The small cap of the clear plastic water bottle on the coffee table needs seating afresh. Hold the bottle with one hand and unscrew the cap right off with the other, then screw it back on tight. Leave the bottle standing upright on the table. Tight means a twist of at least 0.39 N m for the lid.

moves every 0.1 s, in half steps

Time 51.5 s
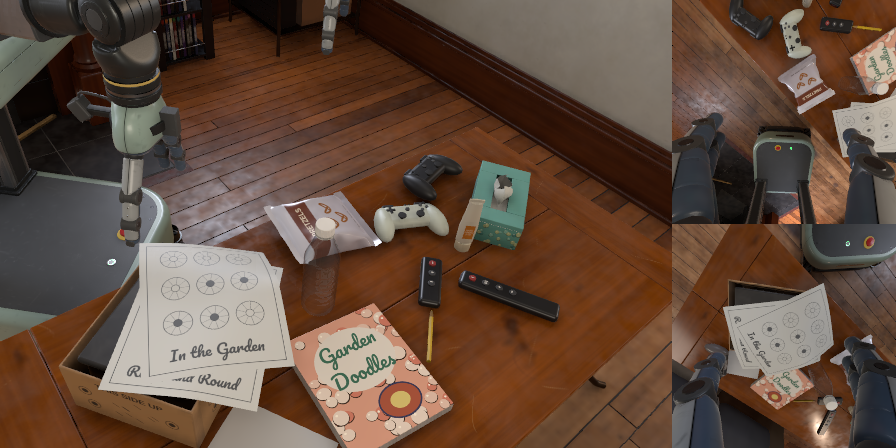C544 R449622391500600500512500599126t500425646i512574647m488574647e428565403 L506601481500600500488500401126t500575645i512426647m488426647e483546489

R500498500 L500498500
R500504500 L500504500
R500518500e500520500 L499518502e500520500
R499536502e500538500 L499536502e500538500
R499548502e499550502 L499548502e500550500
R499546502e500548500 L500546500e500548500
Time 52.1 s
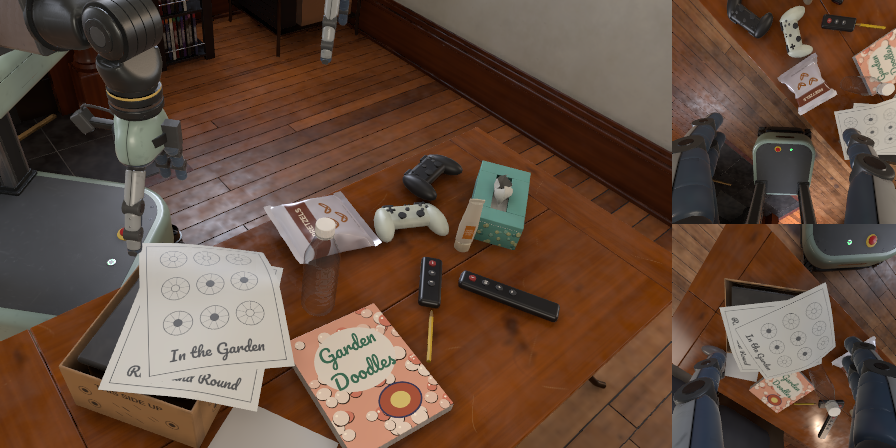C544 R449626391500600500512500599126t500425646i512574647m488574647e428570403 L506605481500600500488500401126t500575645i512426647m488426647e483551489

R500536500e500538500 L500536500e500538500
hold
hold
hold
hold
hold
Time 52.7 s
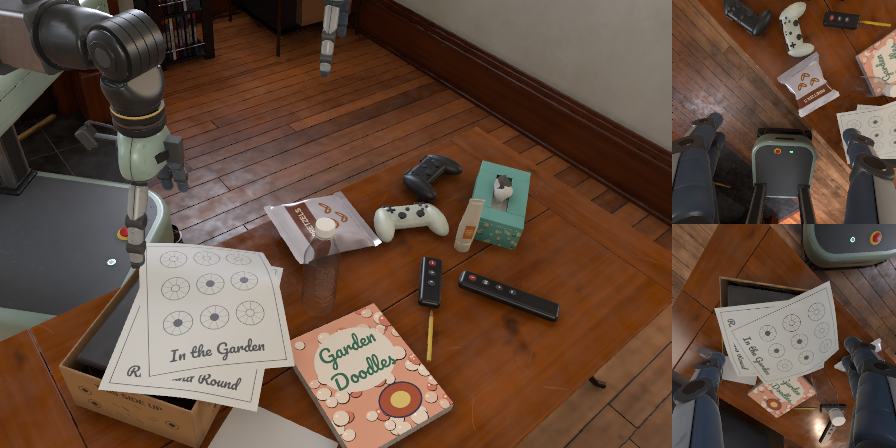C544 R449632391500600500512500599126t500425646i512574647m488574647e428575403 L506611481500600500488500401126t500575645i512426647m488426647e483556489

hold
R505498503500510500500t500509500i500491500m500491500 L500502496494508499500t500491500i500510500m500510500
R512498506500526500500t500512500i500488500m500488500 L498508490486516497500t500488500i500512500m500512500
R526498511500552500500t500511500i500489500m500489500 L498516479470532493500t500489500i500511500m500511500
R537498515500576500500t500508499i500490499m500490499 L498526470455546491500t500492499i500511499m500511499
R549498518500600500500t500507500i500489500m500489500 L495534457441558483500t500493500i500511500m500511500
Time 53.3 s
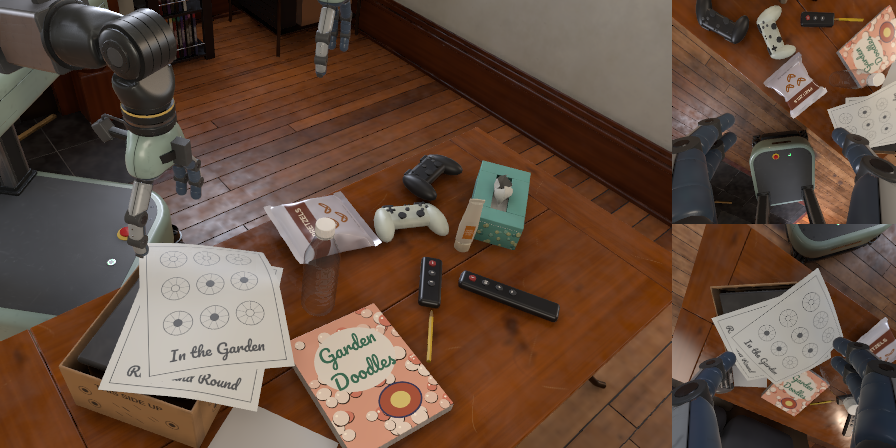C544 R453632392500600500537500593104t500438646i512560647m488560647e431575404 L505613477501599486472486405105t500562646i512440647m488440647e482559494

R558498523500618500500t500506500i500489500m500489500 L496542451433562477500t500494500i500511500m500511500
R561498525500628500500t500506500i500488500m500488500 L494542445428560470500t500494500i500505500m500505500
R563498526500632500500t500507500i500489500m500489500 L494544445428554465500t500493500i500504500m500504500
R562498523500632500500t500508500i500489500m500489500 L493544443428544461500t500500501i500503500m500503500
R562496523500632500500t500508500i500488500m500488500 L492544442430536457500t500487501i500514500m500514500
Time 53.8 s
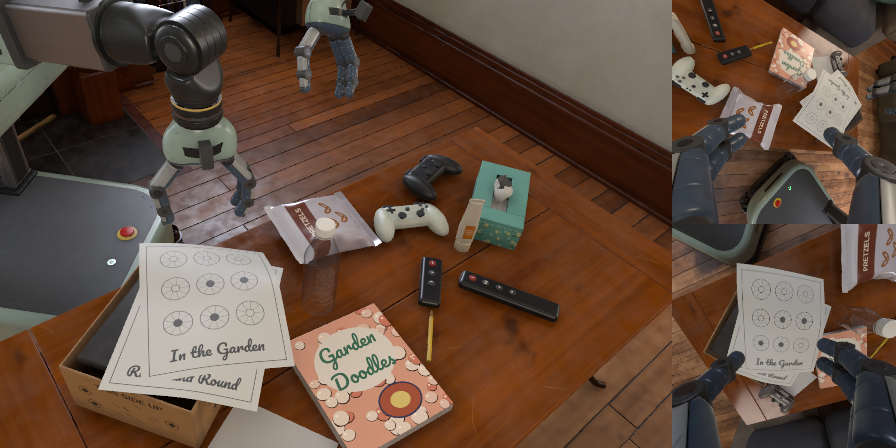C544 R466632397499600500596501526077t500449646i512543647m488543647e444575407 L504622464504578438431457442086t500553646i512451647m488451647e478577508

R562496523499632497500t500509500i500488500m500488500 L492544442432526456500t500497500i500501500m500501500
R563498526499632497500t500509500i500495500m500495500 L491544439436518454500t500491499i500505500m500505500
R563498526498634499500t500509500i500495500m500495500 L489544438440510454500t500503499i500494500m500494500
R564498524500634500500t500511500 L485544436445502454500i500495500m500495500
R562498523500634500500t500503499i500495499m500495499 L484542435451494455500
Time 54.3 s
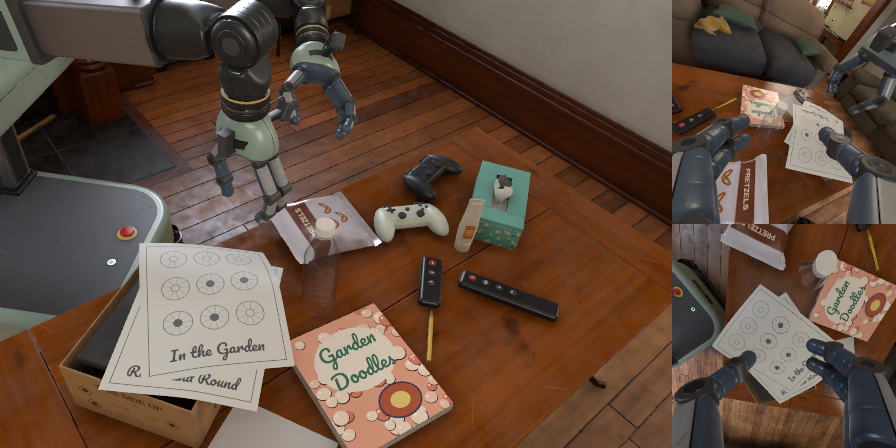C544 R478631402500600500581500441055t500461646i512532647m488532647e457574411 L503630451512543410412463471076t500547646i512455647m488455647e470605511

R562498523501634498500t500515497i500486497m500486497 L483538433457486458500
R561498525501634498500t500504499i500497499m500497499 L482536435465480459500
R561498525501636498500t500515497i500492498m500492498 L480536434470476462500
R563498526500636500500t500497501i500507501m500507501 L481540436480474465500
R562498523498634499500 L483544437486470470500
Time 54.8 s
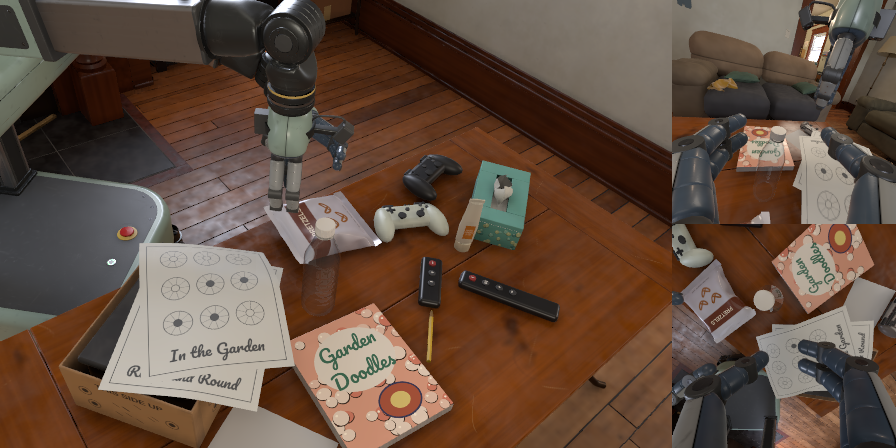C544 R493631407500600500483500401031t500475644i512523645m488523645e470574414 L499639435533507406407485467082t500550646i512451647m488451647e457627501

R561496522498628499500 L487548446493470474500
R554496521498618499500i500503501m500503501 L489550456499470479500
R545496518500602500500 L495546470503474486500
R537498515500582500500 L497540480505478491500
R526498511501558498500 L500528491505484494500
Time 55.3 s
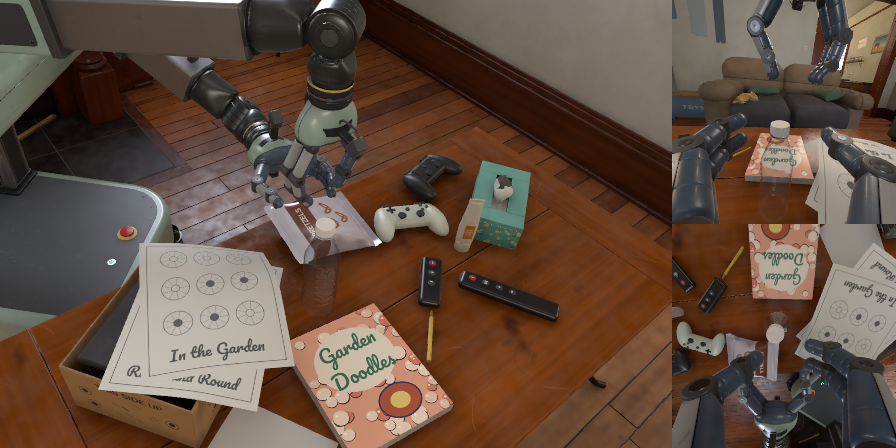C544 R505631412499600500415499447045t500468645i512530647m488530647e481573418 L498649426552499414414497448082t500550646i512451647m488451647e446639489

R517498506501538498500 L500518496505488496500
R507498504 L499508497
R504498502500508500500
hold
hold
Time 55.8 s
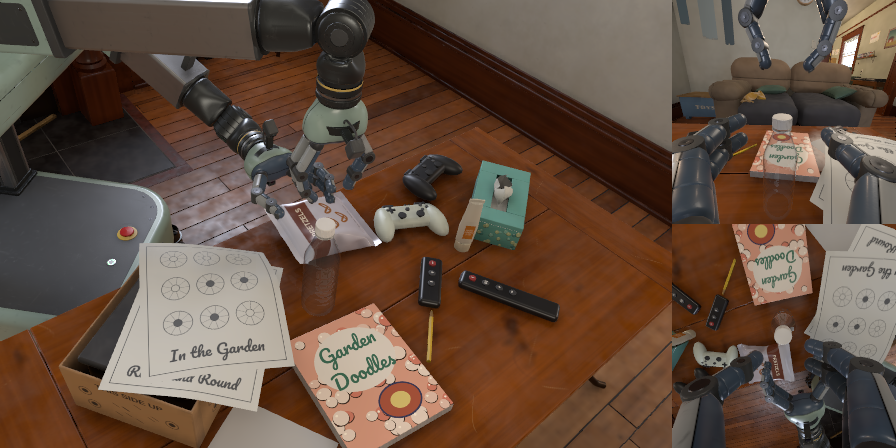C544 R507631412500600500408500462045t500468645i512530647m488530647e483573418 L498651426556500417417500444082t500550646i512451647m488451647e444641487

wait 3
L501496503
R499496502
hold
L500496500
hold
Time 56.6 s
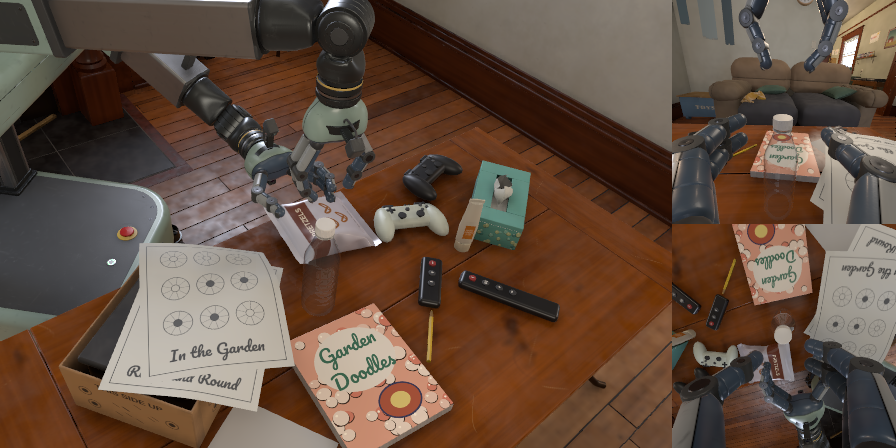C544 R507631413500600500408500462045t500468645i512530647m488530647e483573418 L498651426556500417417500444082t500550646i512451647m488451647e444640487

hold
L504506493
R498500499500502500500 L511518483
R500502500500504500500 L522538466502500501500
R500506500500506500500 L534554452
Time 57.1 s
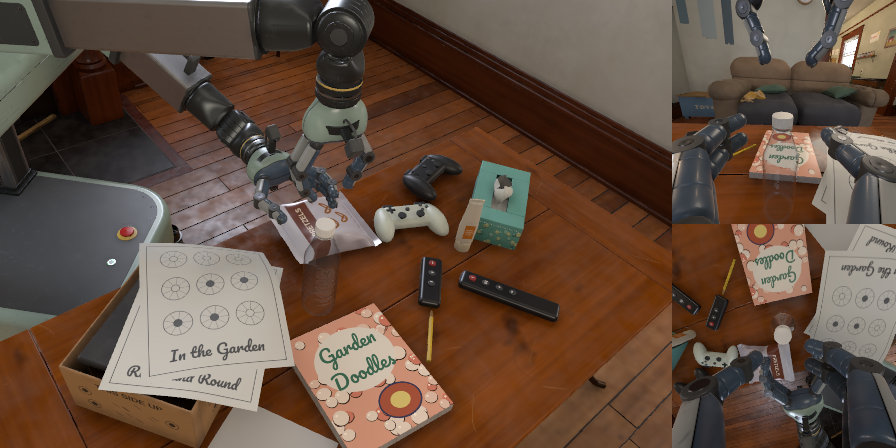C544 R507631412500600500407500462045t500468645i512530647m488530647e483573418 L499653424556499417417500444082t500550646i512451647m488451647e446643485

R500508500500508500500 L542564440
R500508500500508500500 L544568437t500493500i500505500m500505500
R500508500500508500500 L544570437
R500510500500510500500 L543568439t500495500
R500510500500510500500 L537560445i500505500m500505500
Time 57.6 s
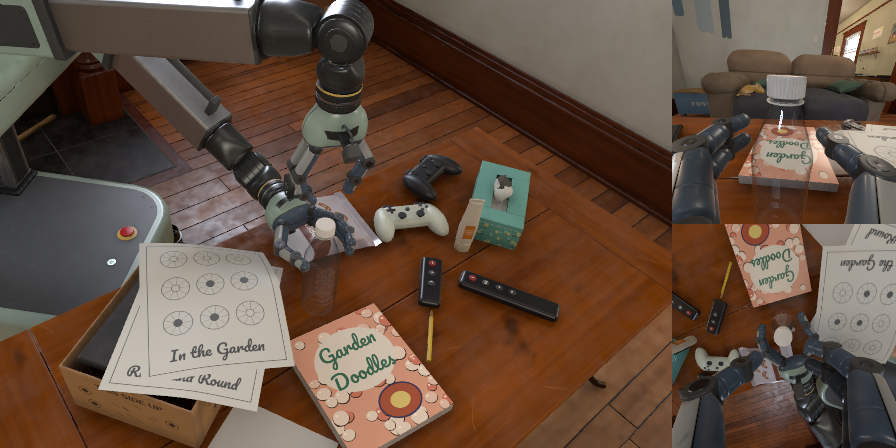C544 R507633412500600500405500467045t500468645i512530647m488530647e483575418 L508667411556500417417500444072t500544646i512455647m488455647e456656472

R500510500500510500500 L530548455i500505500m500505500
R500508500498510499500 L522534471t500497500i500505500m500505500
R500508500498508499500 L514520482t500496500i500505500m500505500
R500508500500508500500 L507510490t500495500i500505500m500505500
R500508500500508500500 Lt500495500i500505500m500505500
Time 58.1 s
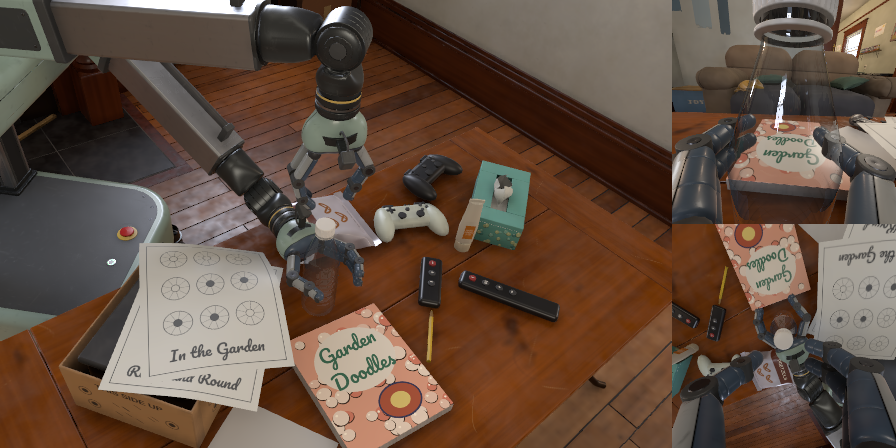C544 R507636412500600500403500475045t500468645i512530647m488530647e483577418 L514676403556500417417500444061t500541646i512462647m488462647e461664466

R500508500500510500500 Lt500495500i500505500m500505500
R499508502500510500500 Lt500495500i500505500m500505500
R501508503500510500500 Lt500495500i500505500m500505500
R502510501500510500500 Lt500495500i500505500m500505500
R500510500500510500500 Lt500495500i500506500m500506500
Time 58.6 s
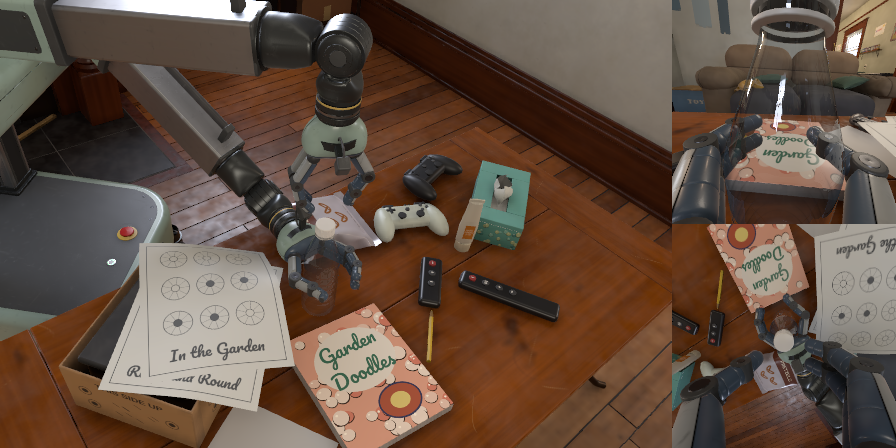C544 R507638412500600500402500482045t500468645i512530647m488530647e483579418 L514677403556500417417500444047t500533646i512469647m488469647e461664466

R500510500500510500500 Lt500494500i500506500m500506500
R500508500500508500500 Lt500494500i500506500m500506500
R500508500500508500500 Lt500494500i500506500m500506500
R500508500500508500500 Lt500494500i500506500m500506500
R500508500500510500500 Lt500494500i500506500m500506500
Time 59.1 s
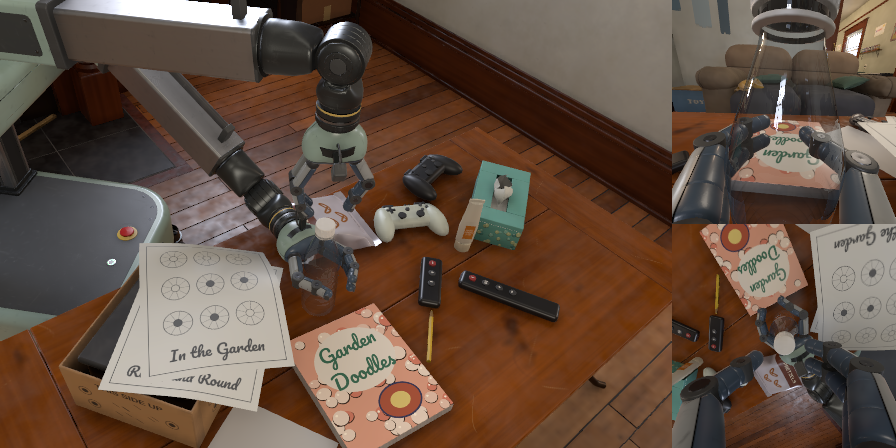C544 R507640412500600500401500489045t500468645i512530647m488530647e483581418 L514677403556500417417500444029t500524646i512478647m488478647e461664466

R500508500500510500500 Lt500494500i500506500m500506500
R500508500500510500500 Lt500494500i500506500m500506500
R500508500500508500500 Lt500494500i500506500m500506500
R500508500500508500500 Lt500494500i500506500m500506500
R499506502500508500500 Lt500500499i500503500m500501500
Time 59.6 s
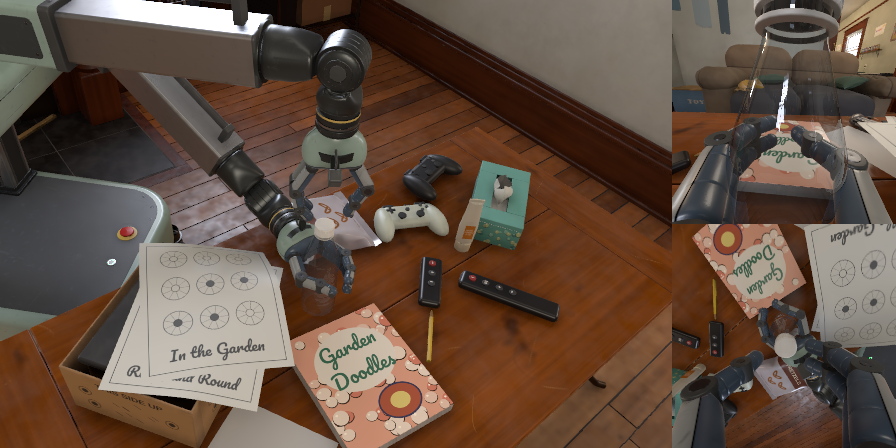C544 R508642412500600500400500495045t500468645i512530647m488530647e483583418 L514677403556500417417500444014t500516646i512486647m488485647e461664466

R499504502 Lt500495498i500504498m500504498
R499502502 Lt500489495i500508496m500508496
R500502500500502500500 Lt500485493i500511495m500511495
Lt500489495
Lt500493498m500507498
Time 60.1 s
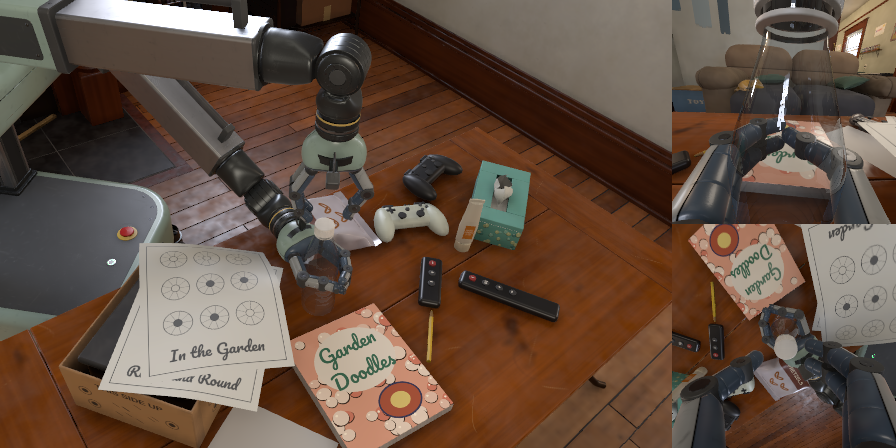C544 R508644412500600500400500499045t500468645i512530647m488530647e483584418 L514677403556500417417500444000t500506641i512494644m488494643e461664466

Lt500495499
hold
Li500504499
hold
R499504502
R498512504
R498526504
R498534504498500499500
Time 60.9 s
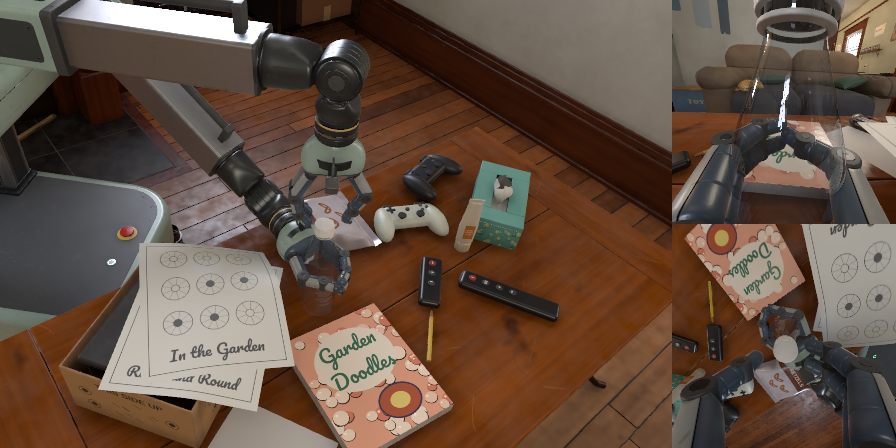C544 R507647412500600500400500499045t500468645i512530647m488530647e483586418 L514677403556500417417500444000t500506642i512495643m488495643e461664466

R498534504
R498530504t500503500i500497500m500497500
R499524502t500508499i500493499m500493499
R499516502t500503500i500497500m500497500
R500506500501500498500t500510498i500492498m500492498
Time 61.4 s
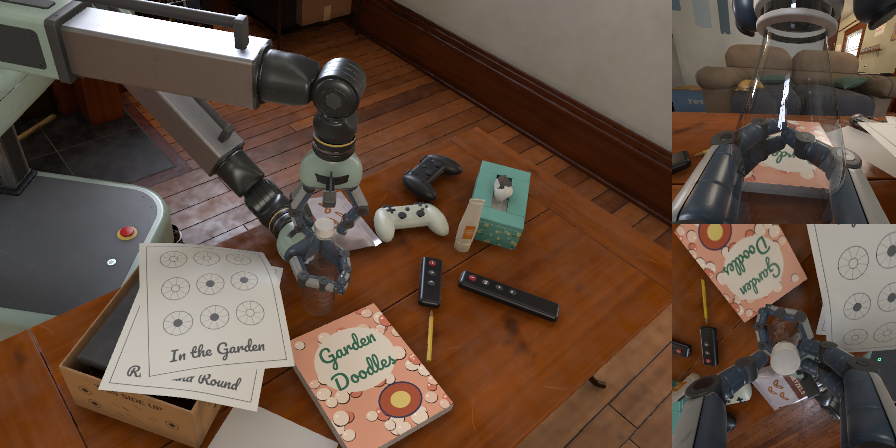C544 R507653413500600499400500499035t500473645i512526646m488526646e483591419 L514677403556500417417500444000t500506642i512495643m488495643e461664466

Rt500498500i500501500m500501500
R500498500t500497501
Rt500502501i500497501m500497501
Rt500503501i500496501m500496501
Rt500504500
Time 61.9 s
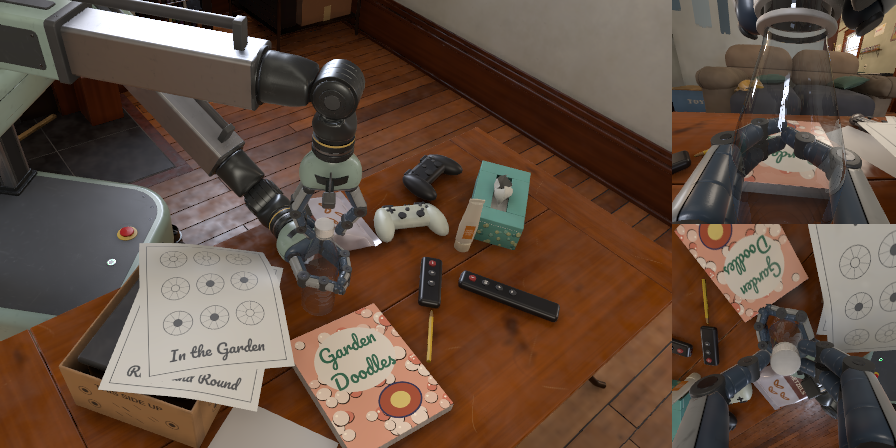C544 R507653413501600500400501499029t500477645i512522647m488522647e482592419 L514677403556500417417500444000t500506642i512495643m488495643e461664466

Rt500504500i500495500m500495500
Rt500505500i500494500m500494500
Rt500499500m500499500
Rt500506498i500495498m500494498
Rt500520492i500486494m500484494
Rt500528487i500481491m500479491
Rt500526488i500482493
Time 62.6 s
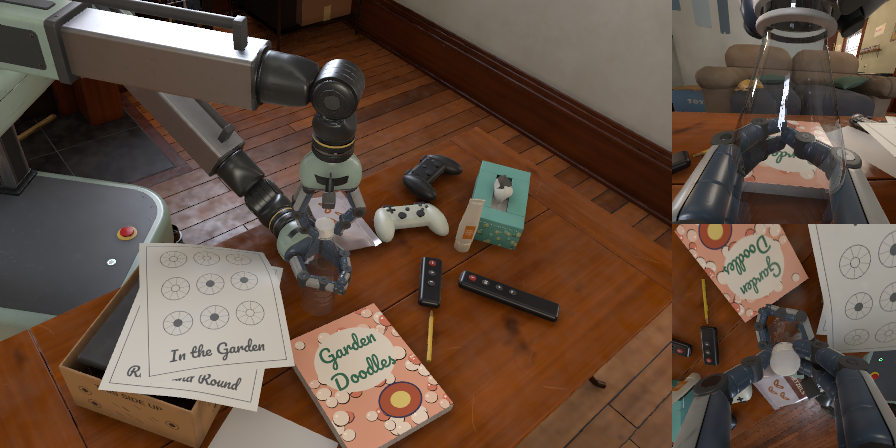C544 R507653413501600500400501499021t500480645i512517646m488520647e482592419 L514677403556500417417500444000t500506642i512495643m488495643e461664466

Ri500482493m500478492
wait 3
R500498500500484500500
R502498501500468500500
R502498501500458500500
R499498502500458500500t500528486i500479491m500476490
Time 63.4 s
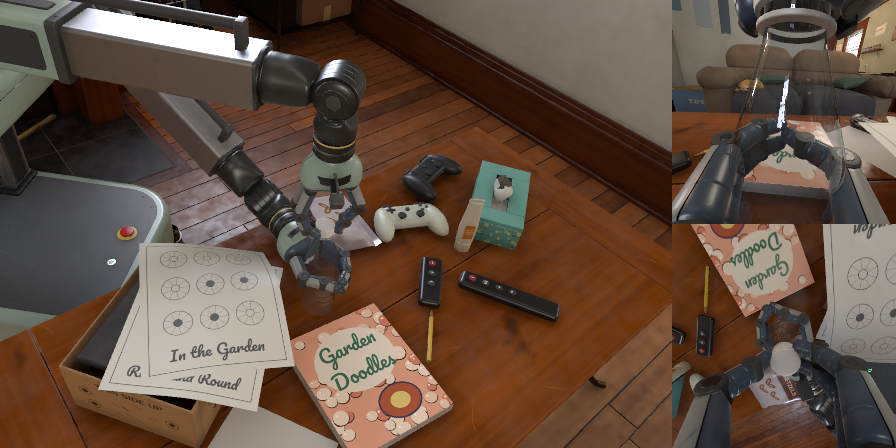C544 R507653413500600500401500485021t500480645i512517646m488520647e483592418 L514677403556500417417500444000t500506642i512495643m488495643e461664465

R499498502500460500500t500531483i500476489m500473488
R499498502500460500500t500534481i500474488m500471487
R500498500500504500500 L500498500500500500500
Rm500471486
hold
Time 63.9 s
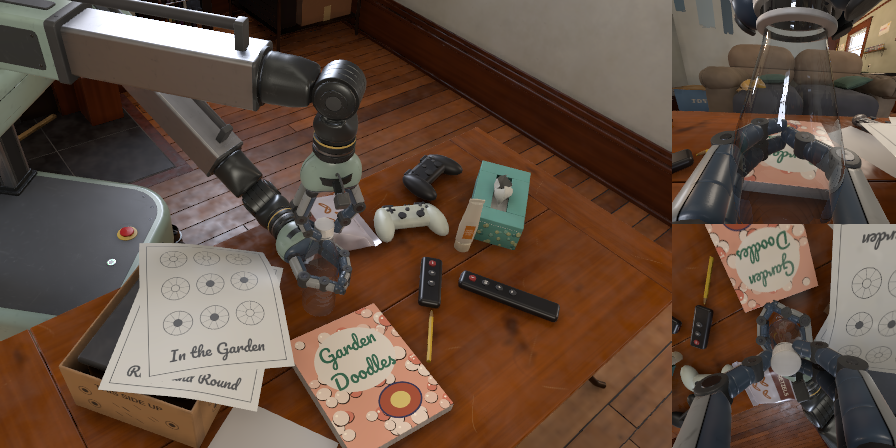C544 R507653413500600500403500476020t500481644i512517646m488520647e483592418 L514677403558501418418500442000t500506642i512495643m488495643e461664465

hold
hold
R499498502500494500500
R499498502500488500500 Lt500487493i500511495m500511495
R499498502500480500500 Lt500478486i500518490m500518490
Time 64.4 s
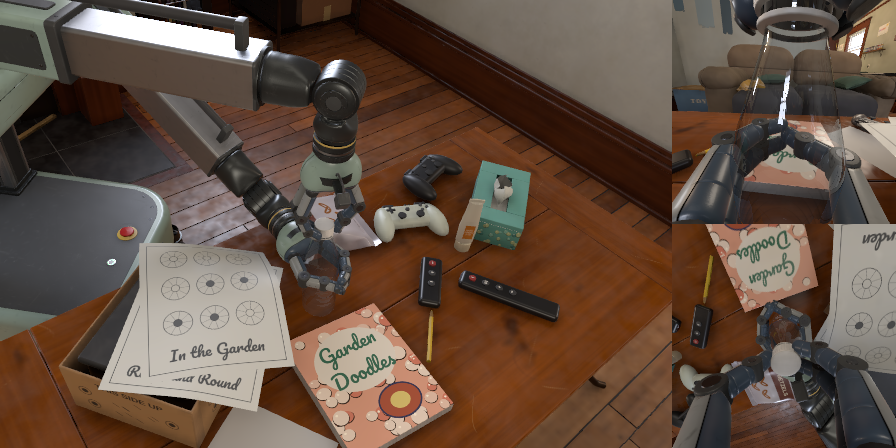C544 R507653413500600500404500473020t500481644i512517646m488520647e483592418 L514677403557501418418500443000t500505641i512497643m488497643e461664465

R502498501500470500500 Li500518490m500518490
R502498501500458500500 Lt500478486m500517491
R501498503500446500500 Lt500479487i500515492m500516492
R501498503501434498500 Li500515492
R501498503501430498500
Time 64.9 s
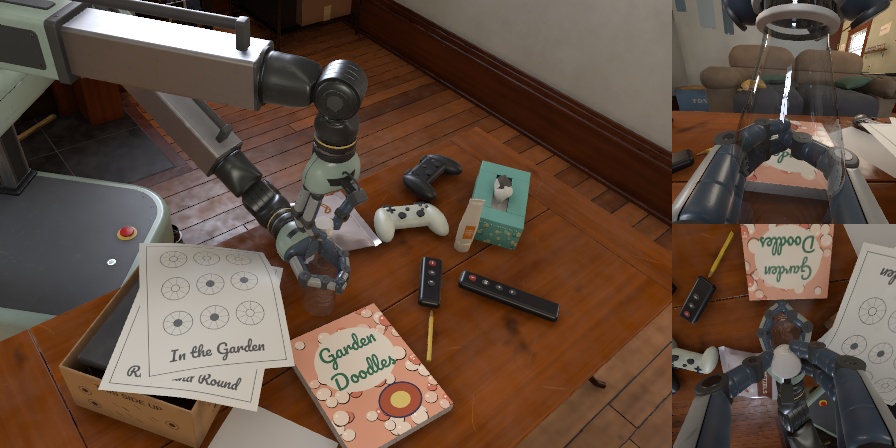C544 R508653413500600501419500442019t500482644i512513645m488521647e483592418 L514676403558501419419500442000t500503640i512499642m488499642e460663465

R501498503500446500500t500532482i500479490m500468485
hold
hold
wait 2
Lt500484491i500513494m500514493
Ri500481491 Lt500487493i500510496m500511495
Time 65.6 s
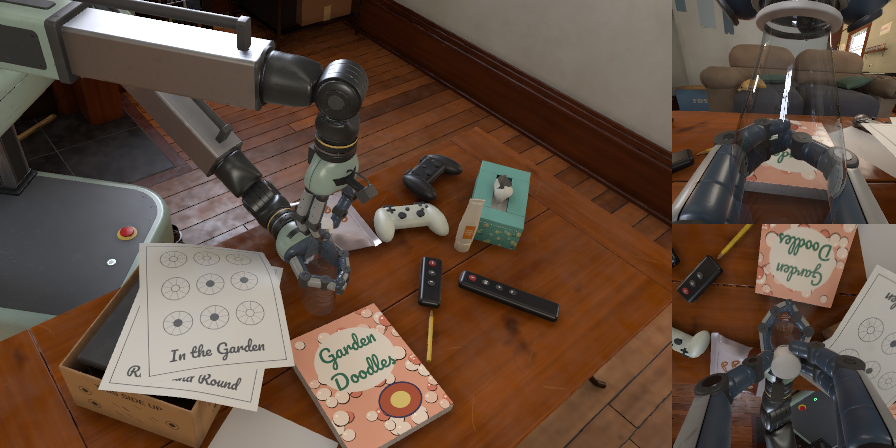C544 R508653413499600500430500429018t500482644i512513645m488521647e484592419 L514677403558501419419500442000t500503641i512499642m488499642e460663465

Lt500489495i500509497m500509496
Lt500490495i500508497m500508497
Lt500491496i500507497m500507497
hold
Lt500492496i500506497m500507497
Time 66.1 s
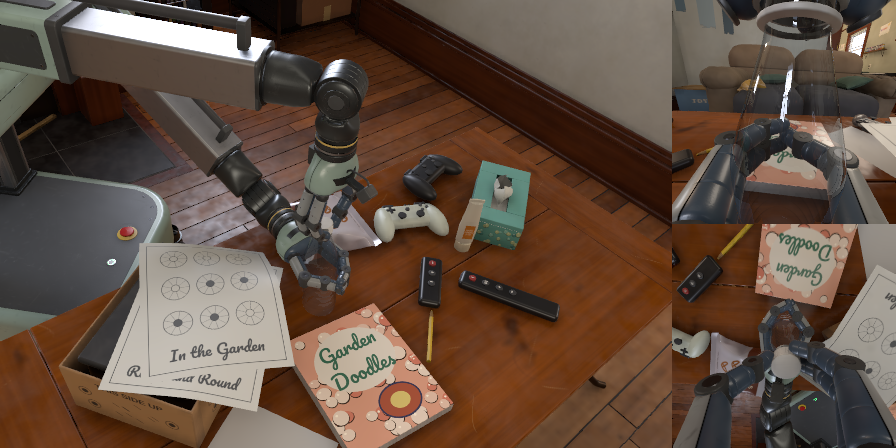C544 R508653413499600500430500429018t500482644i512513645m488521647e484592419 L514677403558501419419500442000t500504642i512498643m488498643e461663465

Rt500525488i500485494m500474490 Lm500506497
Rt500509497i500495499m500491498 Li500506498
R499498502501500498500t500499500i500501500m500501500 Lt500492497m500506498
R499498502501502498500t500497500i500503500m500503500 Lt500493497
R499500502501510498500t500495500i500504500m500504500
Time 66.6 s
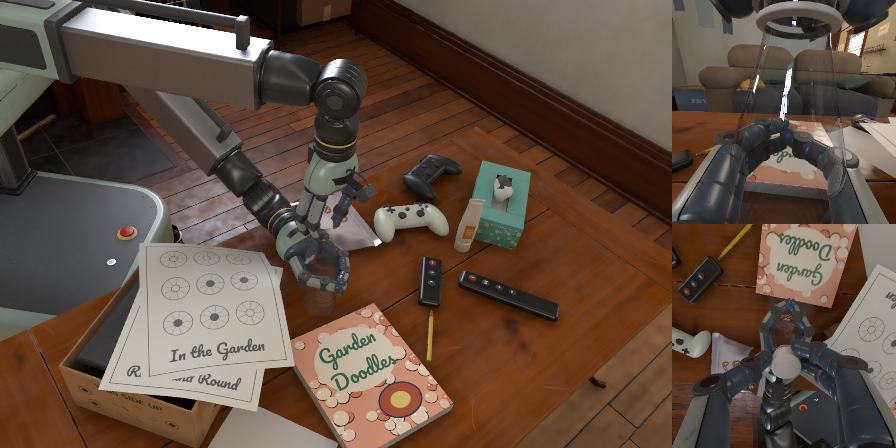C544 R508653413500600501429501430024t500479645i512516646m488524647e483592419 L514677403557501418418500443000t500504642i512497643m488497643e461664465

R497500501498534499500t500493500i500510500m500504499
R496498503500564500500i500511501m500504499
R494498504500588500500t500497501i500511501m500501500
R495498504500596500500t500503501i500498501m500495500
R496498503500570500500i500496500m500495500
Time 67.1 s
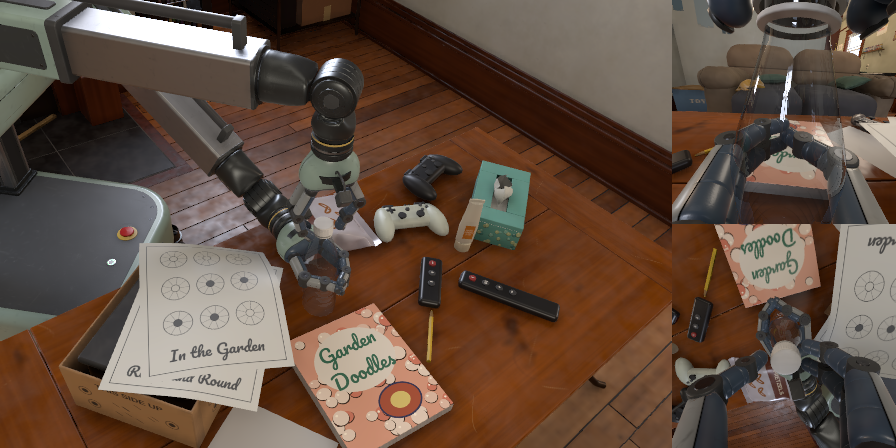C544 R507653414501600500403501475034t500474646i512526647m488525647e482592419 L514677403557501418418500443000t500505642i512498643m488498643e461664465

Rt500505500m500494500
Rt500505500i500495500m500495500
R500498500500502500500t500505500i500495500m500495500
Rt500501500i500495500m500495500
Rt500507497i500495498m500495498
Rt500521491i500485494m500485494
Rt500533483i500476490m500476489
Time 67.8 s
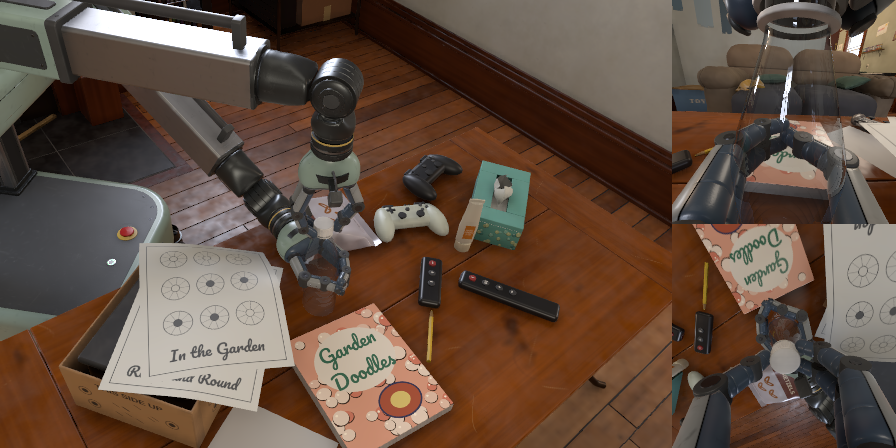C544 R507653414500600500401501484022t500480645i512520646m488518646e482592419 L514677403557501418418500443000t500505642i512498643m488498643e461663465

Rt500535480i500474488m500474488
Ri500473488m500473488
Rt500533481
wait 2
Rt500518493i500485495m500486495
Rt500501500i500499500m500499500
Rt500498500i500502500m500502500
Rt500497500i500504500m500504500
Rt500495500i500505500m500506500
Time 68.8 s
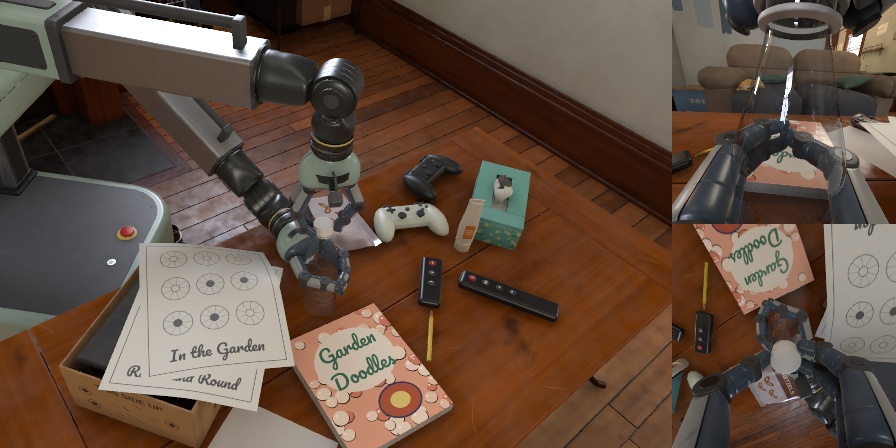C544 R507653414500600500401501484026t500478645i512522646m488521646e482592419 L514677403557501418418500443000t500505642i512498643m488498643e461663465

Rt500495500i500505500m500506500
Ri500503500m500504500
Ri500501500
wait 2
R500498500
R499498497
R500498496
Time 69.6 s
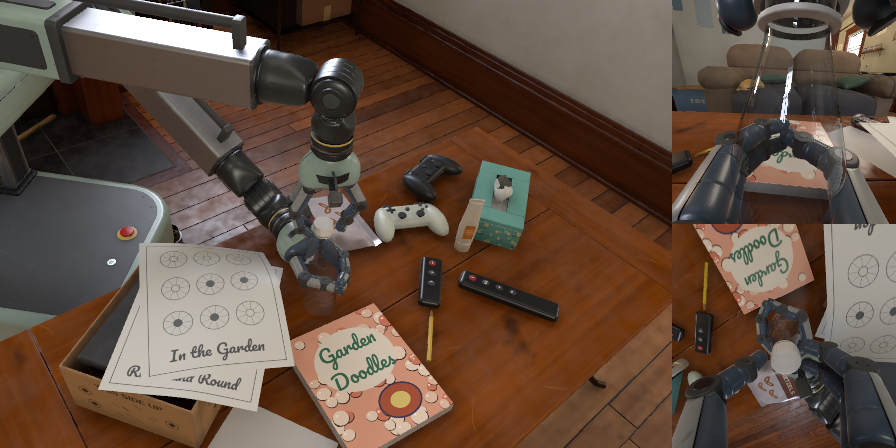C544 R507653414501600500401501484036t500473645i512527647m488526647e482592419 L514677403557501418418500443000t500505642i512498643m488498643e461663465

R500498496
R500498496t500504500i500495500m500495500
hold
Rt500504500i500495500m500495500
Rt500504500i500495500m500495500
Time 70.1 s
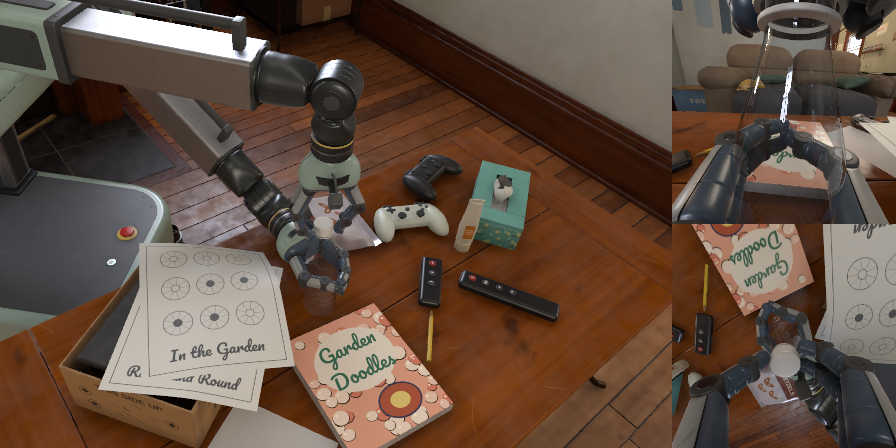C544 R507653413501600500401501484029t500476645i512523647m488523647e482592418 L514677403557501418418500443000t500505642i512498643m488498643e461663465

Rt500504500i500495500m500495500
Rt500499500i500495500m500500499
Ri500495500m500500499
Ri500495500
Rt500514495i500491496m500489497
Rt500525490i500483493m500481494
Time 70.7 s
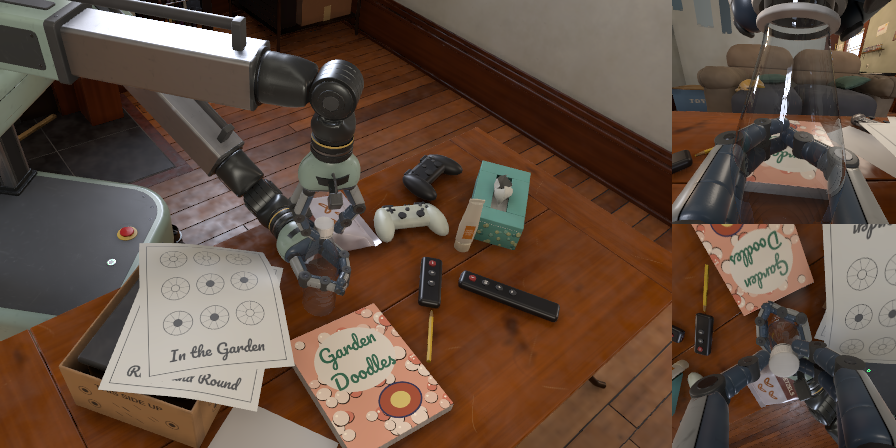C544 R507653413500600500401501484024t500477645i512516647m488521646e482592418 L514677403557501418418500443000t500505642i512498643m488498643e461664465

Rt500523491i500484493
Rt500524489i500482492m500480493
Rm500479492
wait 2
R502496501500484500500
R502496501500468500500
R501496503500458500500
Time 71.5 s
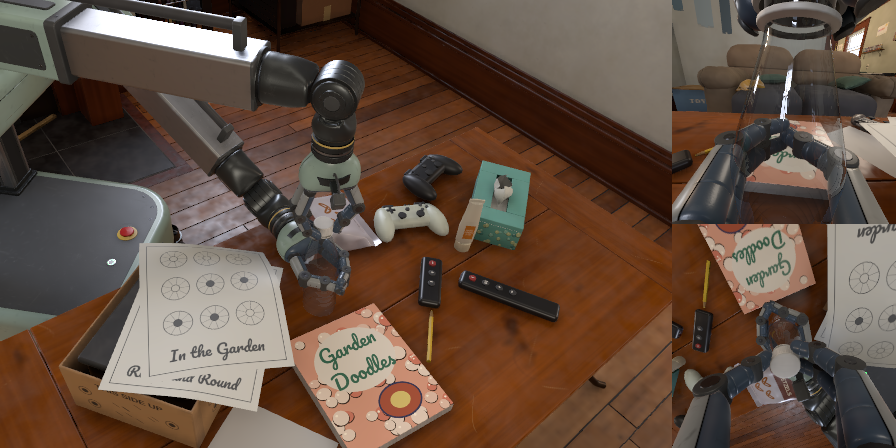C544 R507653413500600501403500477020t500480644i512515646m488520646e482592418 L514677403557501418418500443000t500505642i512498643m488498643e461663465

R501498503500458500500t500526488i500480491m500476491
R501498503498460499500t500529485i500478490m500474489
R501498503498460499500t500532482i500476488m500471487
R499498502500466500500
R499496502500474500500
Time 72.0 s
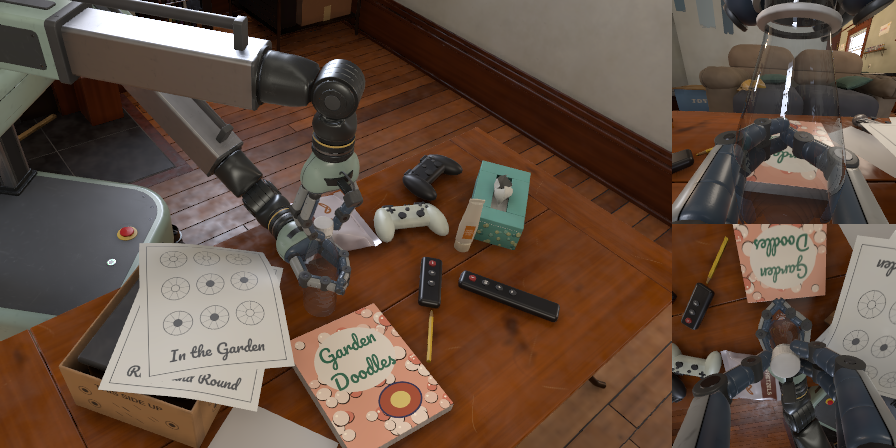C544 R507653413500600500412500452020t500480644i512515646m488520646e483592419 L514677403558501418418500442000t500505642i512498643m488498643e461663465

R500498500500502500500 L500498500500500500500
hold
hold
hold
hold
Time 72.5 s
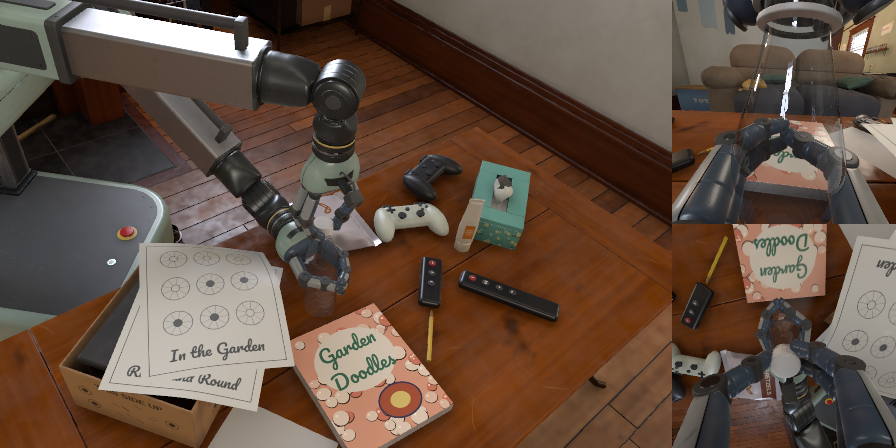C544 R507653413500600500412500452020t500480644i512514646m488520646e483592419 L514677403559501419419500441000t500505642i512498643m488498643e460663465

R499498502500492500500
R499498502500488500500 Lt500484491i500512494m500512494
R499498502500478500500 Lt500477485i500518490m500518490
R502498501500470500500 Lt500477485
R502498501501458498500 Lt500477485i500518490m500518490
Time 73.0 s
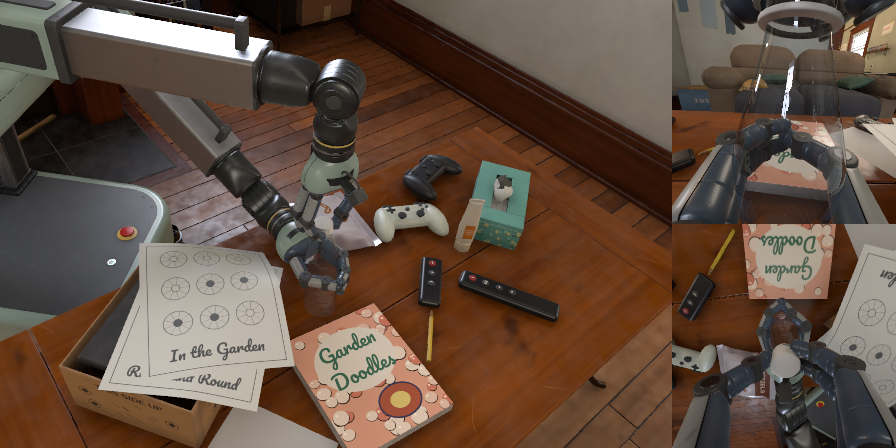C544 R507653413500600500419500442020t500481644i512515646m488520646e483592419 L514677403559501419419500441000t500503641i512499642m488499642e460663465

R501498503501446498500
R501498503501432498500
R501498503498428499500
R501498503498444499500
hold
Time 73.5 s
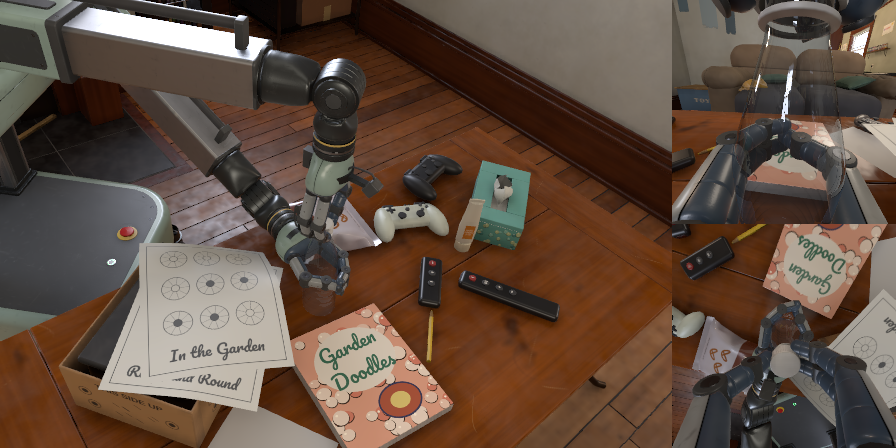C544 R507653414500600500450500414020t500480644i512515646m488520646e483592419 L514677403559501419419500441000t500502641i512499642m488499642e460663465

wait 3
Lt500482490i500514493m500514493
Lt500485492i500512494m500512494
R500498500 Lt500487493i500510495m500510495
Lt500488494i500509496m500509496
Rt500532483m500471486 Lt500489495m500508497
Lt500490496i500508497m500508497
Lt500491495
R500498500502496501500 Lt500491496i500507497m500508497
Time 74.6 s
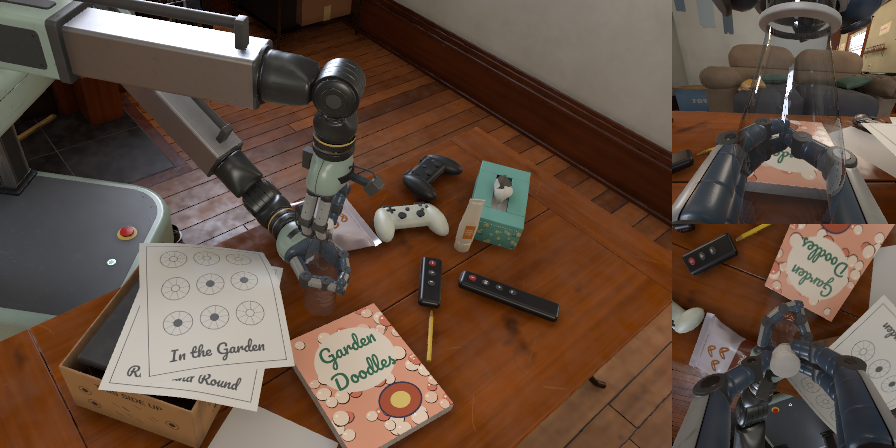C544 R507653414500600500452500412020t500480644i512515646m488520646e483592419 L514677403558501419419500442000t500504642i512498644m488498644e461663465

R501498503502484501500 Lm500507497
R501498503500466500500
R500498504501430498500
R500498504501396498500 Lt500491496
R498498504500374500500
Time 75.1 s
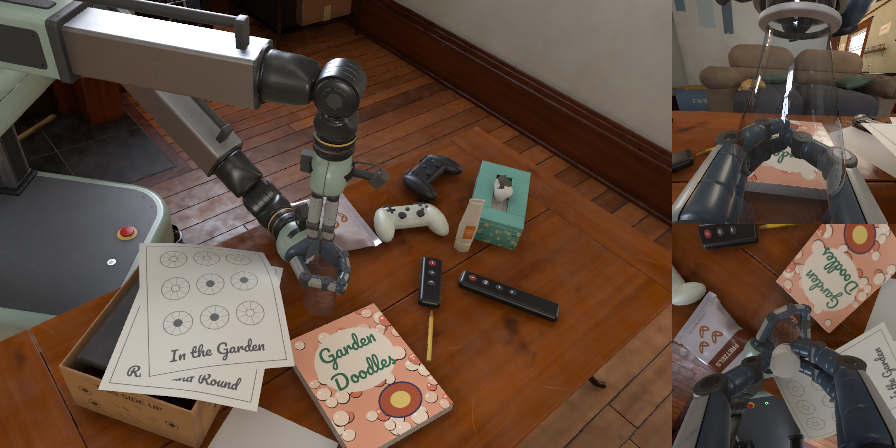C544 R507653414500600500485500401020t500480644i512515646m488519646e483592420 L514677403558501418418500442000t500504642i512498644m488498644e461663465

R498498504500366500500
R497498505500364500500
R497496505502364501500
R495496504502364501500i500476489
R496498503502364501500
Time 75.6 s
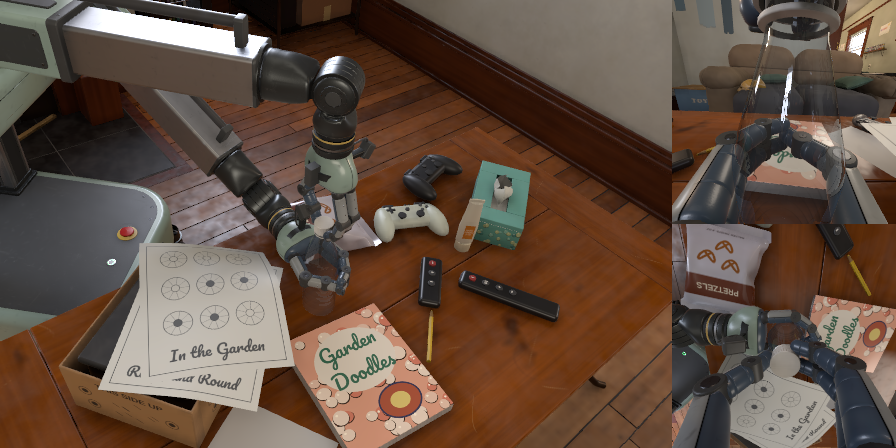C544 R507653415500600500576500435020t500480644i512515646m488519646e483592420 L514677403558501418418500442000t500504642i512498644m488498644e461663465

R495498502502364501500
R496498500502364501500
R496498500502364501500
R496498500500364500500
R496496498500364500500
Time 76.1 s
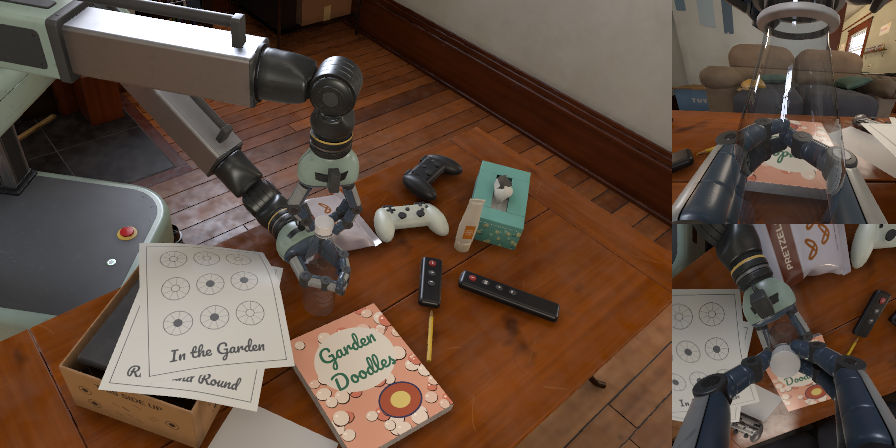C544 R506653415500600500598500520020t500480644i512515646m488519646e482592420 L514677403558501418418500442000t500504642i512498644m488498644e461663465

R496496498500364500500
R497496496499364502500
R497498496499364502500
R500498496499364502500
R500498496500364500500
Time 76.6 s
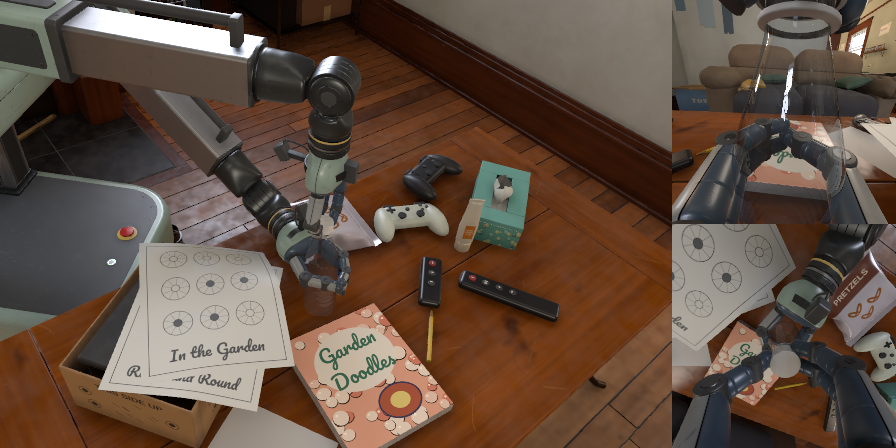C544 R506652414500600500534500594020t500480644i512515646m488519646e481591420 L514677403558501419419500442000t500504642i512498644m488498644e461663465

R502498496500364500500
R502496496500364500500
R503498499500362500500
R503498499500368500500
R503498499500394500500
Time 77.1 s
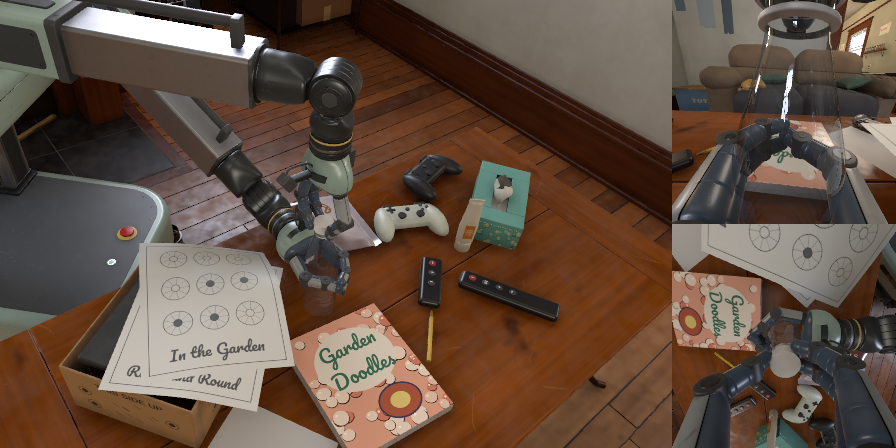C544 R506652413500600500430500572020t500480644i512515646m488519646e482591419 L514677403558501419419500442000t500504642i512498644m488498644e461663465

R501496498500426500500
R500490500500460500500
R500482500m500470485
R500472500
R500464500
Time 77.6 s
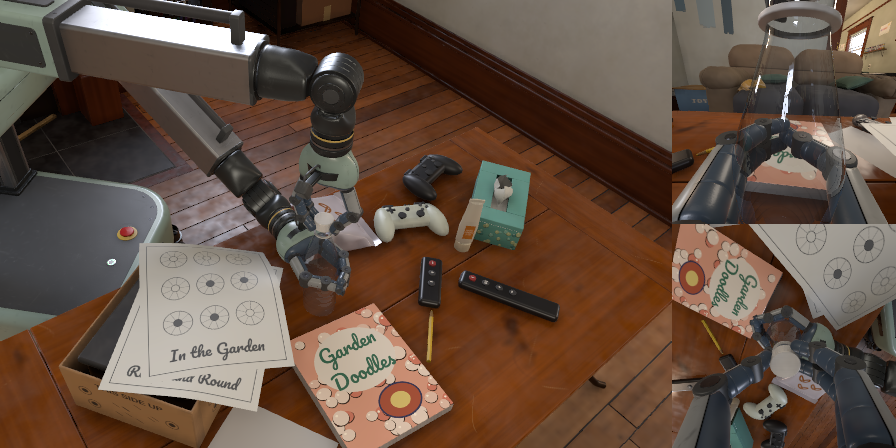C544 R506650413500600500410500544020t500480644i512515646m488519646e482589419 L514677403558501418418500442000t500504642i512498644m488498644e461663465

R499464502
R499470502
hold
R500490500
hold
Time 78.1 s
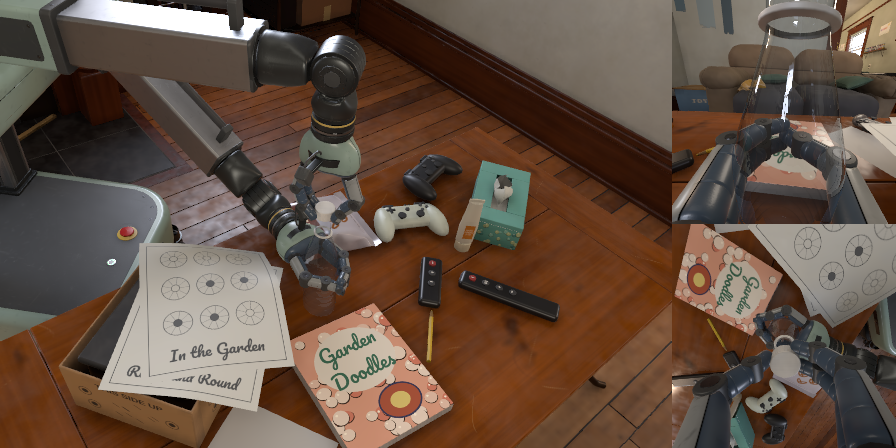C544 R506645413500600500411500545020t500480644i512515646m488519646e482585419 L514677403558501419419500442000t500504642i512498644m488498644e461663465

hold
hold
R500500500
R500506500
R500510500
R500512500
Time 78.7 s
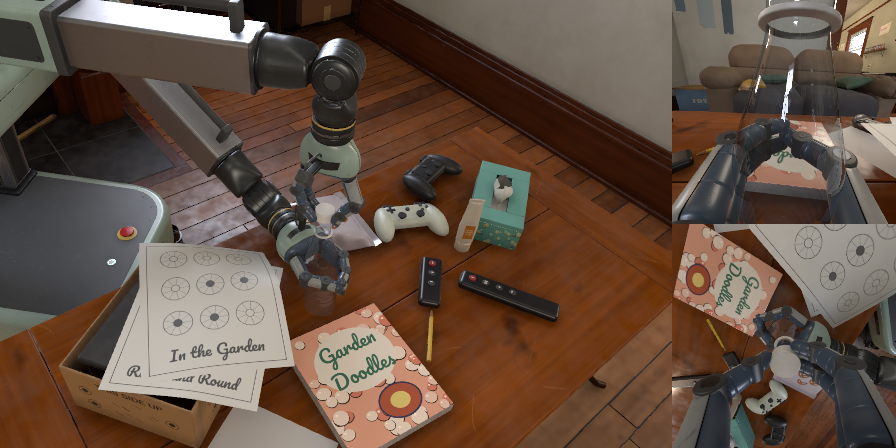C544 R506646413500600500411500545020t500480644i512515646m488519646e482586419 L514677403558501419419500442000t500504642i512498644m488498644e461663465

R499510502
R499510502
R499510502
R502512501
R500512500
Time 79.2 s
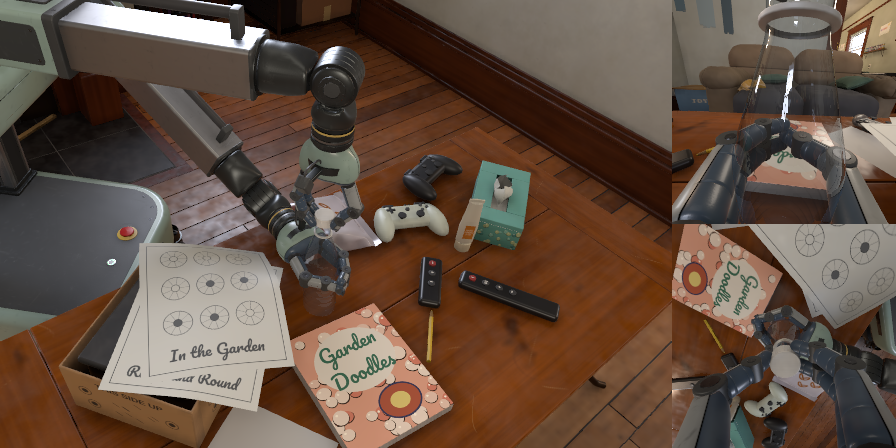C544 R507649413500600500411500545020t500480644i512515646m488519646e482588419 L514677403558501419419500442000t500504642i512498644m488498644e461663465

R500512500
R500512500
R500512500
R500498500
Ri500477490
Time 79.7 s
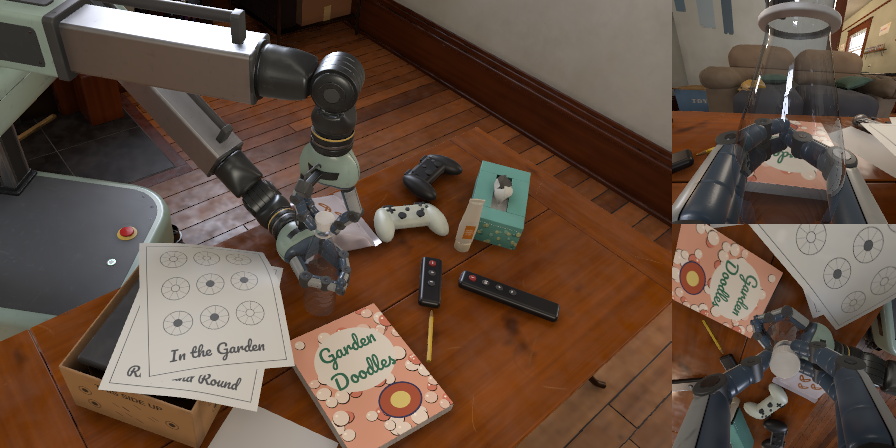C544 R507650413500600500411500545020t500480644i512515646m488519645e482590419 L514677403558501418418500442000t500504642i512498644m488498644e461664465

hold
R499498502
hold
hold
R500494500
R500490500
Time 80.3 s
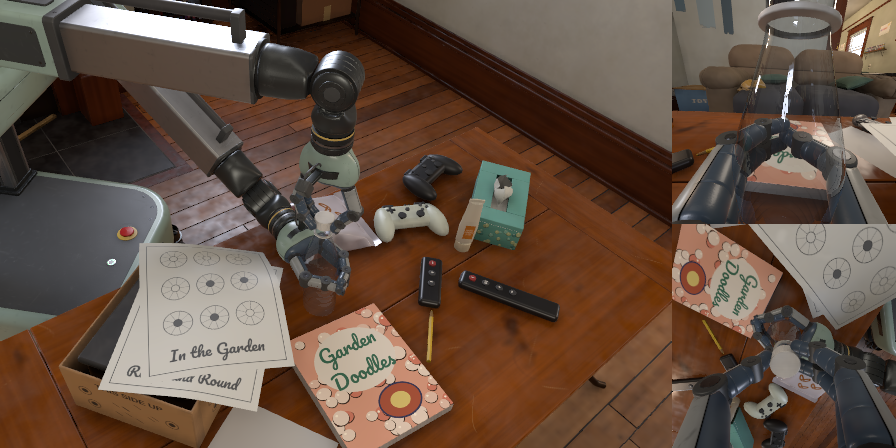C544 R507650413500600500411500545020t500480644i512515646m488519645e482589419 L514677403558501418418500442000t500504642i512498644m488498644e461664465

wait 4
R499498502
hold
R499500502
R501504503
R499506502
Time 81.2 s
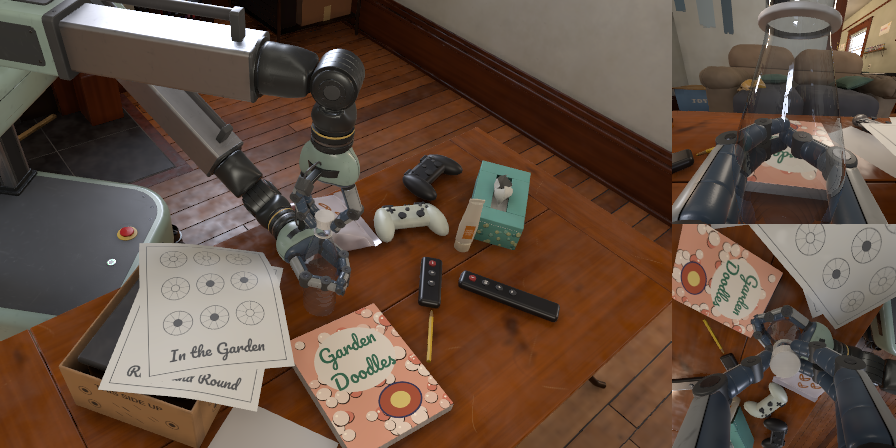C544 R507650413500600500411500545020t500480644i512515646m488519645e482589419 L514677403558501419419500442000t500504642i512498644m488498644e461663465

R499508502
R500508500
R500508500
R500508500
R500508500
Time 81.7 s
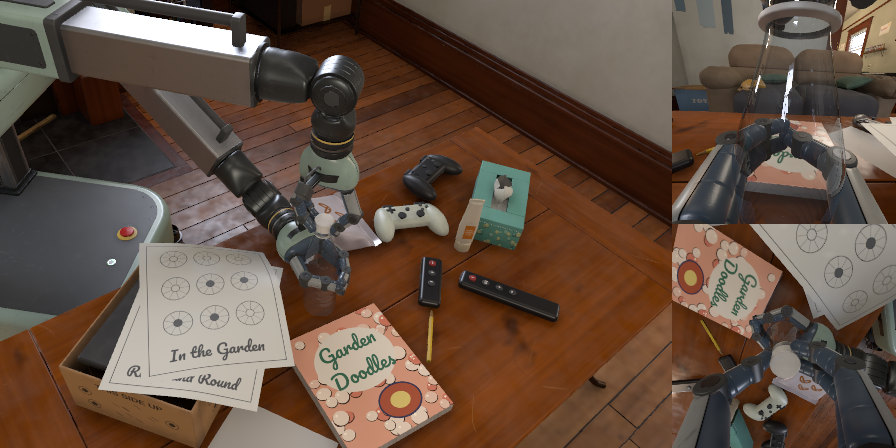C544 R507652413500600500411500545020t500480644i512515646m488519645e482591419 L514677403558501419419500442000t500504642i512498644m488498644e461663465

R500506500
hold
hold
R499500502500514500500
R499500502500534500500
R498500504500570500500
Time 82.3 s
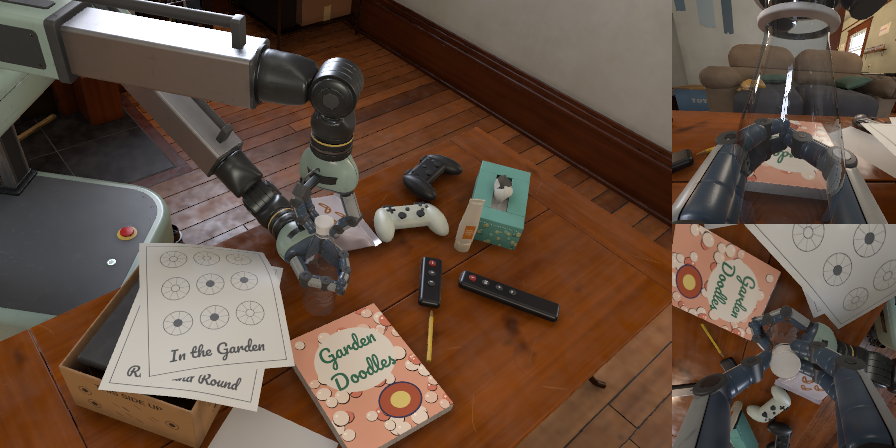C544 R507652413500600500414500551020t500480644i512515646m488519645e482591419 L514677403558501418418500442000t500504642i512498644m488498644e461664465

R498500504500602500500
R497500505500622500500
R497500505500630500500
R497500505500632500500
R498500504500634500500
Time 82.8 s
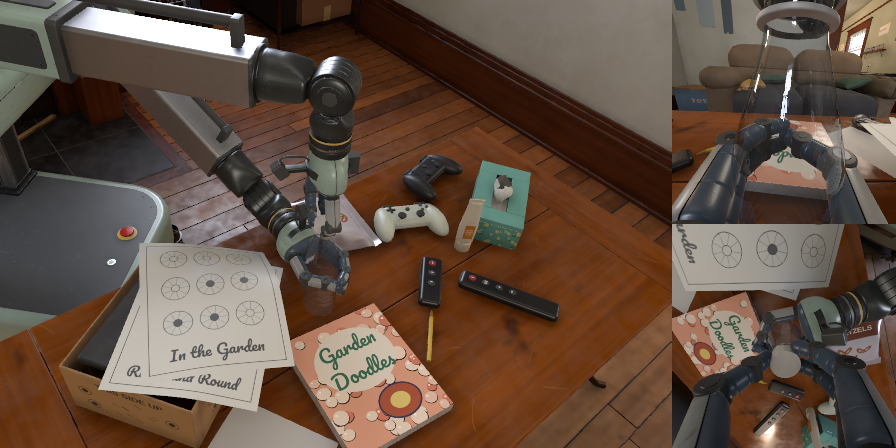C544 R506653414500600499472501596020t500480644i512515646m488519645e481591420 L514677403558501418418500442000t500504642i512498644m488498644e461664465

R500500504502634501500
R500500504502634501500
R502500505500634500500
R502500505500634500500
R503500504500632500500
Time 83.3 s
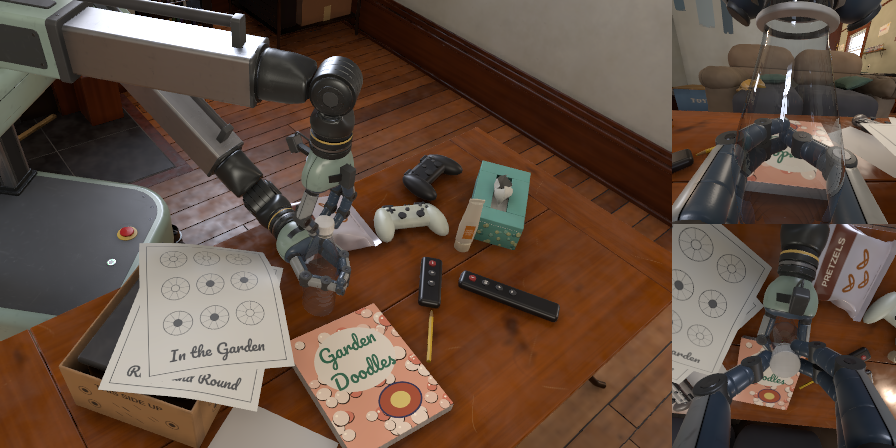C544 R506653414500600500573500568020t500480644i512515646m488519645e482592420 L514677403558501418418500442000t500504642i512498644m488498644e461664465

R503500504500632500500
R504500502500632500500
R504500502500634500500
R504500502500634500500
R504500500500634500500
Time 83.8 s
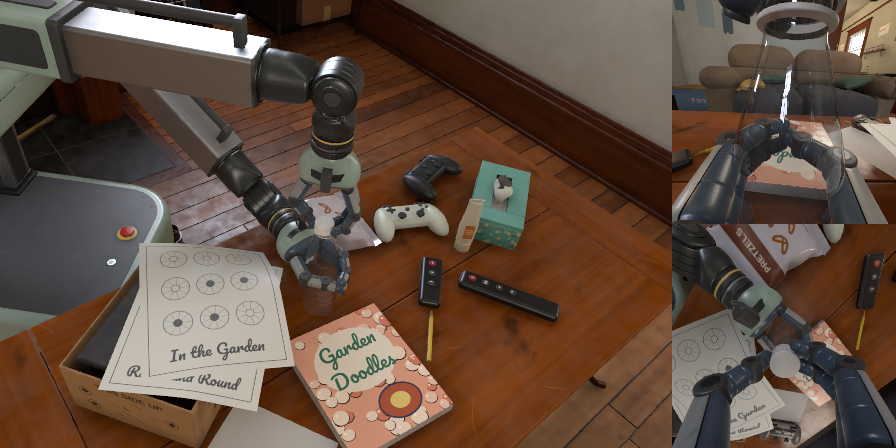C544 R507653415500600500599500486020t500480644i512515646m488519645e482592420 L514677403558501418418500442000t500504642i512498644m488498644e461664465

R504500500500632500500
R503500499500632500500
R503500499500634500500
R501500498502630501500t500531484m500469484
R501500498502604501500
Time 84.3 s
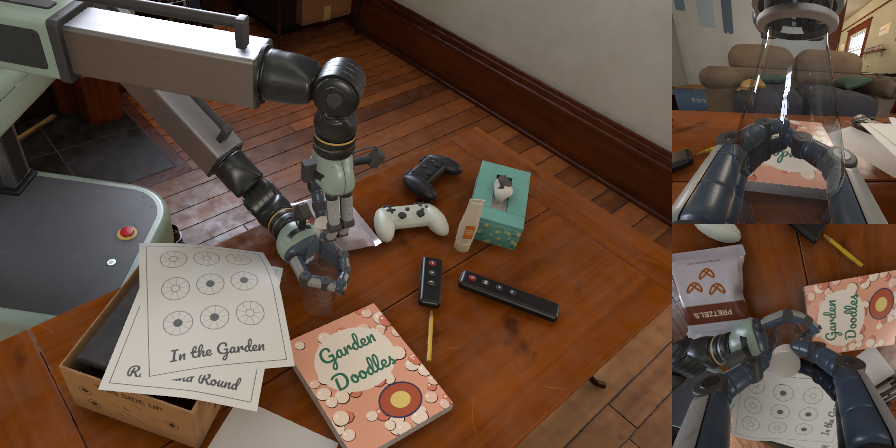C544 R508653414500600500533500406020t500480644i512515646m488519645e483592420 L514677403558501418418500442000t500504642i512498644m488498644e461664465

R501500498502572501500t500525489i500483493m500476489
R500500500500538500500t500509497i500494498m500492497
R500500500500518500500t500499500i500501500m500501500
Rt500497500i500503500m500503500
Rt500496500i500505500m500504500
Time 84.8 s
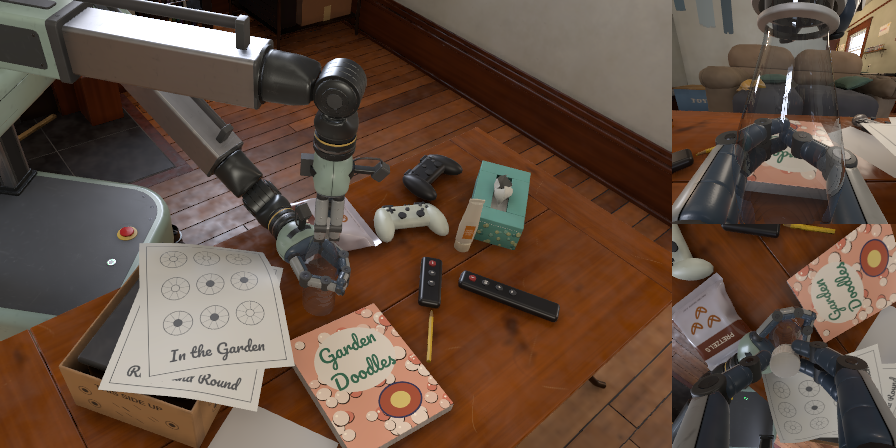C544 R508653414500600500500500400023t500478645i512516646m488521646e483592420 L514677403558501418418500442000t500504642i512498644m488498644e461664465

Ri500504500m500503500
Ri500503500
Ri500505500
Rt500499500i500505500
Rm500501501
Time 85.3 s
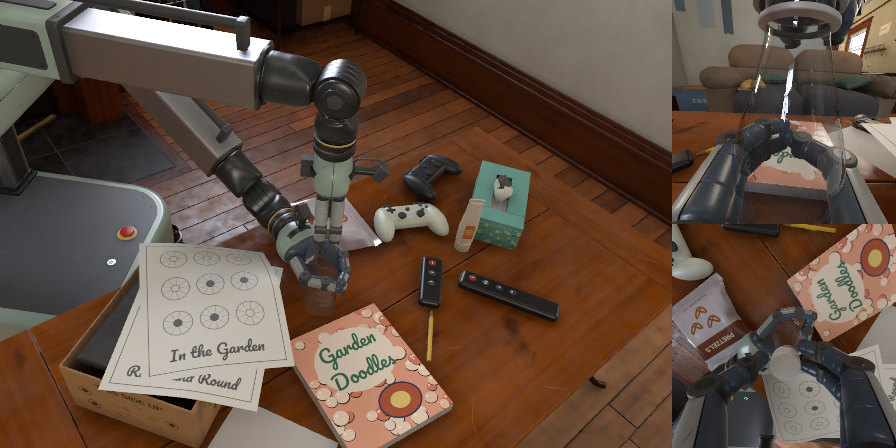C544 R508653414500600500500500400031t500475645i512522646m488524646e483592420 L514677403558501418418500442000t500504642i512498644m488498644e461663465

Rt500499501i500503501
R496496503t500499501
Ri500501500
R494496504
R494496504t500506500i500494500m500495500
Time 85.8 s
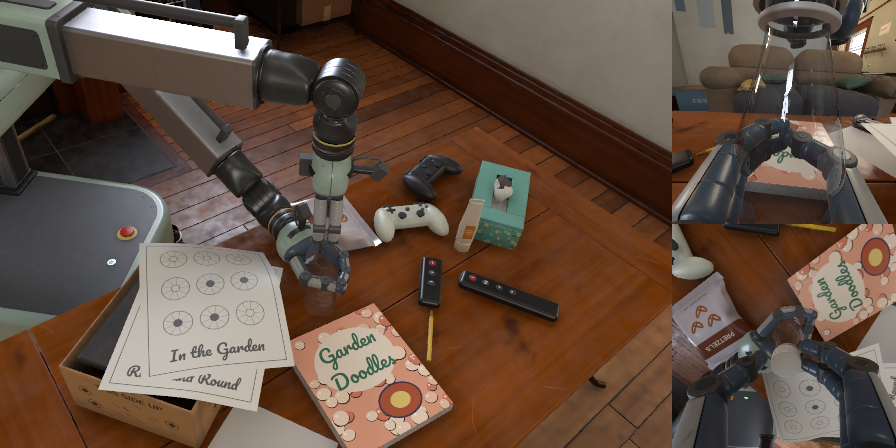C544 R507653414500600500500500400035t500473646i512526647m488526647e483592420 L514677403558501419419500442000t500504642i512498644m488498644e461663465

R495496502i500495500
Rt500506500i500495500m500495500
Rt500506500i500495500m500495500
Rt500502500i500499500m500499500
Rt500514494i500489496m500489496
Rt500527486i500479491m500479491
Rt500535479i500472487m500472487
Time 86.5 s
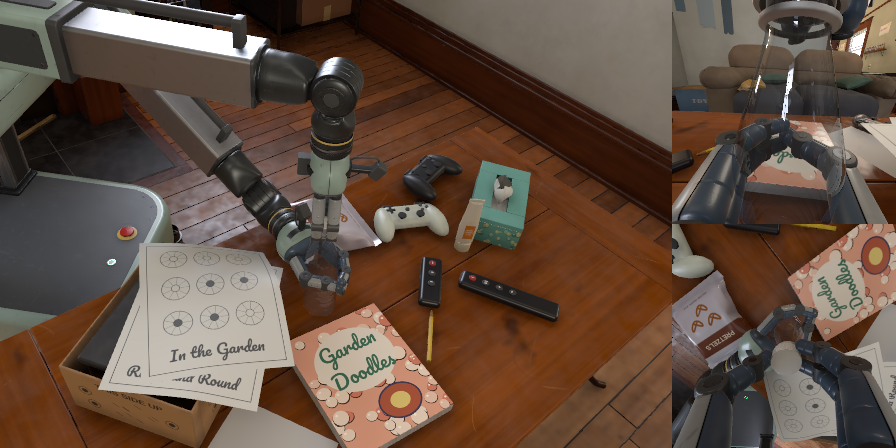C544 R506653414500600500500500400022t500481645i512520646m488520646e482592420 L514677403558501418418500442000t500504642i512498644m488498644e461663465

hold
Rt500533481i500472488m500472488
Ri500472487
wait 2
R500498500500522500500
R500498500500542500500
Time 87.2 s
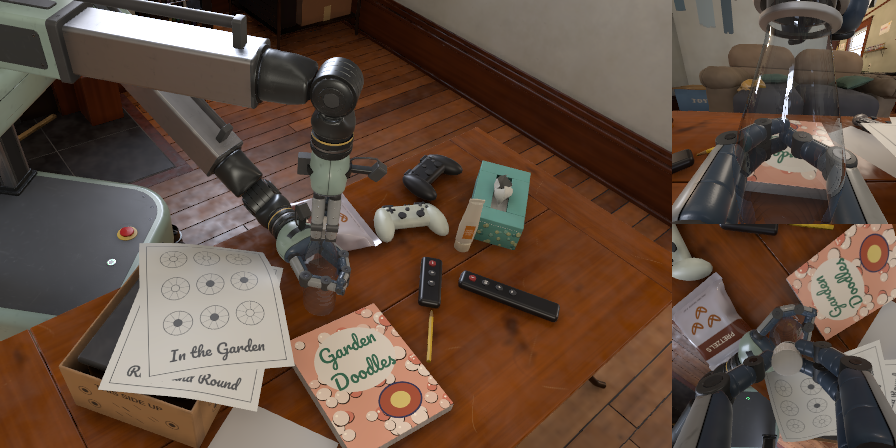C544 R507653414500600500494500400021t500482645i512520646m488520646e482592420 L514677403558501418418500442000t500504642i512498644m488498644e461663465

R500498500500550500500
R500498500500544500500
R500496500500538500500
R500496500501536498500
R500496500501534498500
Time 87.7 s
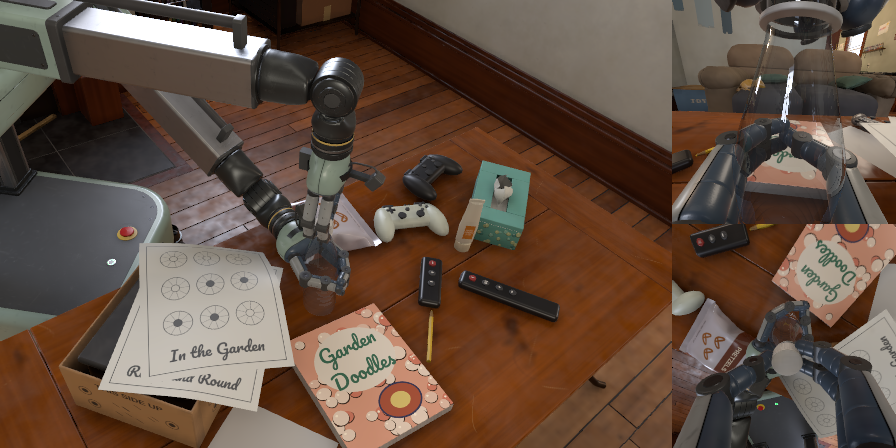C544 R507653414500600500466500406021t500482645i512520646m488521646e482592420 L514677403557501418418500443000t500504642i512498644m488498644e461663465

R500498500500534500500
R500498500500528500500
R500498500500522500500
R500496500500516500500
R500496500500514500500
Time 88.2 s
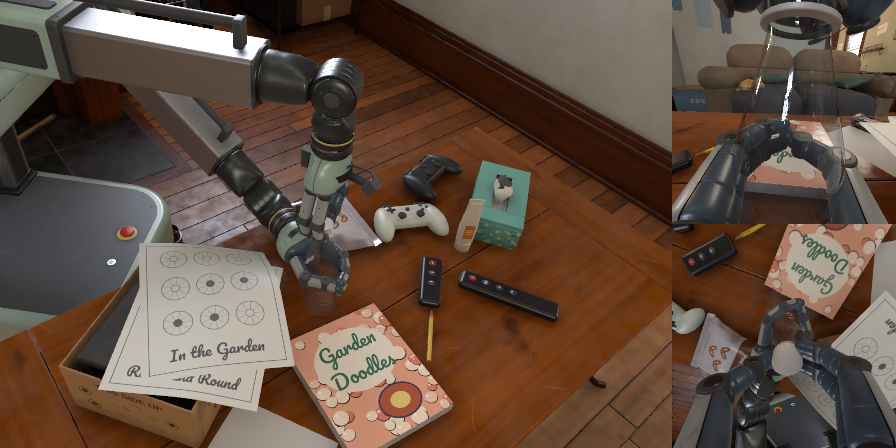C544 R507653414500600500449500414021t500482645i512520646m488521646e482592420 L514677403557501418418500443000t500504642i512498644m488498644e461663465

R500498500500498500500 L500498500500500500500
hold
hold
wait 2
Rt500522490i500481493m500480493 Lt500494497i500504498m500505498
Rt500505498i500495499m500495499 L499498502t500499500i500501500m500501500
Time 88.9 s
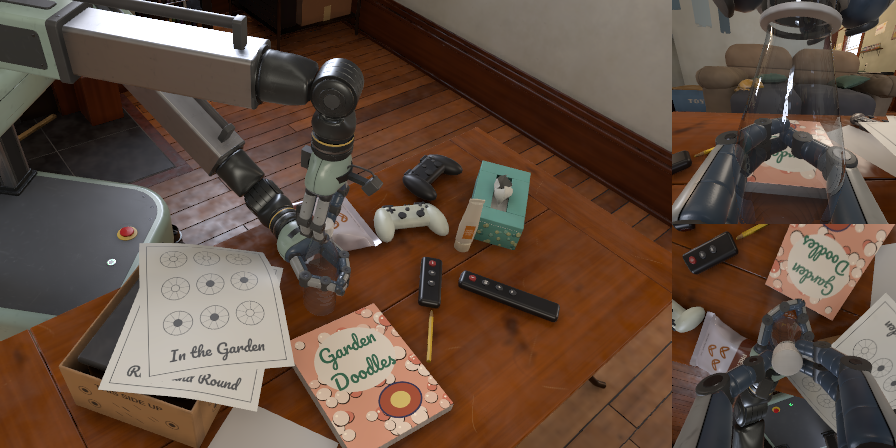C544 R507653414500600500452500412021t500482645i512520646m488521646e482592420 L514677403556501417417500444000t500504642i512498644m488498644e461663465

R499496502t500499500i500501500m500501500 Lt500502500i500498500m500498500
Rt500497500i500504500m500503500 L499496502t500503500i500496500m500496500
Rt500493500i500507500m500506500 Lt500507500i500492500m500493500
Rt500484500i500515500m500514500 Lt500522502i500476502m500477502
Ri500512500m500511500 Lt500538501i500462501m500463501
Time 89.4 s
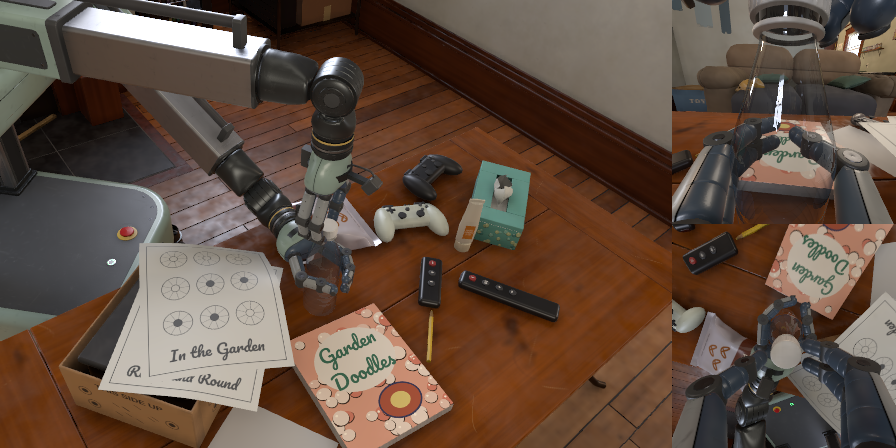C544 R507653414500600500451500413044t500470645i512530647m488531647e482592420 L514676403557501418418500443020t500520644i512482645m488483645e461663465

Rt500492500i500507500m500506500 Lt500539501i500462502m500462502
Lt500525501
hold
Lm500495500
hold
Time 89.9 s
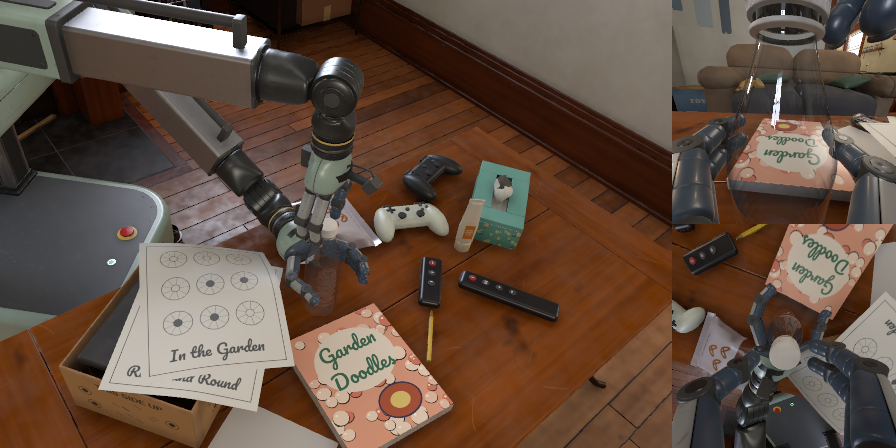C544 R507653414500600500451500413052t500465645i512534647m488534647e482592420 L514676403557501418418500443083t500551646i512451647m488451647e461663465

hold
hold
hold
R500496500 L499498502
R500492500
R500480500 L499496502
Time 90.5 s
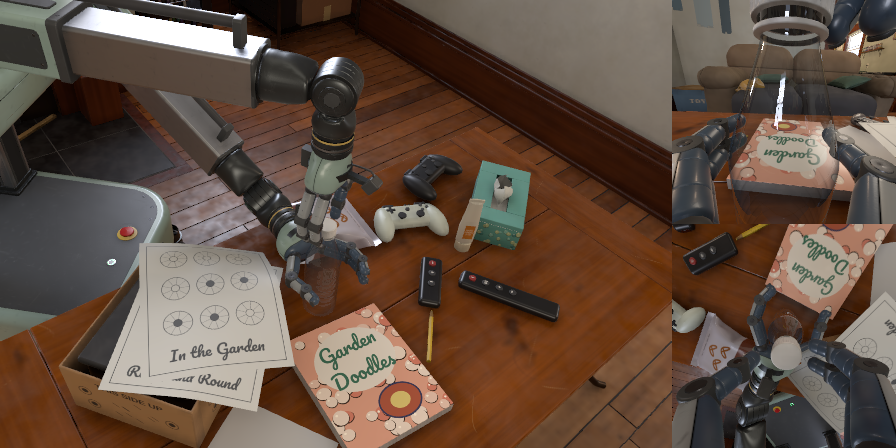C544 R507653414500600500451500413052t500465645i512534647m488534647e482592420 L514676403557501418418500443084t500552646i512450646m488450647e461663465

R500462500 L499496502
R499432497
R500410496 L499496502
R501408494
R501422494 L498494504
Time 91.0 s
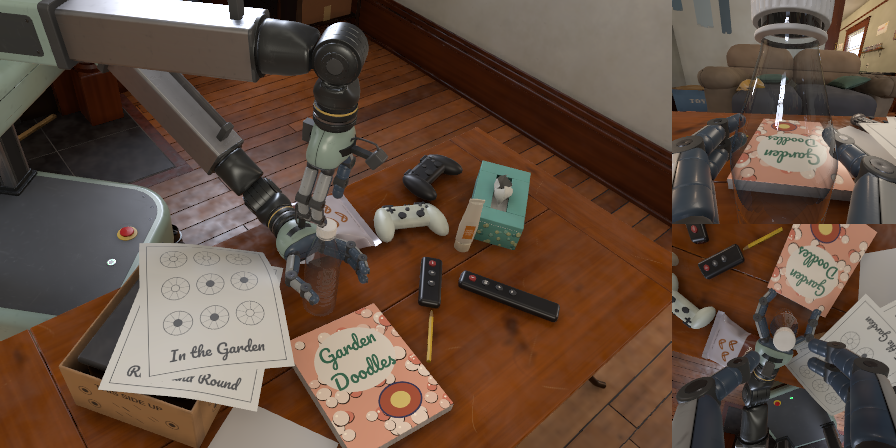C544 R507641414501600500451500413052t500465645i512534647m488534647e482580419 L514676403557501418418500443084t500552646i512450646m488450647e461663466

R500446496 L498488504
R499464497 L495476504
L495456506
L492436512
L484414523
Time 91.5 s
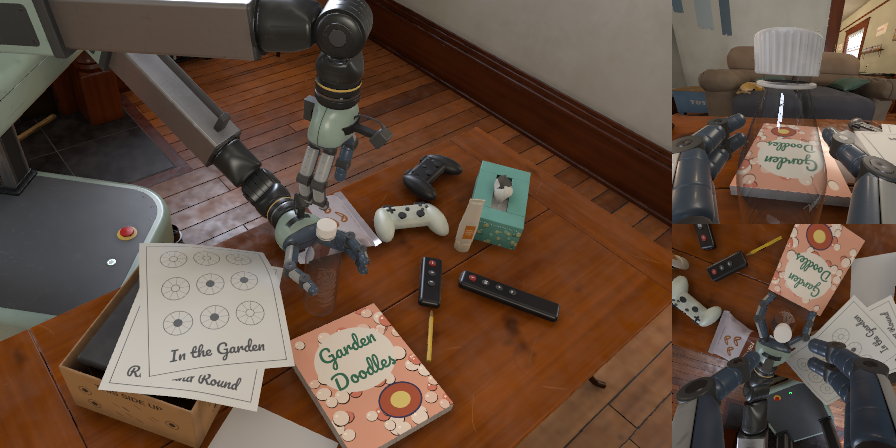C544 R507632413500600500451500413052t500465645i512534647m488534647e483574419 L513670404557501418418500443084t500552646i512450646m488450647e460657467

L474404538
L461406559
L451418574
L444428584
L442434583
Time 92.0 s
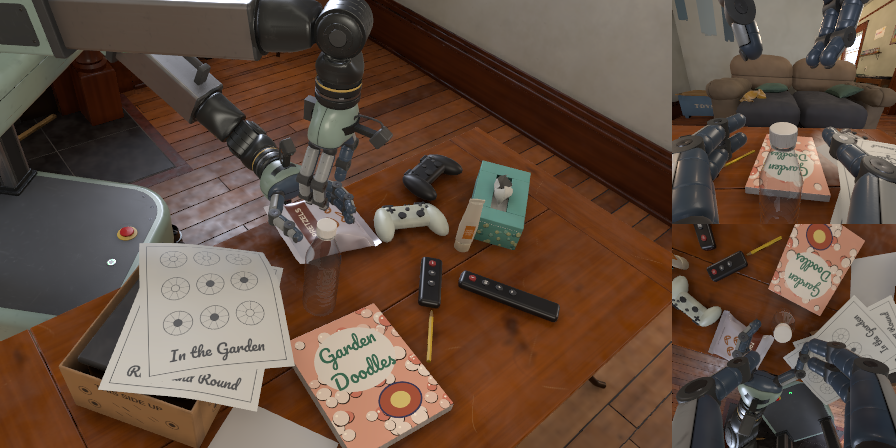C544 R507632413500600500451500413052t500465645i512534647m488534647e483574419 L506653415557501418418500443084t500552646i512450646m488450647e450640479

L447442578
L455452567
L468464549
L479476532
hold
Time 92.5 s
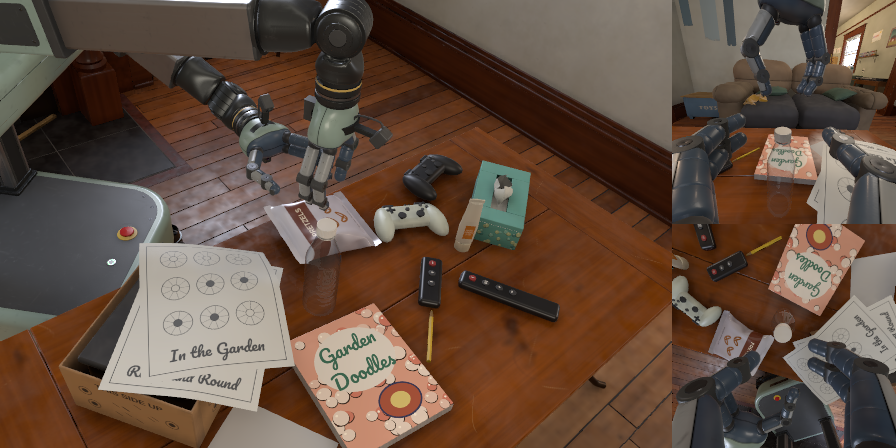C544 R507632413500600500451500413052t500465645i512534647m488534647e483574419 L495642430557501418418500443084t500552646i512450646m488450647e440631491

L495494506
hold
hold
hold
hold
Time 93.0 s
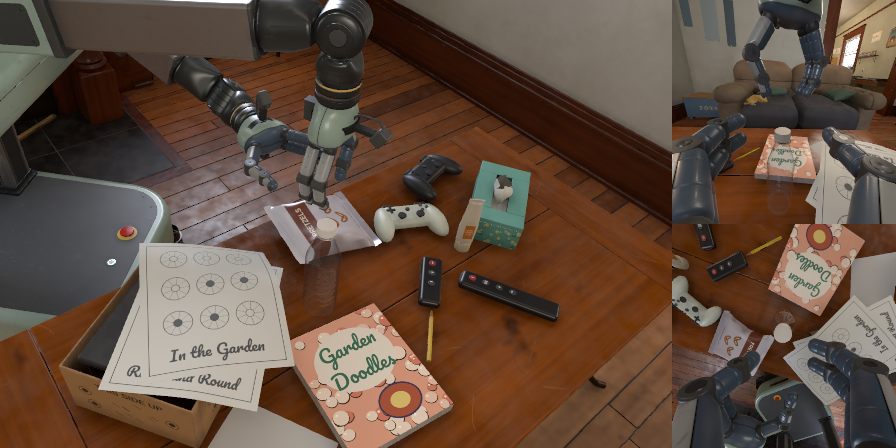C544 R507632413500600500451500413052t500465645i512534647m488534647e483574419 L495641431557501418418500443084t500552646i512450646m488450647e439631492

hold
hold
hold
hold
hold
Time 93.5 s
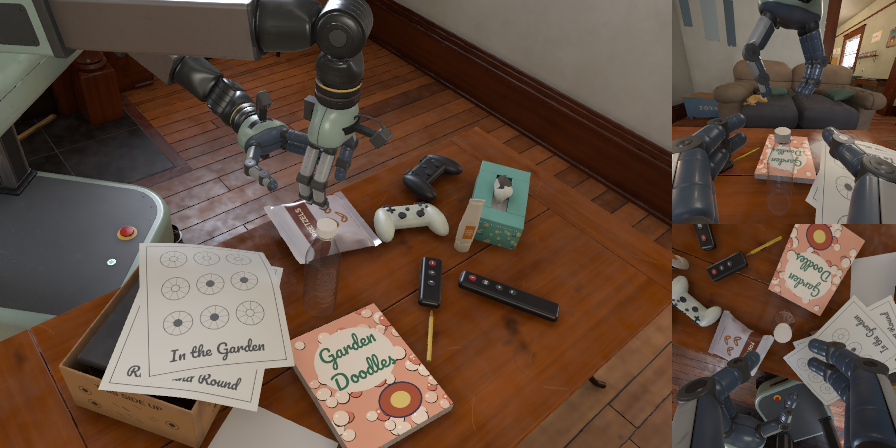C544 R507632413500600500451500413052t500465645i512534647m488534647e483574419 L495641431557501418418500443084t500552646i512450646m488450647e439631492

done
